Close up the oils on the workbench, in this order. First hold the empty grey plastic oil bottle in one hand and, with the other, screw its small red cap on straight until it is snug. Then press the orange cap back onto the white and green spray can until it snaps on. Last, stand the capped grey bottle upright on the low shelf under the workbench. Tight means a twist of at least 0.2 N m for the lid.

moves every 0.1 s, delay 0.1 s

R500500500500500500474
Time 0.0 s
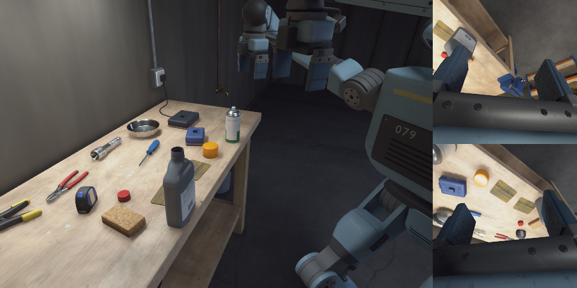C528 R527552472500600500540500408094e570536557 L538535383500600500540500408094e600503307

R495502494500504500500
R487506484500511500500e486493489
R479509473500518500500e477489481
R471513464500523500500
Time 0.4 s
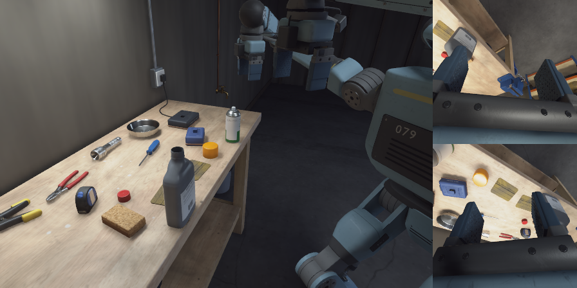C528 R523554467500600500529500404068e567534555 L538534383500600500540500408094e600503307

R467515459500526500500
R466515456500529501500
R465515455500530501500e468482458
R464515455499530500500e468486456
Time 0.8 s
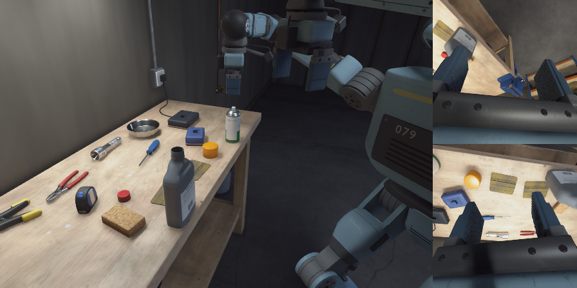C528 R509560449500600501488501401068e555523540 L538535383500600500540500408094e600503307

R463516455499530500500e472484453
R463515455500530501500e474485450
R464515455500530501500e474493450
R464515455500530501500e473503451
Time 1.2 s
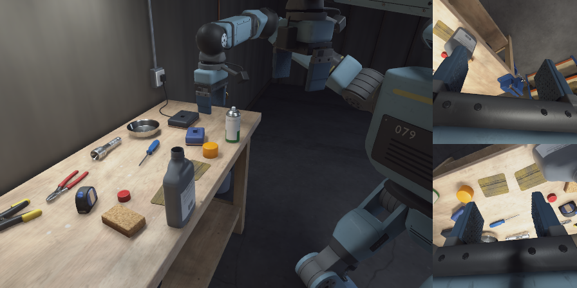C528 R493567429501600501446501416068e542516519 L538535383500600500540500408094e600504307

R465515456500529501500
R466515458499528501500
R471512463499524501500
R477509471500519501500
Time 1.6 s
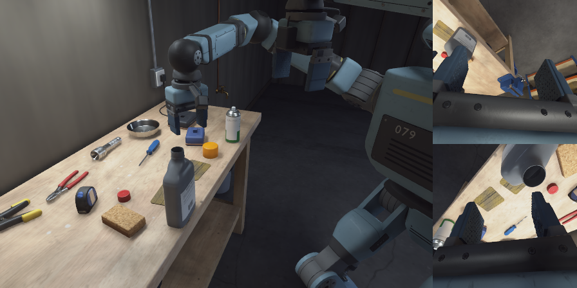C528 R479574410501600500415501447068e532518497 L538535383500600500540500408094e600504307

R485505483500512501500
R493502494500505501500
hold
hold
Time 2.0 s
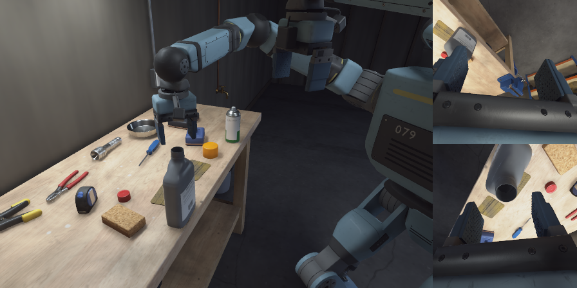C528 R473576403500600501408501460068e528520486 L538535383500600500540500408094e600504307

hold
R500499500
hold
R500499501
hold
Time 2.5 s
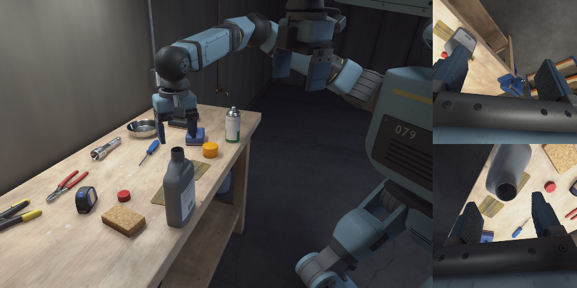C528 R473576403500600500409500460068e529520486 L538535383500600500540500408094e600504307

hold
R500501499
R499507499e500500498
R499514498e498502497
R499520498e497506498
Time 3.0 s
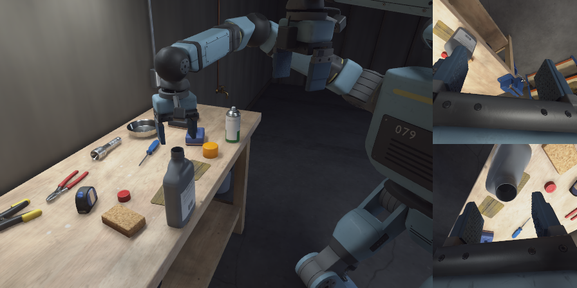C528 R473577403500600500409500460068e529520486 L538535383500600500540500408094e600504307

R499522498
R500519499
R500514500
R500508500
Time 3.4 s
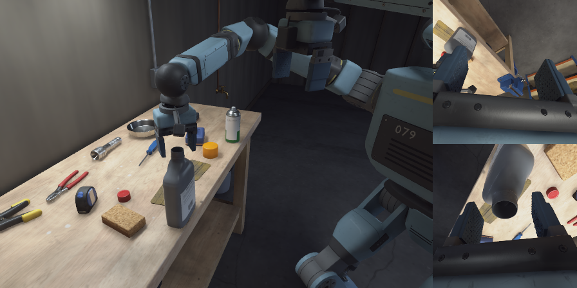C528 R473585402500600500409500460068e527523485 L538535383500600500540500408094e600504307

hold
hold
hold
R500500501500500500460
R500500501500500500460
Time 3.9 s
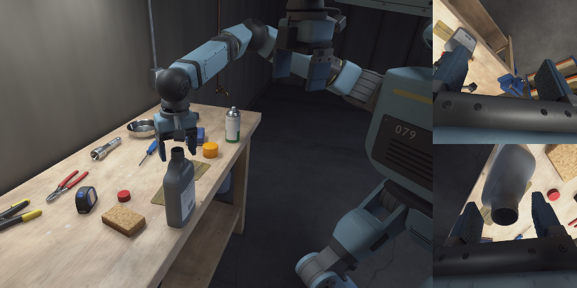C528 R473588402500600500409500460068e527524485 L538535383500600500540500408094e600504307

R500500500500500500460
R500500500500500500479
hold
R500500500
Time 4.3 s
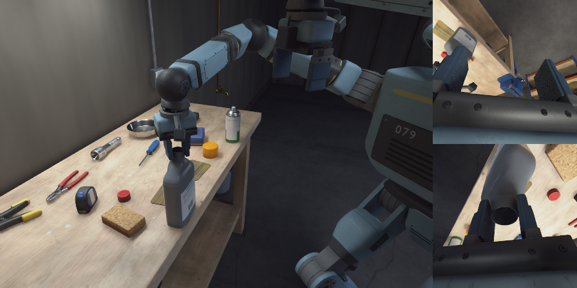C528 R473588402500600500409500460033e527524485 L538535383500600500540500408094e600504307

R500500500500500500493
R500500500500500500504
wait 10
R500501499
hold
hold
R500501500
R500499500 L500502500500499499500
R500489500 L501511500503495496500
R501476500 L502522500505491493500
R505465500499499500500e507484502 L504533500508486489500
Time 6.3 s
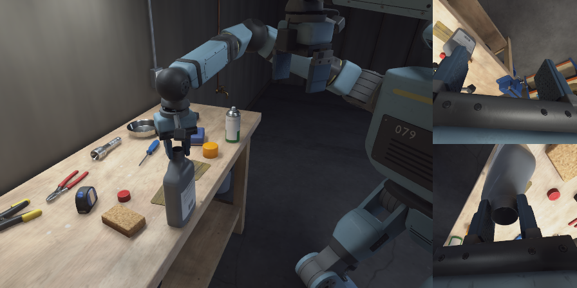C528 R473586402500600500409500460033e527523485 L538537384503600502543501410094e600505306

R511462500500497500500e510481505 L505540501510482486500
R521468501500494500500e510484510 L505545501512480484500
R532478502500491500500e510487516 L504547502514479484500
R541491503500488500500e509491521 L503547502515479486500
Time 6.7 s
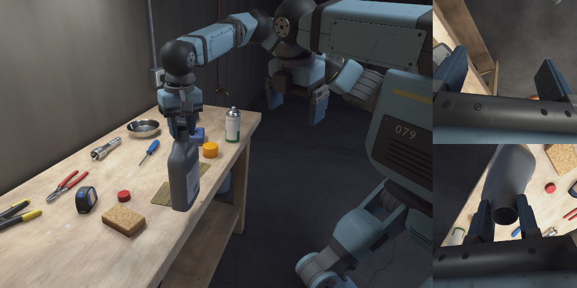C528 R478572403500600500411500455033e530516488 L540554384520596519565502424094e595517299

R547503503500486500500e508495522 L504546502516479487500
R547515503500485500500e505500519 L503546502517479488500
R543525502500485499500e502505515 L502547502518479489500
R537535502500484499500e498510510 L501547502519479491500
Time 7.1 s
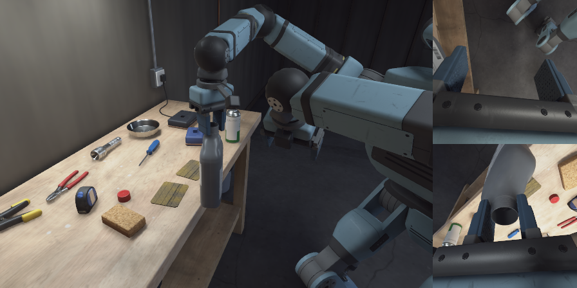C528 R498572404499600500422499438033e534514497 L541575385527583550586502450094e594535286

R534542502500484500500e496513508 L500546501519479493500
R533545502500484500500e494514505 L499545501520478495500
R533545502500485499500e493515502 L499545501521478497500
R531543502501485499500e492516499 L499546501521479498500
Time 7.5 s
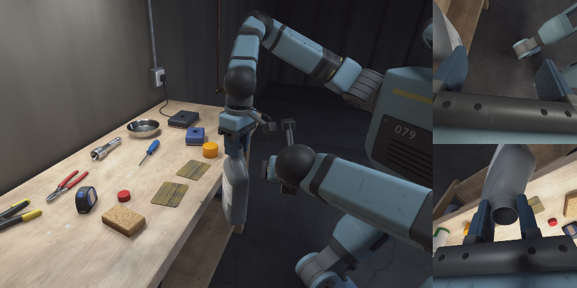C528 R513590405499600500439499421033e532519501 L541595386514561578598502481094e599557273

R528540502501486500500e493513497 L498546500521479500500
R523533502500489500500e494511496 L498545499521479502500
R518524501500492499500e495508496 L499544499520479503500
R510512501500495499500 L499542499519480504500e537580502
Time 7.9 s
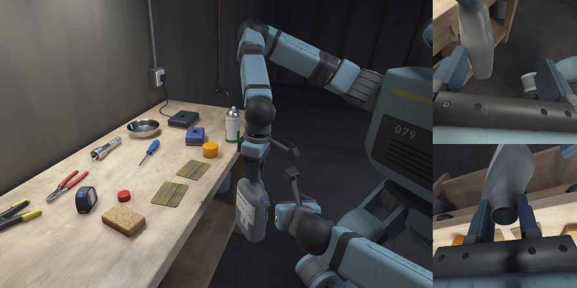C528 R525607406499600500456500410033e529525500 L540616386486532594599502514094e609586266

L498538498518481505500e540580511
R500499500 L498533498515484504500e541574517
L499526499511487503500
L499515499506492502500
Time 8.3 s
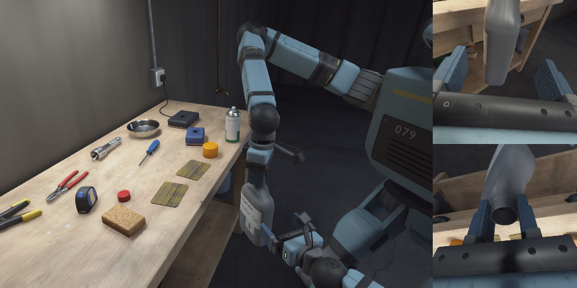C528 R528611406500600500461500408033e529526499 L540632385459506591591501541094e626620270

hold
L500500500
hold
L500500501500500500492
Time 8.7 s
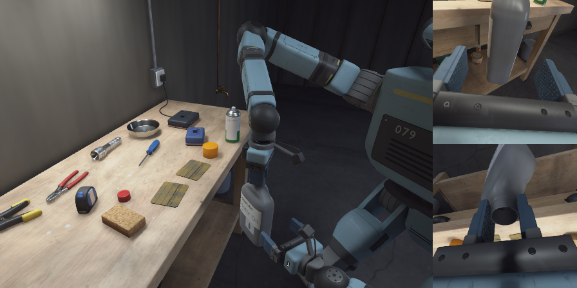C528 R528611406500600500460500408033e529526499 L540636385452500588588500548094e632630273

L496500508
L492500516
L488499523
L486499527
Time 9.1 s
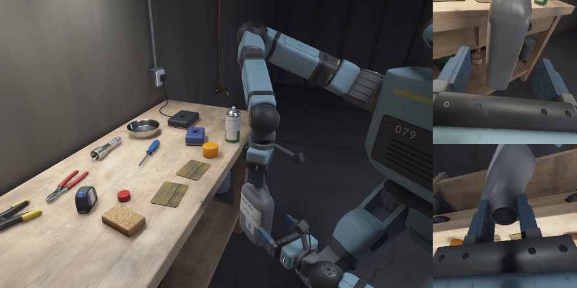C528 R528610406500600500460500408033e529526499 L537636390452500588588500548086e629630276

L486500528
L487500526
L489500521
L491500516
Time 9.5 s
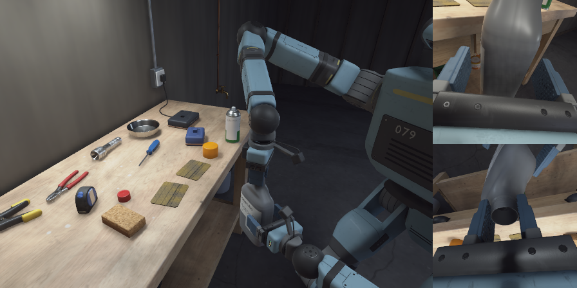C528 R528610406500600500460500408033e529526499 L531636401452500588588500548086e620631285

L495500509
hold
hold
L501499500500500500463
hold
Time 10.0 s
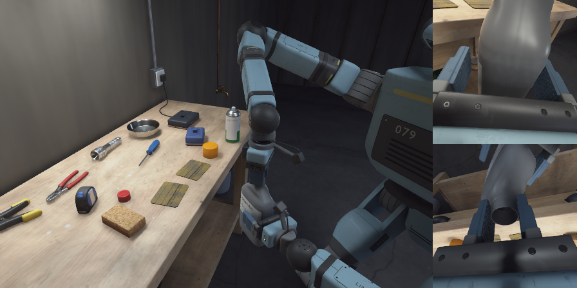C528 R528610406500600500460500408033e529526499 L529636404452500588588500548086e617631289

L500500500
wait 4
L500500500500500500492
hold
hold
hold
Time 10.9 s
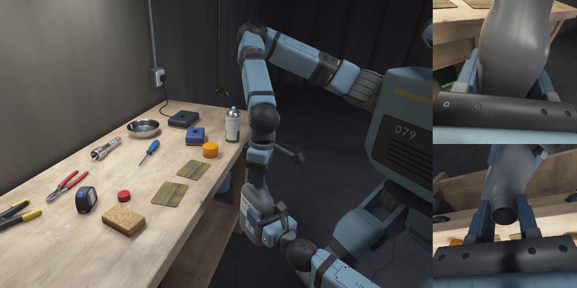C528 R528611406500600500461500408033e529526499 L529636404452500588588500548056e617631289

hold
hold
R500500500500500500528
hold
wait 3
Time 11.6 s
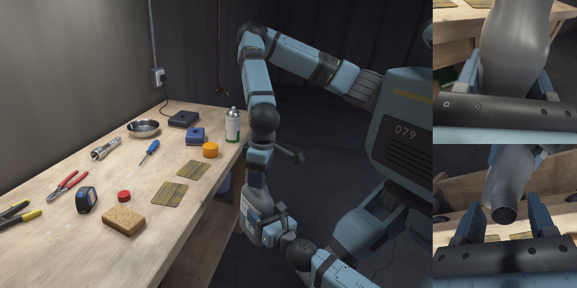C528 R528611406500600500461500408061e529526499 L529636404452501588588500548056e617631289

hold
R500495500
R499486500500498500500
R494479501500494500500
R488479502500488500500
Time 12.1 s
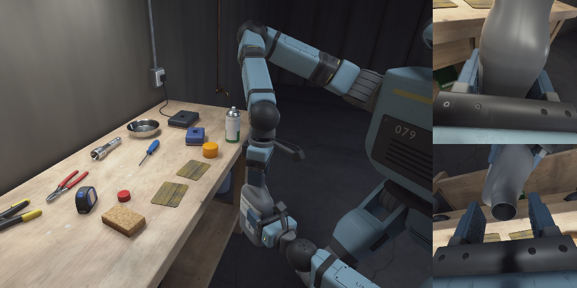C528 R528608406500600500462500408061e529525500 L529636404452501588588500548056e617631289

R481486503500481499500
R474495504500474499500e499506505
R469501505500470499500e497509503
R468504505500469498500e496512501
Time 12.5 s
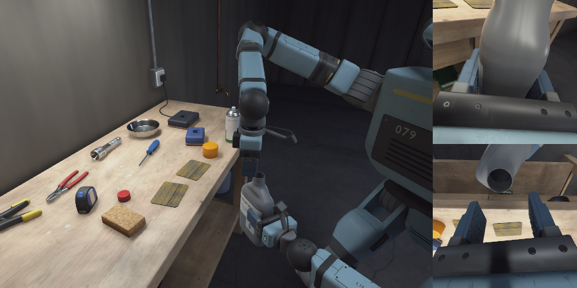C528 R520601408501600500489500401061e530526503 L529636404452501588588500548056e617631289

R468505505500468498500e495513499
R468505505500468499500e495512498
R469505505501468500500e495511496
R469505505501467499500e495511495
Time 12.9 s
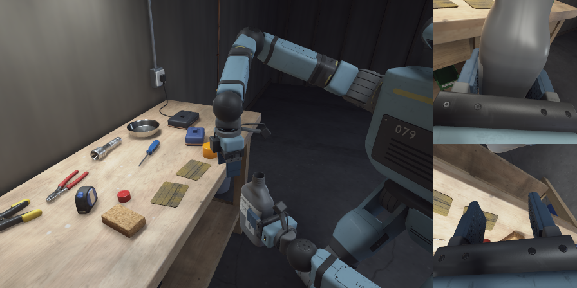C528 R505603410504600501536500407061e528531503 L529636404452501588588500548056e617631289

R468504505501467499500e495510494
R467505505501468499500e495509493
R468505505501468500500e495509492
R468505505501468500500e495509491
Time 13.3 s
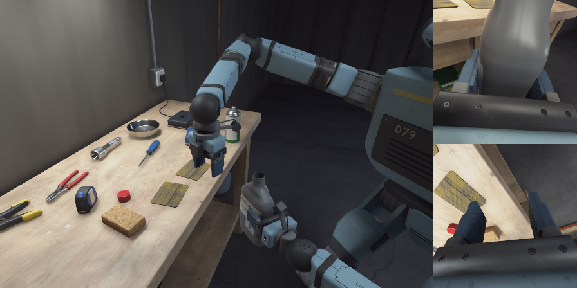C528 R491605412504600505576500436061e526536500 L529636404452501588588500548056e617631289

R468504505501468500500e495508490
R468505505501467500500e495508490
R468504505502467500500e495508489
R468504505502468500500e495508488
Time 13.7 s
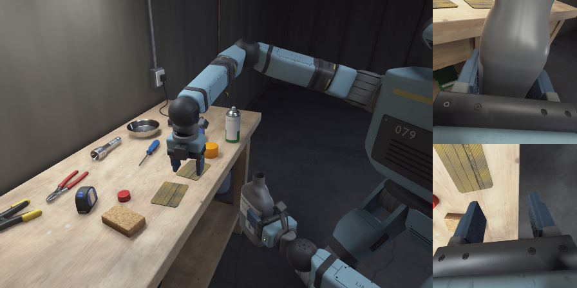C528 R476608414502600507598500480061e523540496 L529636404452501588588500548056e617631289

R467504505501468501500e496508490
R467505505501468501500e495510488
R467505504501468501500e496509488
R467505504501467501500e496508487
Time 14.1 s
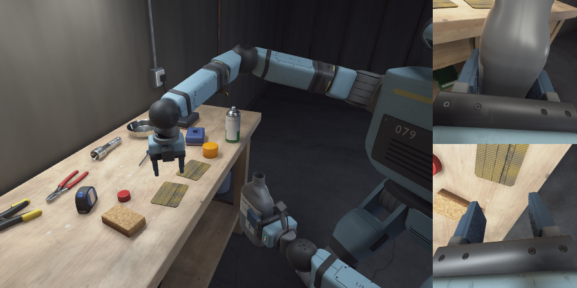C528 R464609416498600509597500523061e521544491 L529636404452501588588500548056e617631289

R467504504501467501500
R468504505501468502500
R467507504501469502500
R466511504501472502500
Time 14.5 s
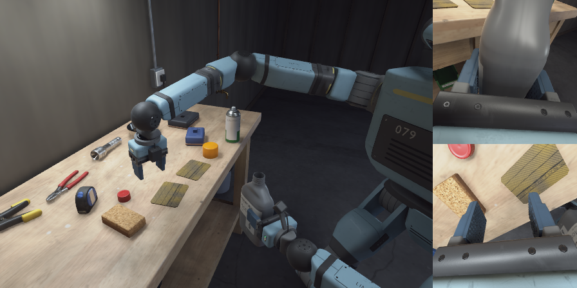C528 R449611417493599509575500566061e520549485 L529636404452501588588500548056e617631289

R466517504501478501500e496517477 L500500500
R466525505501485501500e495523470
R468530504500491501500e497526466
R473529503
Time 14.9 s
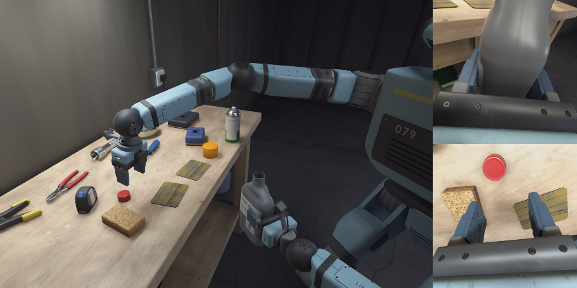C528 R432619420488599506543499590061e518557475 L529636404452501588588500548056e617631289

R482521502
R492510500
hold
hold
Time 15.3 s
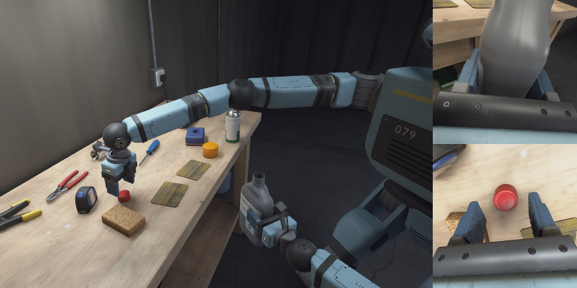C528 R424628421488599506540500592061e518566463 L529636404452501588588500548056e617631289

hold
R501506500
R501512500
R501516500
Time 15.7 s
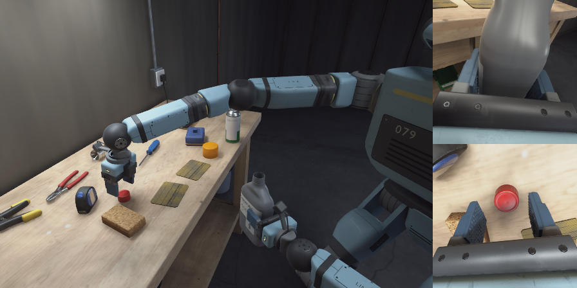C528 R424629421487599506540500592061e518567463 L529636404452501588588500548056e617631289

R501517499
R501515499
R500511500
R500506501
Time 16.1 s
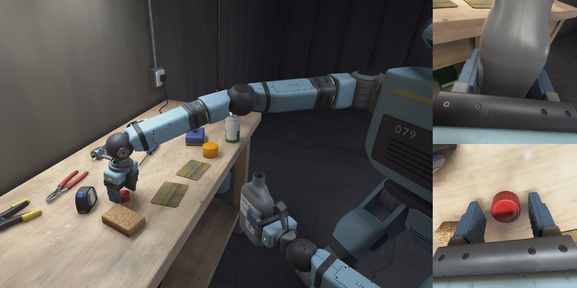C528 R424636420487599506540500592061e518571461 L529636404452501588588500548056e617631289

hold
hold
R500499500500500500470
hold
hold
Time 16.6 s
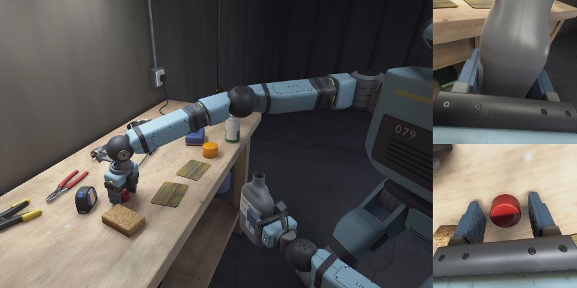C528 R424638421487599506540500592061e518572461 L529636404452501588588500548056e617631289

hold
hold
hold
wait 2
R500487500500495500500
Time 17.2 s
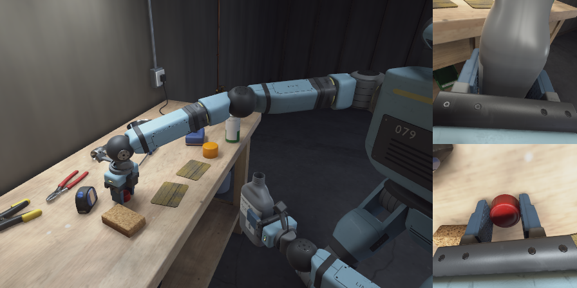C528 R424638421487599506540500592039e518572461 L529636404452501588588500548056e617631289

R501472500500490500500
R504460500500486500500e498472520
R509456498500483500500
R520459497500480500500
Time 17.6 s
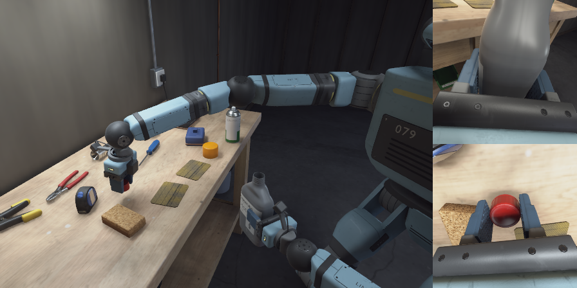C528 R425625420486599504524500597039e518565467 L529636404452501588588500548056e617631289

R532467497500479500500
R544475497499479499500e507474548
R554482495500479499500
R559486494500479499500
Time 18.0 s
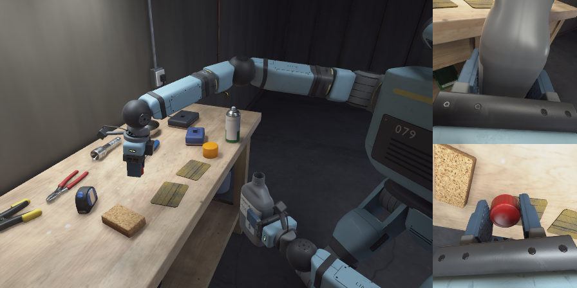C528 R438612419485599499496500600039e519552485 L529636404452501588588500548056e617631289

R559487494500479499500e512486538
R559487495500479499500
R560487495500479499500
R560487494500479499500e511492525
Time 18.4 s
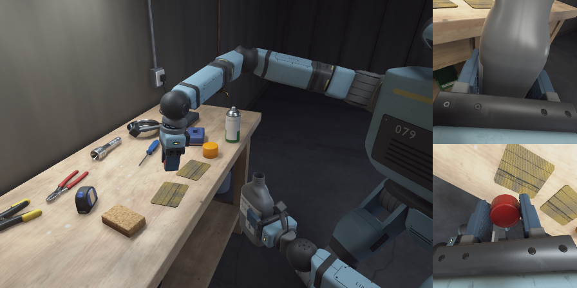C528 R468605417486599495461500592039e524546503 L529636404452501588588500548056e617631289

R559487494500479499500e510493521
R560486494500479499500e509493517
R560487494500479499500e508494514
R559489494500479499500e507495512
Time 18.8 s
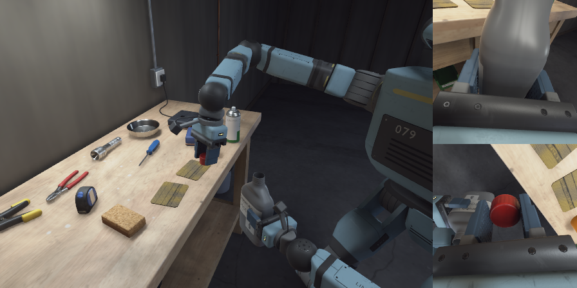C528 R494599415489599491434499575039e529542513 L529636404452501588588500548056e617631289

R558492495500480499500e506496509
R556496495500481499500e504497506
R552499495500482499500e502498502
R543501495500485499500
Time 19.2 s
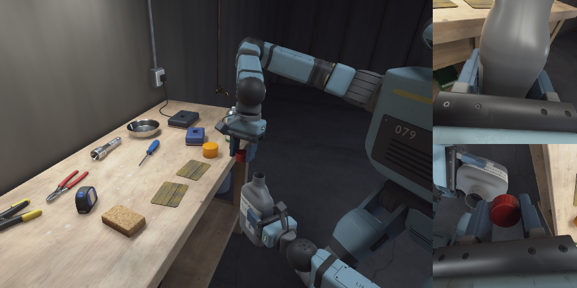C528 R516596413492599488416499554039e532540518 L529636404452501588588500548056e617631289

R532502496500489499500
R517502498500494499500
hold
hold
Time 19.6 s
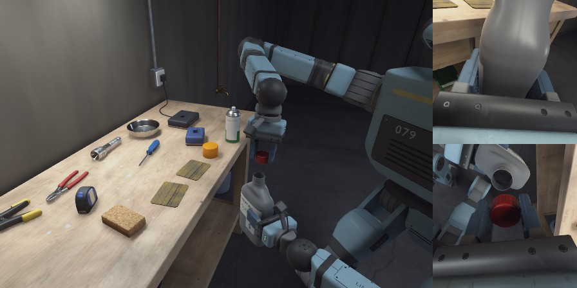C528 R530596412494599487408500539039e532540518 L529636404452501588588500548056e617631289

hold
R497506495499500496500
R494511490497500493500
R492515488496500491500
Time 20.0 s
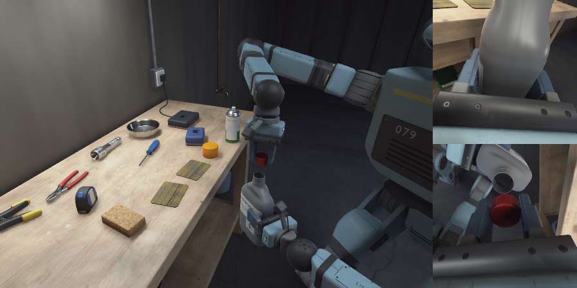C528 R530598410499599486408504539039e531541517 L529636404452501588588500548056e617631289

R492515489496500491500
R496513493497500495500
R499510497499500498500
R502506498
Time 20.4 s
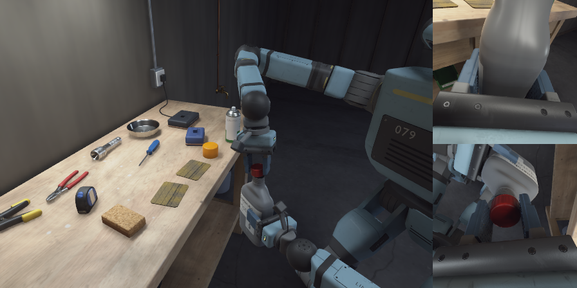C528 R527604407509598481409515538039e529546515 L529636404452501588588500548056e617631289

R503504499
R503502499500500501500e500496498
R503502499501500502500
R503502499502500505500
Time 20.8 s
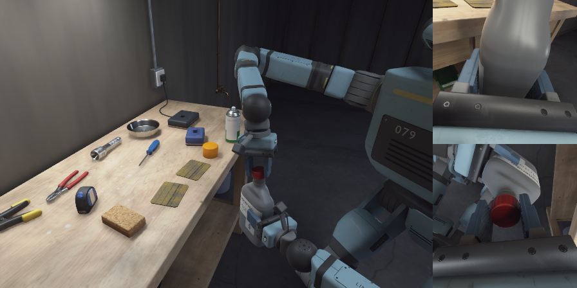C528 R528605406508598481409515538039e528547514 L529637404452501588588500548056e617631289

R502502500504500508500 L500498500501500500500
R501502500504500508500
R500503500504500507500
R499504501503500505500
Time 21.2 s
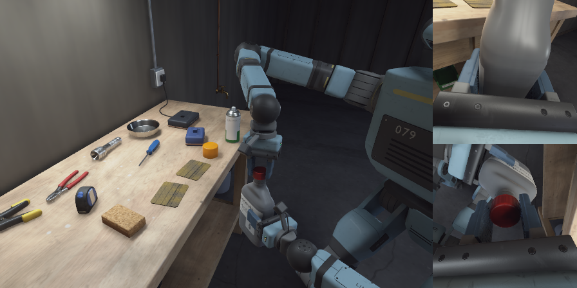C528 R528605406498599485408504539039e528544512 L529637404452500588588500548056e617632289

R498505502
hold
hold
hold
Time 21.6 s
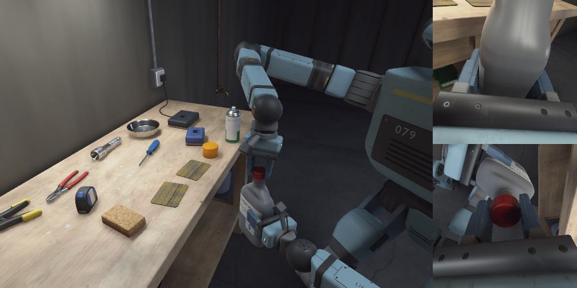C528 R528606406495599486408501539039e528543511 L529637404452501588588500548056e617631289

R501498499504500508500
R502493499506500514500
R502497498505500511500 L501499500
R501503499503500505500
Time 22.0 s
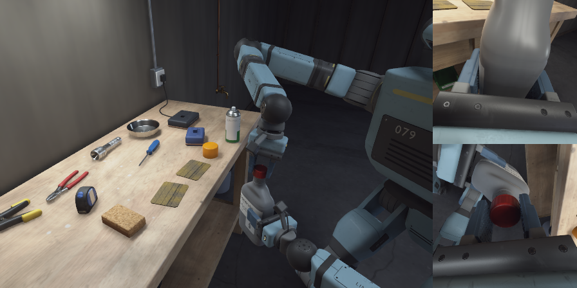C528 R529604405483598492409487538039e527540508 L529636405452500588588500548056e617632289

R498505501
R497503501
R497501501 L500500500
R497501502499500499500
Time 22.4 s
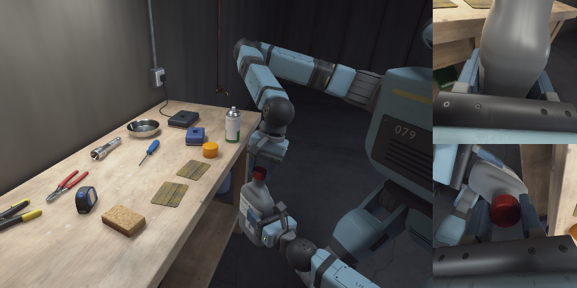C528 R528605406481598493409485538039e527540506 L529636405452501588588499548056e617631289

R498502502498500495500
R498501501497500492500
R499501500496500492500
R500501500496500493500e502504507
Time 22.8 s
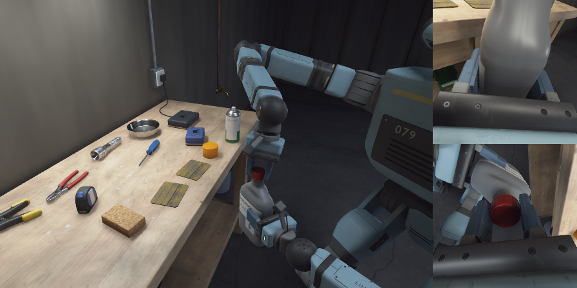C528 R527606406489599490408494538039e527542509 L529636405452501588588499548056e617630289

R501501500498500496500
R502501499
R502502499
hold
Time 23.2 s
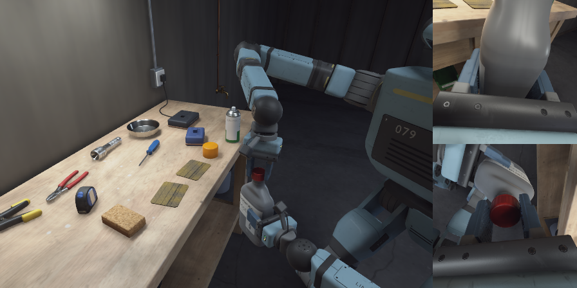C528 R528607406494599487408500539039e527543510 L529636405452500588588500548056e617631289

hold
hold
R500502500
R500504500500502499500
R500506500500509499500
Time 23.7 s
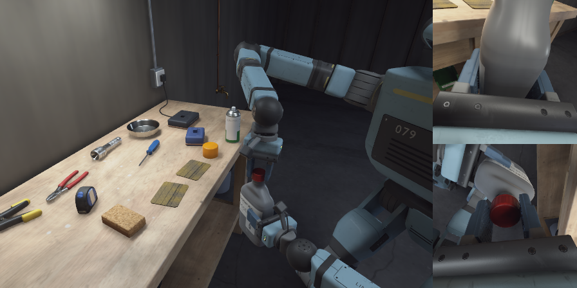C528 R528607406494599487408499539039e527543510 L529636405452500588588500548056e617631289

R500506500500517500500
R500503500500529501500e499496495
R499502501500539500500
R499501501500544500500
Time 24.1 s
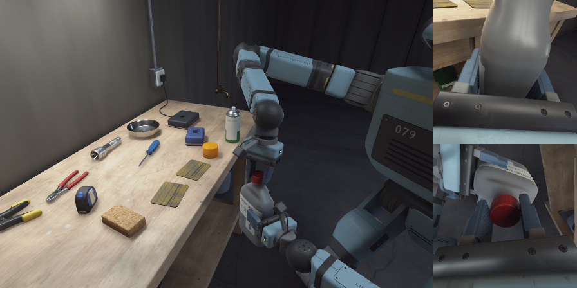C528 R528609406492599489421500562039e527543509 L529637405452500588588500548056e617632289

R499501501500546501500e497494489
R500502501501547501500
R500502501501548500500e497493488
R499502501500548500500
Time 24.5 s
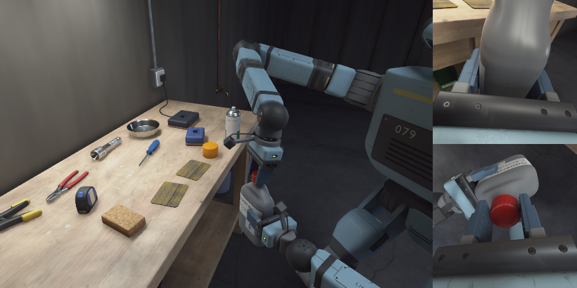C528 R528609406487599497479500598039e526541505 L529636404452500588588500548056e618632289

R500501501500547500500
R501502501500547500500e497497489
R501502501500547501500
R500501501500547500500e499496491
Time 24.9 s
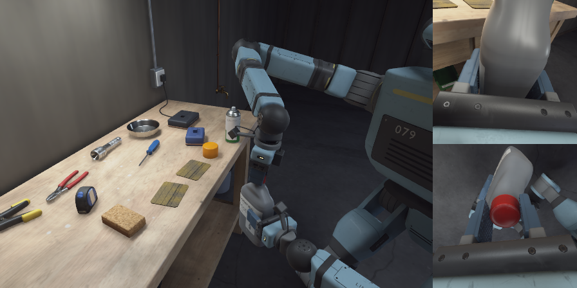C528 R528609407488599506548500587039e525539501 L529637404452500588588500548056e618631289

R500502501500547500500
R501502500500548500500
R501502500500548501500e499499496
R501502500500547501500
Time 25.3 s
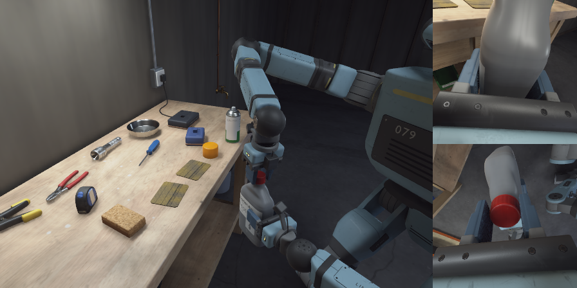C528 R528609407496599513594500534039e524539498 L529637404452500588588500548056e617631289

R501501500500547500500e501497500
R501502500500547500500
R501501499500547501500
R501502499500547501500e501499504
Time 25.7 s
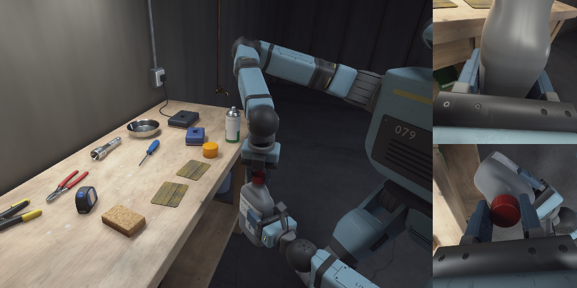C528 R528609407506599513593499464039e525538498 L529637404452500588588500548056e617631289

R500502499500548500500
R500502500500547500500e503496506
R500502499500547501500
R500501499501547501500
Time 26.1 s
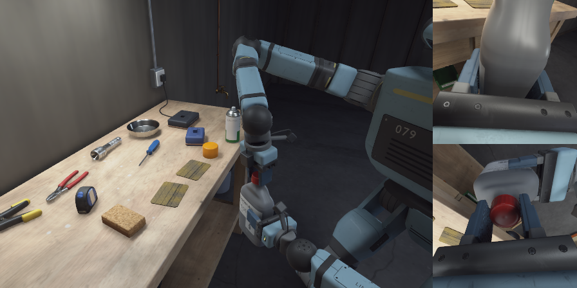C528 R529610407513599506546499411039e525537500 L529637405452501588588500548056e617631289

R500502499501548500500e504494508
R500502499500547501500
R500501499500546501500
R499501499500539500500e503495505
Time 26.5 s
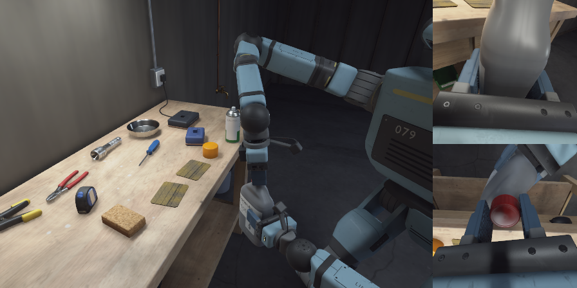C528 R529610406514599498485500401039e527535503 L529637405452500588588499548056e617631289

R499502500500531500500
R500502500500518500500
R500501500500507500500
hold
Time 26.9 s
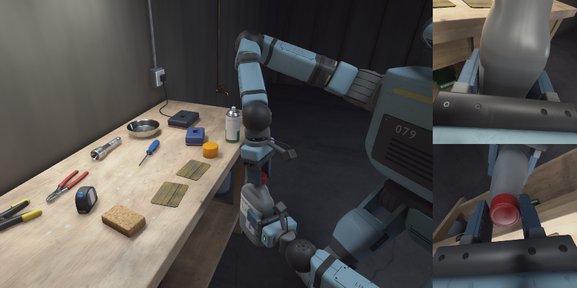C528 R529610406511599492438500422039e528533505 L529637405454500589589500546056e617631289

hold
R500501499500502500524
hold
hold
hold
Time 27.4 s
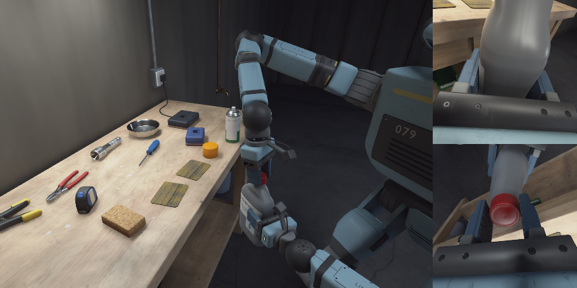C528 R529610406511599492437501423048e528533505 L529636404453500588588500547056e617631289

hold
R500500500
R499495501500499500500
R499485503499498500500
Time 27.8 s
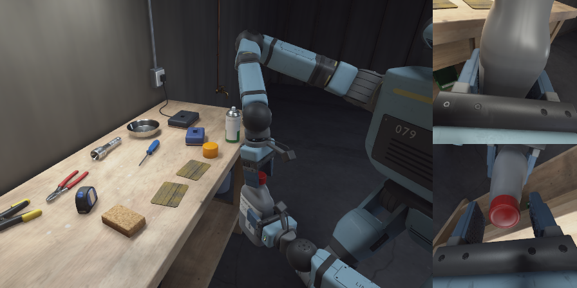C528 R529610406511599492436500423063e528533505 L529636405452500588588500548056e617631289

R498478508499494500524 L502503495500497500500
R495478515500488499500e508496515 L506509487500492500500
R492485522500481498500e509501520 L510517478500487500500
R489493530499475498500e510508526 L514523470500482500500
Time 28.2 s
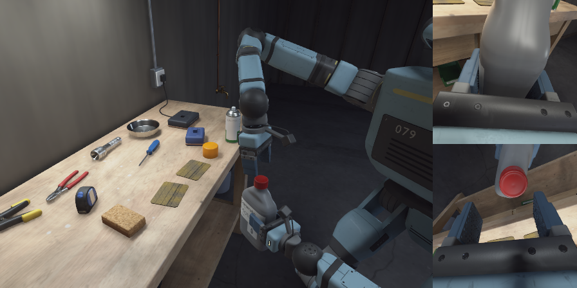C528 R527601411513599492447500415083e530532510 L531639401445500584584500555056e621633288

R487499535499472497500e510512528 L516526467500479500500
R486502538499470497500e510514526 L516526465500478501500
R487503538500469497500e510513524 L515524468501480501500
R486503538501469497500e509512520 L512520474501484500500
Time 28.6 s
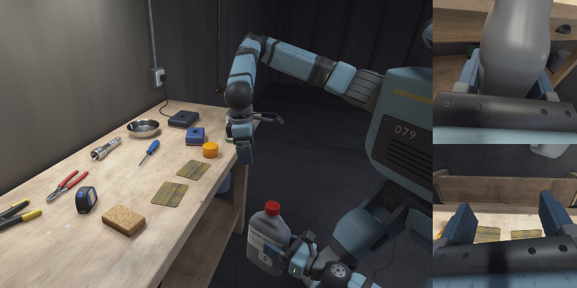C528 R521601426519598497488500401087e535537522 L538650386422500563563500578056e643646287

R486503538501469498500e510509519 L508513483500490500500
R486503538501469498500e510509518 L503506493500495500500
R485503538501469497500e510507516
R484503538502469497500
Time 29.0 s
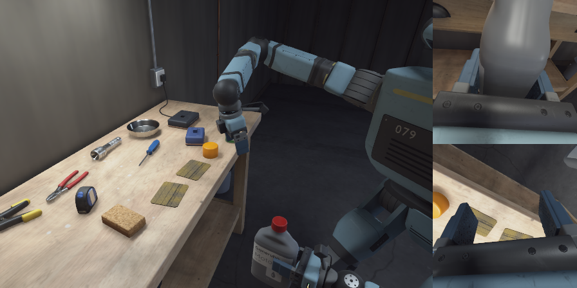C528 R515602441522597507529500404087e539541531 L541655380415500552552500585056e657655292

R485502538502469498500 L500499500
R485502538502469498500
R485502538503469498500
R484502538503469498500e512505515
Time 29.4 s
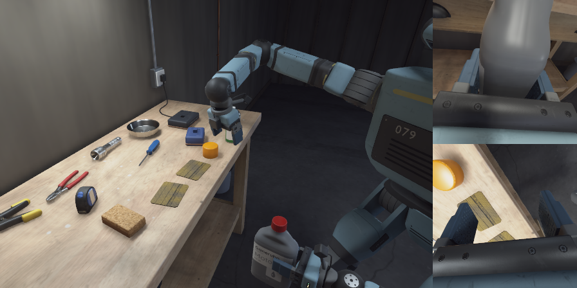C528 R508603460519596520574500433087e544545538 L541655380415500552552500585056e657655292

R484504538503469499500e514504516
R485506536503469499500e514507516
R485510534503468499500e514510516
R486517532503468500500e515509516
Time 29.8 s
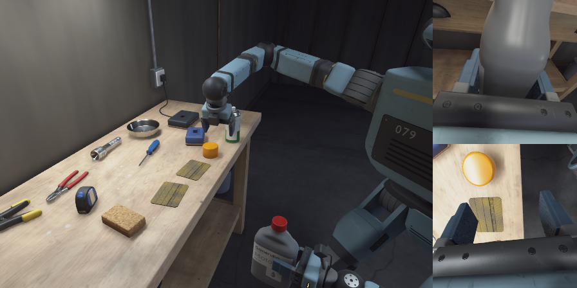C528 R500605477508595531597500474087e550548545 L541655380415500552552500585056e657655292

R487521529503469501500
R488523526503470501500
R489523522503474500500
R492519517502480500500
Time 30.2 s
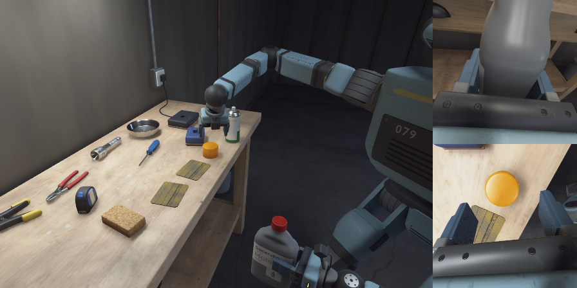C528 R495615489492593535598500520087e556553551 L541655380415500552552500585056e657654292

R495512511501487500500e507510506
R498504504501494501500e504508504
Re501502501
R500500500500500500500
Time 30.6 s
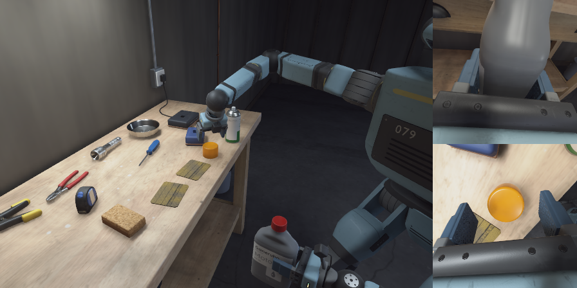C528 R493619493486593535593500536087e559557554 L541655380415500552552500585056e657654292

hold
hold
R499506499
R499513499
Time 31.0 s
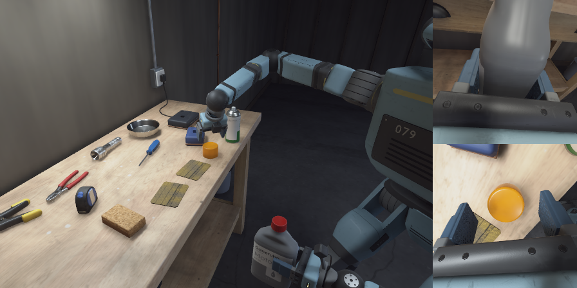C528 R493619493486593535593500536087e559557554 L541655380415500552552500585056e657654292

R499518499 L500500500
R499521499
R499522500
R500520500
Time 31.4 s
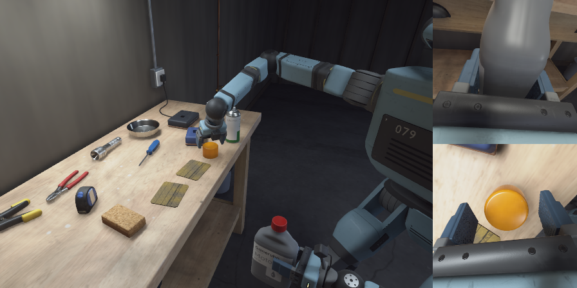C528 R492628493486593535593500536087e557557553 L541655380415500552552500585056e657654292

R500516500
R501513500
R500507500
hold
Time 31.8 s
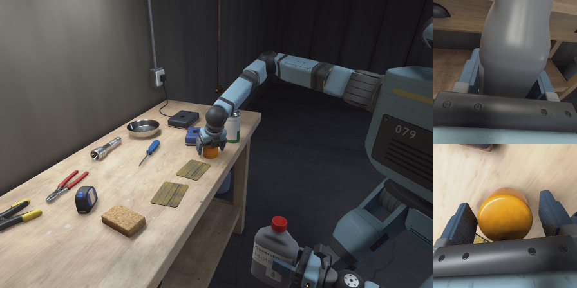C528 R492635493487593535593500536087e556559552 L541655380415500552552500585056e657654292

hold
hold
R501500500500500500471
hold
hold
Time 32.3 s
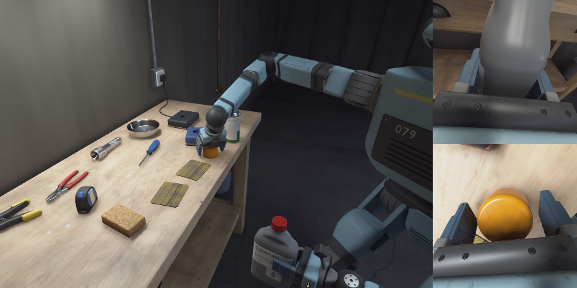C528 R492635493486593535593500536086e556559552 L541655380415500552552500585056e657654292

hold
hold
hold
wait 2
R500487500
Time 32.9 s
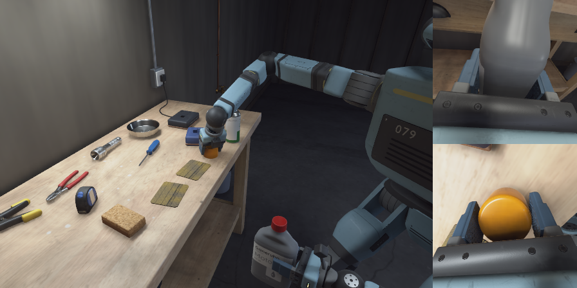C528 R492635493486593535593500536063e556559552 L541655380415500552552500585056e657654292

R500473501
R502462502500498500500
R506456505500495500500
R514456511500489500500
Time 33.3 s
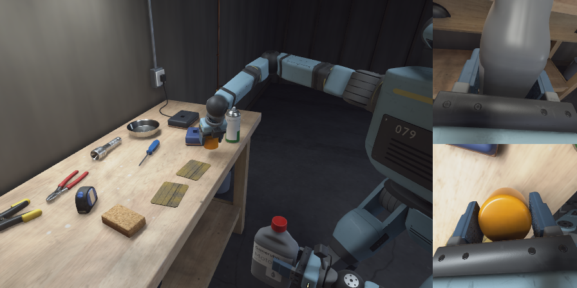C528 R493622493485593535592500538063e559558554 L541655380415500552552500585056e657655292

R521458518500484500500
R527461525500478500500
R532463528500474499500
R535465529500472500500e557531522
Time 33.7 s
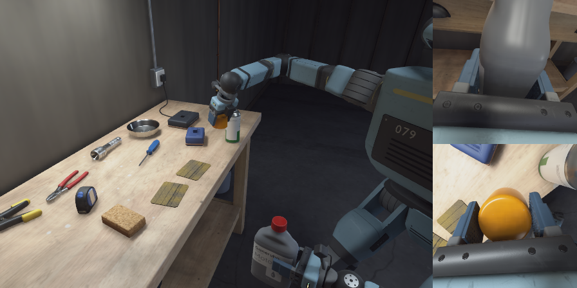C528 R503604502476593529578500563063e575563564 L541655380415500552552500585056e657655292

R535466529500472500500e555536516
R534468529501473500500
R531470527501475500500
R526475522500479499500
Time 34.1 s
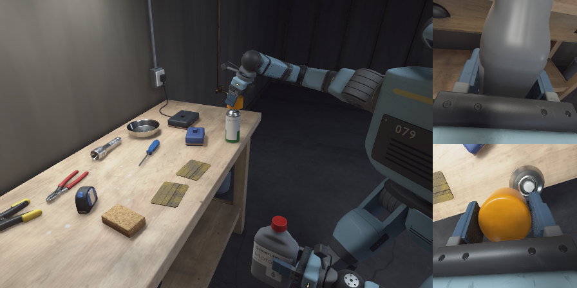C528 R518589515466593517546500589063e599577572 L541655380415500552552500585056e657654292

R520481516500484499500e524509501
R510490508500491500500e514501501
R503497502
hold
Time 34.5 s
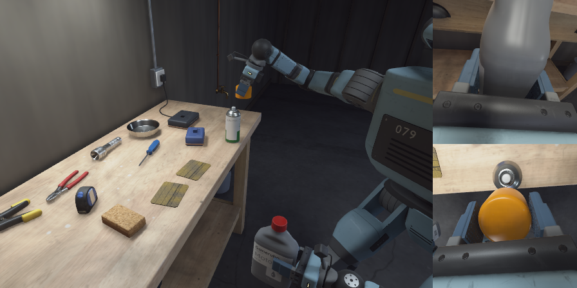C528 R525582521464593510528500596063e610583573 L541655380415500552552500585056e657655292

hold
R492508503
R484516506
R480522508
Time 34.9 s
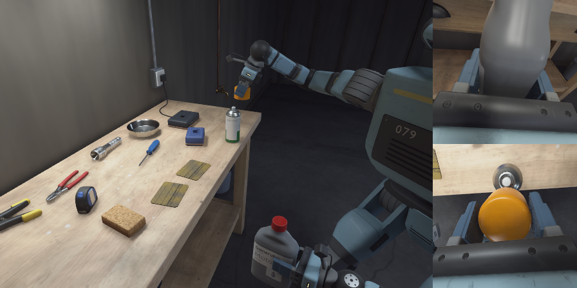C528 R522584521464593510528500596063e610582573 L541655380415500552552500585056e657655292

R480526507
R486526505e501500500
R494524503e503503499
R498520501e505502500
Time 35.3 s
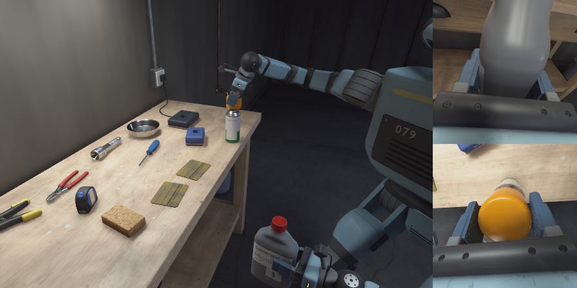C528 R515595524464593510528500596063e610581574 L541655380415500552552500585056e657654292

R500516500e504501500
R501512500
R500508500
R500504500
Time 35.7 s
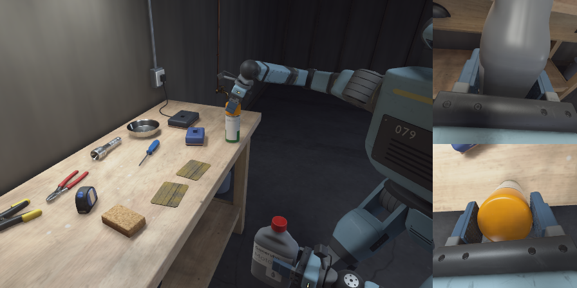C528 R515602524464593510528500596065e612582574 L541655380415500552552500585056e657655292

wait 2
R500502500500500499490
hold
R500504500
R500506500
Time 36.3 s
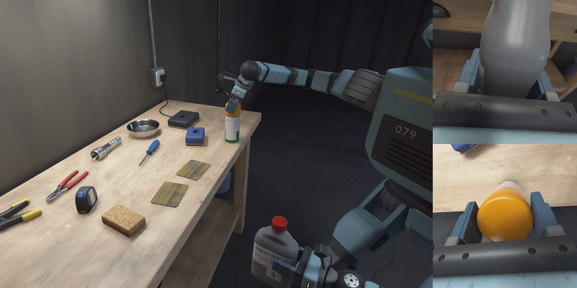C528 R515602524463592510528500596066e612581574 L541655380415500552552500585056e657655292

R500509500
R500512501
R500513501
R500512501
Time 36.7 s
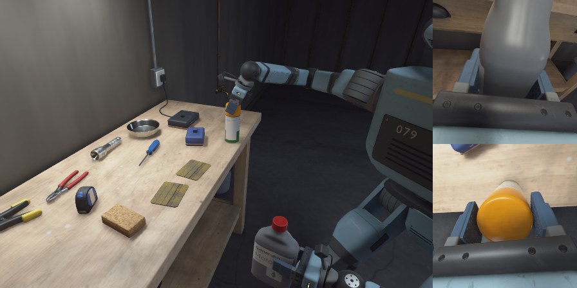C528 R515603524463592511528500596066e613581574 L541655380415500552552500585056e657655292

hold
hold
R500503500
R500497500
R500492500
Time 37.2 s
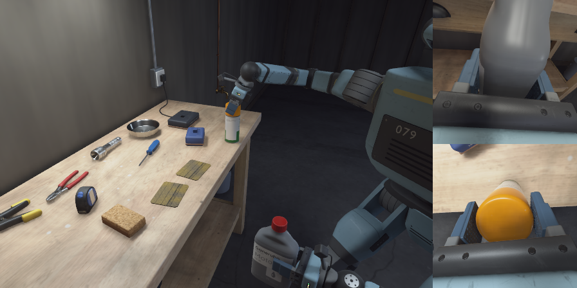C528 R515603524463592510528500596066e613581574 L541655380415500552552500585056e657655292

R500488500e495500499
Re497502499
R500497500
hold
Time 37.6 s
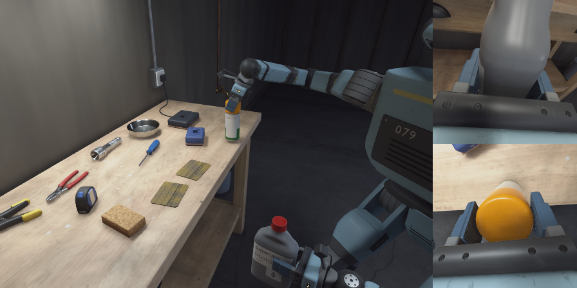C528 R515600524464593510528500596066e612581574 L541655380415500552552500585056e657655292

hold
R501501500
R501505500
R500507500
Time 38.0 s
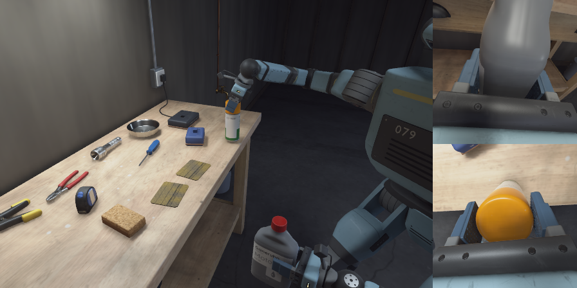C528 R515601524464593510528500596066e612581574 L541655380415500552552500585056e657655292

R500506500500500500527
R501503500
hold
hold
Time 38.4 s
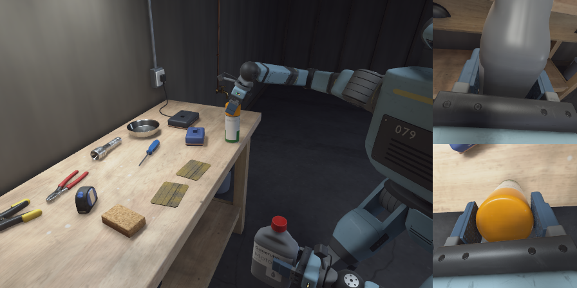C528 R515603524464593510528500596077e613581574 L541655380415500552552500585056e657655292

hold
hold
R501498499
R507490497
R514481493
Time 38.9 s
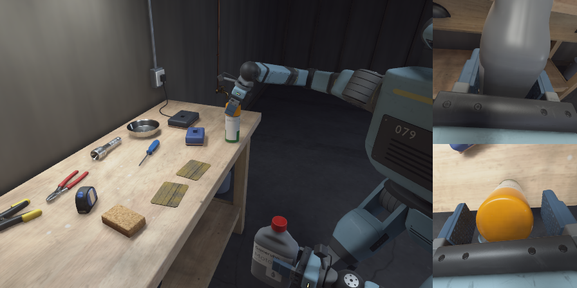C528 R515603524464593510528500596093e613581574 L541655380415500552552500585056e657655292

R517476485500497501500e500504499
R514476475500493501500e492502499
R506483462500488501500e479494498
R497490451500483502500e470487498
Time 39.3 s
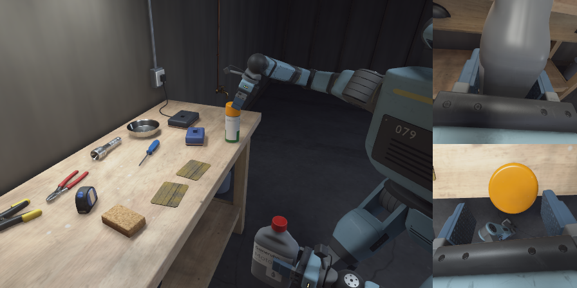C528 R521593517462592508523500597093e612582574 L541655380415500552552500585056e657655292

R491496444500480503500e463481496
R488499440500479503500e457477494
R487500438500478503500
R486500438499478503500
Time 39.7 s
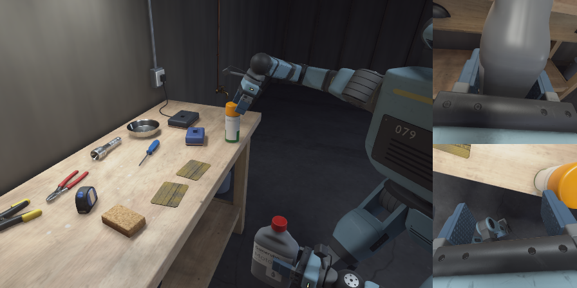C528 R519591497458591499499500600093e596574572 L541655380415500552552500585056e657655292

R487501438499478503500
R487501439499478503500
R488501439498478503500
R490502439497478504474e458476475
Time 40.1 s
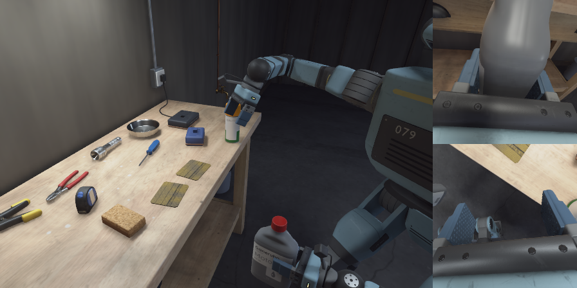C528 R513591466457589483462500592093e575562564 L541655380415500552552500585056e657655292

R496505440494477506500e465482476
R504509442492476507500e472488479
R513516444489476509500e478496483
R519520446487475511500e481501484
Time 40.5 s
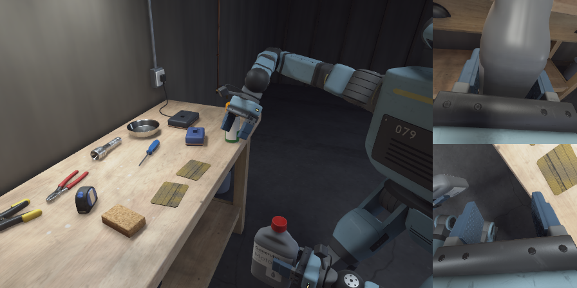C528 R512593440460584462433501574066e559554554 L541655380415500552552500585056e657655292

R524522447485475511500
R526522448483475510500
R527523448482474508500
R527523448482475506500
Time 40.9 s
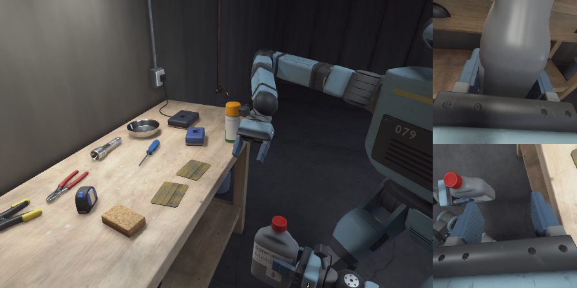C528 R521601419466569436412502548067e549556546 L541655380415500552552500585056e657655292

R527522450482476504500
R526521454483477504500
R522517463485481503500
R517513473489485502500
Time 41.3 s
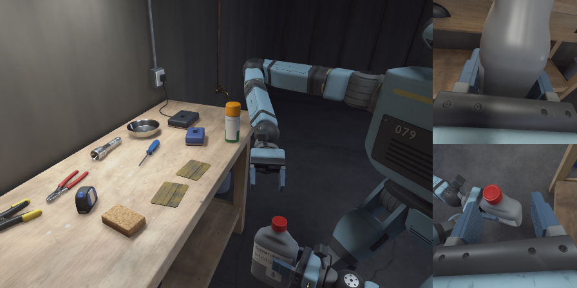C528 R534612394494544410400502508067e537564532 L541655380415500552552500585056e657655292

R509507486494492501500
R502502495
hold
R500500501
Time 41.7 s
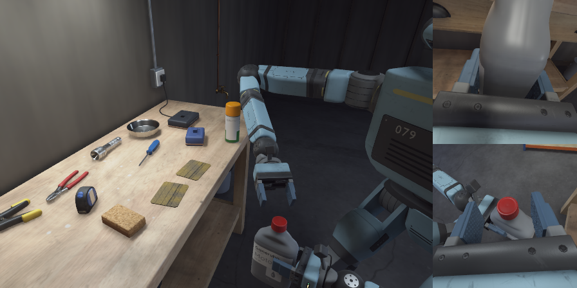C528 R539615387506534406400500494067e533568525 L541655380415500552552500585056e657655292

hold
R500500500
R500503497
R501509491
R501515485
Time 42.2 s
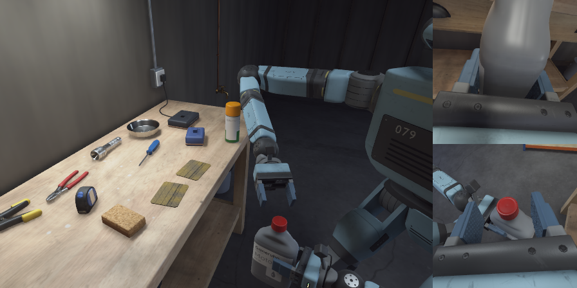C528 R539616387505534406400500494067e533569525 L541655380415500552552500585056e657655292

R501519480
R502519480
R501516483
R501511489
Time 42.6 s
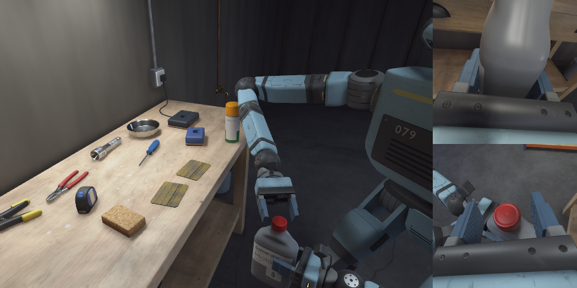C528 R539623379506535406400500494067e530580518 L541655380415500552552500585056e657655292

R499500501
R499501500
hold
hold
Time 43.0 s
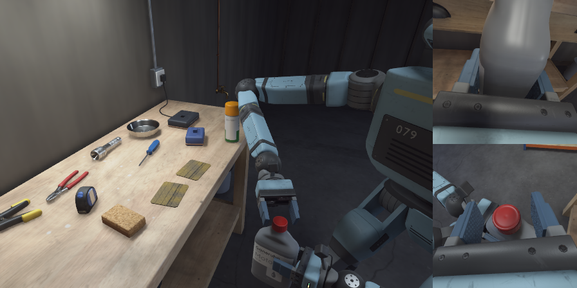C528 R540623378505535406400500494067e530581518 L541655380415500552552500585056e657655292

hold
R501498505 L500498505
R503496510 L502495509
R506493515 L504491512
R507492516 L505489514
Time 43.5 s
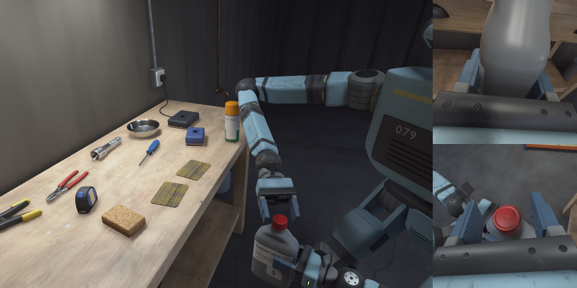C528 R540622380505535406400500494067e531580520 L541654382415500552552500585056e656654292

R507492514 L505489516
R505494511 L505489515
R503496506 L505491512
L504494509
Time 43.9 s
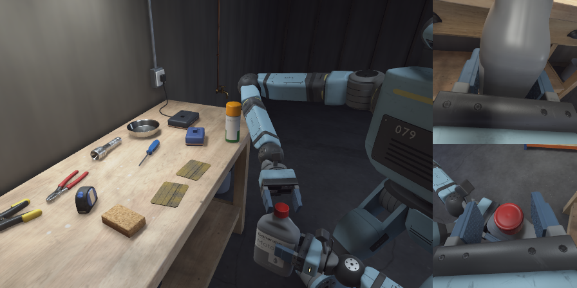C528 R543619386505534406400500494067e534576526 L543649388415500552552500585056e652653292

L502496505
hold
L500500500
hold
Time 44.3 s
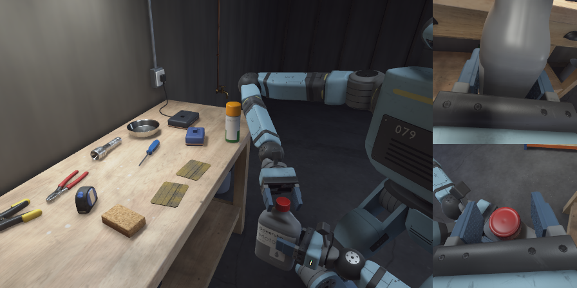C528 R543619387505534406400500494067e534576526 L544648391415500552552500585056e650653292

hold
hold
R500500500500499500465
hold
R500500500
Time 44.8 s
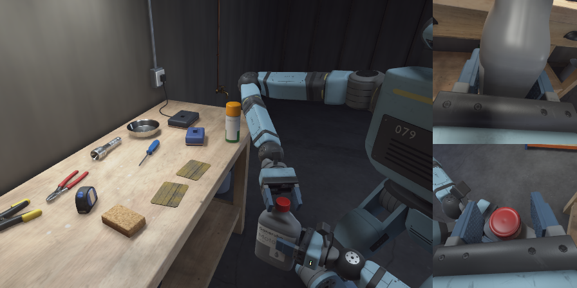C528 R543619387506535406400500493055e534575526 L544648391415500552552500585056e651653292

hold
hold
hold
R500500500500500500491
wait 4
L500499500500500500534
hold
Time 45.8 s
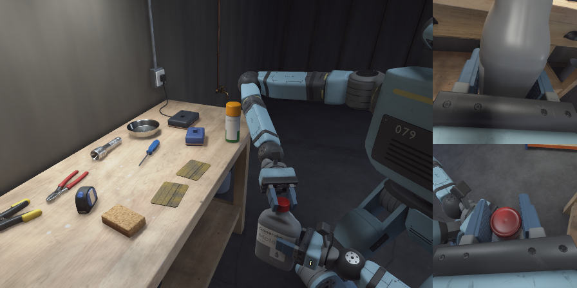C528 R543619387506534406400500493039e534575526 L544648391415500552552500585056e650653292

hold
hold
hold
hold
L505500497
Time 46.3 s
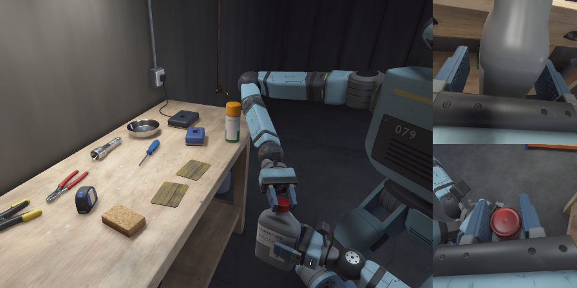C528 R543619387506535406400500493039e534575526 L544648391415500552552500585090e650652292

L514500491
L524500484
L531500478
R498502507500503500500 L533500472
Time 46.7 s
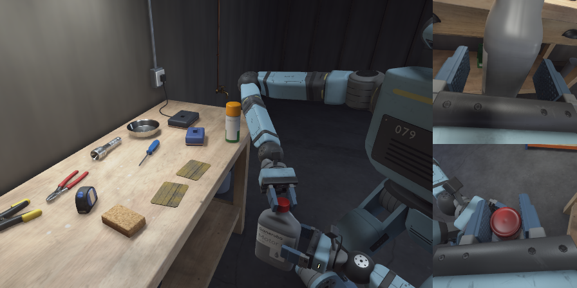C528 R543619387506534406400500493039e534575526 L550648387415501552552500585090e656652288

R494505518500507500500 L531500468
R490508532499512500500 L525500470
R486511544499516500500e543525545 L518500473
R484516549500518500500e546517544 L510500481
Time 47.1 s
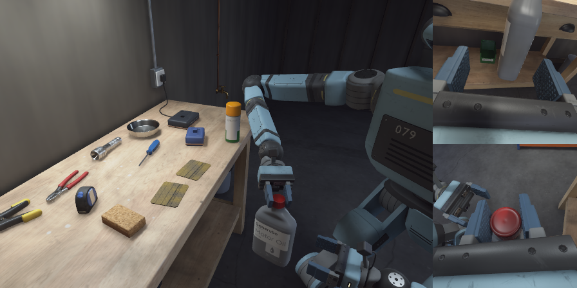C528 R541621394497534406400500504039e542582535 L564648374415501552552500585090e674649279

R485519546500518500500e542510536 L504499492
R487522542500518500500e537507529
R490526536500516500500e530507521 L499500500
R493529530500514500500
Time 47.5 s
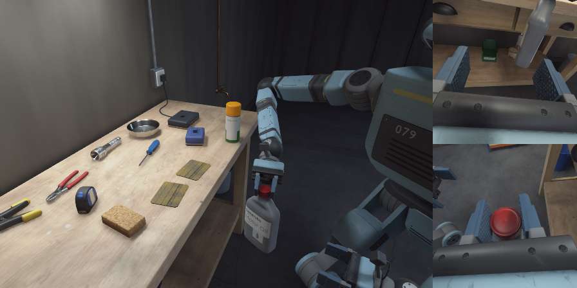C528 R534629414471534411405500531039e560587552 L567648369415500552552500585090e679647276

R494534527500514500500
R495540528500515500500
R495545529500516500500
R495549531500517500500
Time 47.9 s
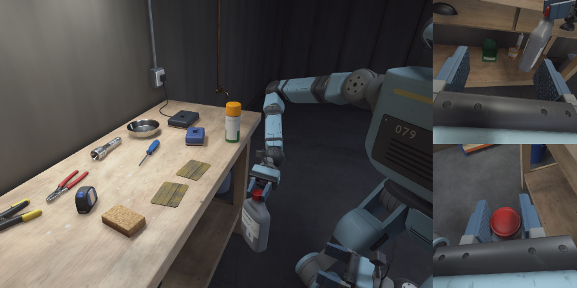C528 R531642426455534418412500548039e571593557 L566648369415500552552500585090e679647277

R495552532500518500500e515520501
R495552533501518500500e513520498
R495552533501518500500
R496553534500518500500
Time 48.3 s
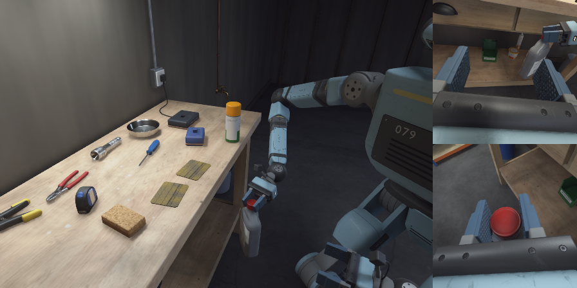C528 R528666442432534434430500572039e578603558 L566648369415500552552500585090e679647277

R496552534500518499500
R495552534500518499500
R496552533501519500500
R497552534501519500500
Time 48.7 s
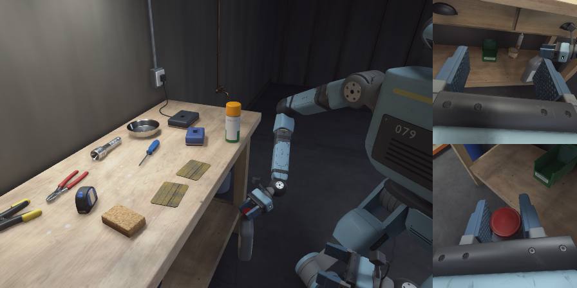C528 R526690457417534455452501588039e585614555 L566648369415500552552500585090e679647277

R496552534500518499500
R496550532500517500500e511528483
R497545529500516500500
R497537524500514499500
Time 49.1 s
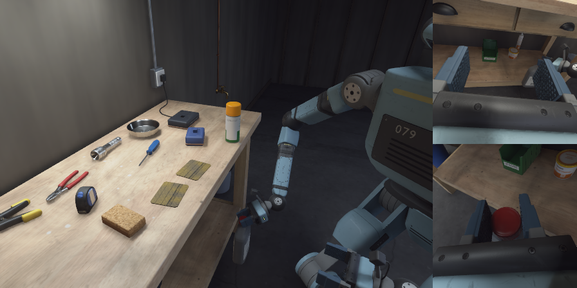C528 R524710470409534476475501597039e592627548 L566648369415500552552500585090e679647277

R499527518501510499500
R499514509501505500500
hold
hold
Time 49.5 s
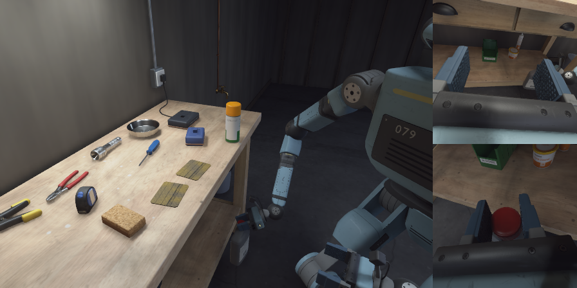C528 R523725480406534493493500600039e595635543 L566648369415500552552500585090e679647277

hold
hold
R491502511
R480505523
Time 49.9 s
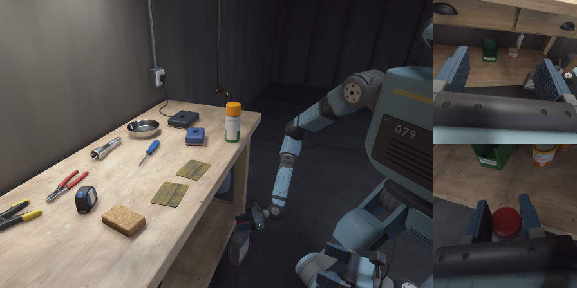C528 R522725480406534494493500600039e595635543 L566648369415500552552500585090e679647277

R471507533
R467509539
R464509543
R463510545
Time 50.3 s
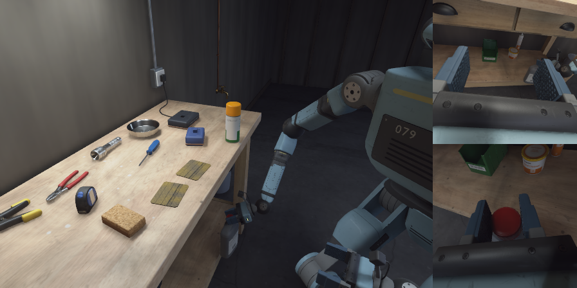C528 R509729495406534493493500600039e591633544 L566648369415500552552500585090e679647277

R462509544
R464510542
R466511538
R469513532
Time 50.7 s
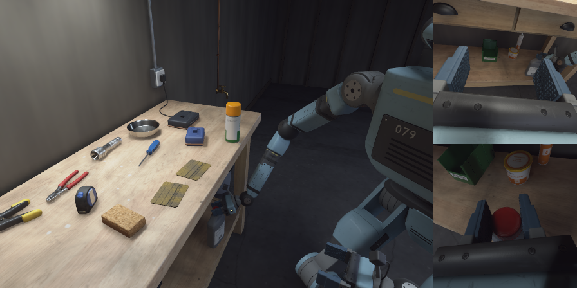C528 R492733514406534493493500600039e585633540 L566648369415500552552500585090e679647277

R475515522
R481516513
R488515506
R494512502
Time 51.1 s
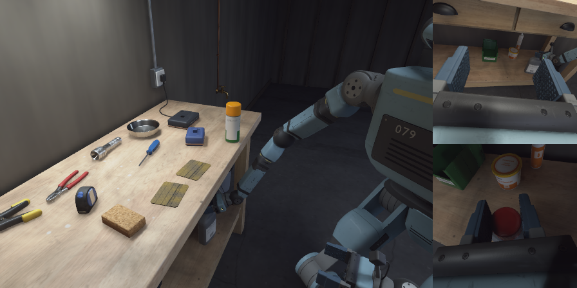C528 R482740523406534493493500600039e578638530 L566648369415500552552500585090e679647277

R498509500
R500506500
hold
hold
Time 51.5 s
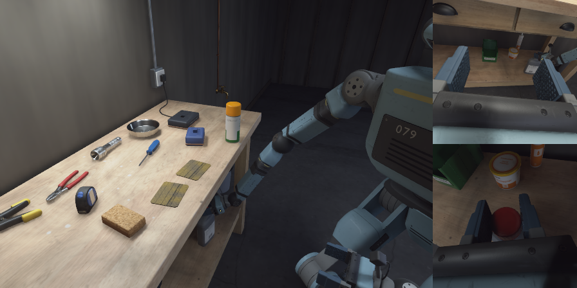C528 R481743523406534494493500600039e576642523 L567648369415500552552500585090e679647277

R501504499500500499531
hold
hold
R500500500
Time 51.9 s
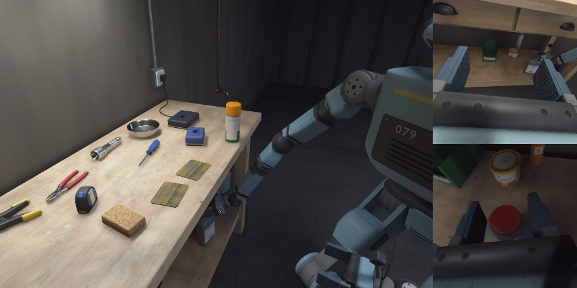C528 R481744523406535494493500600069e576642523 L566648369415500552552500585090e680647277

R502498500
R511496501
R521493501500500500524
R530487499
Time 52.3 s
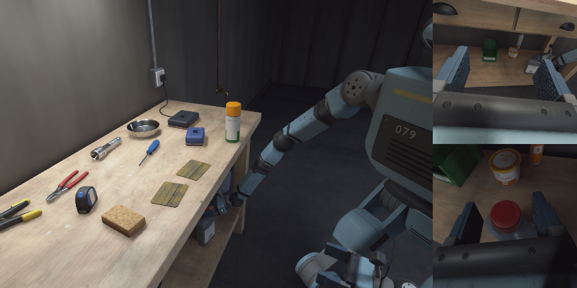C528 R484743524406535494493500600079e577641525 L566648369415500552552500585090e679647277

R536483496
R541481495
R543479493e519475534
R541479491e514476528
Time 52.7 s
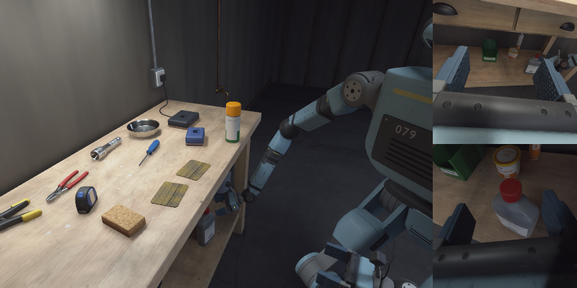C528 R501735522406535494493500600094e587633542 L566648369415500552552500585090e679647277

R537481490
R531484491
R523488494
R513494497
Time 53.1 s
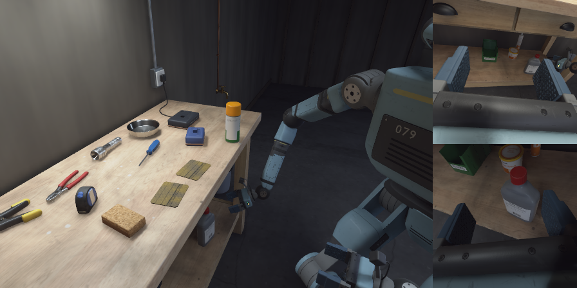C528 R516727518406535494493500600094e593623552 L566648369415500552552500585090e679647277

hold
R500500500
hold
hold
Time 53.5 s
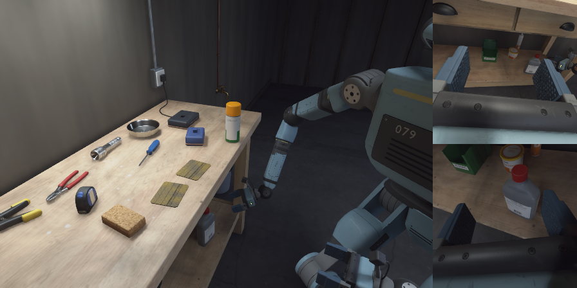C528 R518726518406535494493500600094e594621554 L566648369415500552552500585090e679647277

hold
hold
hold
hold
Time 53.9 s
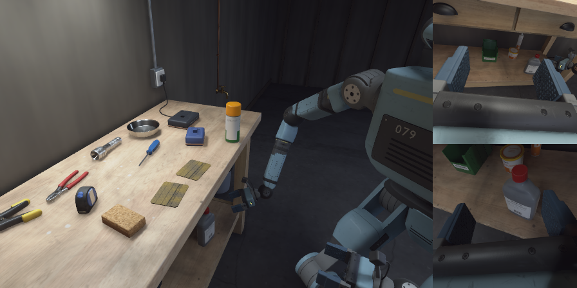C528 R518726518406535494493500600094e594621554 L566648369415500552552500585090e679647277

hold
hold
hold
hold
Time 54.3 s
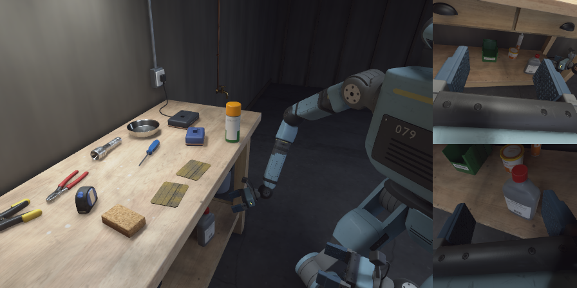C528 R518726518406535494493500600094e594621554 L566648369415500552552500585090e679647277

done
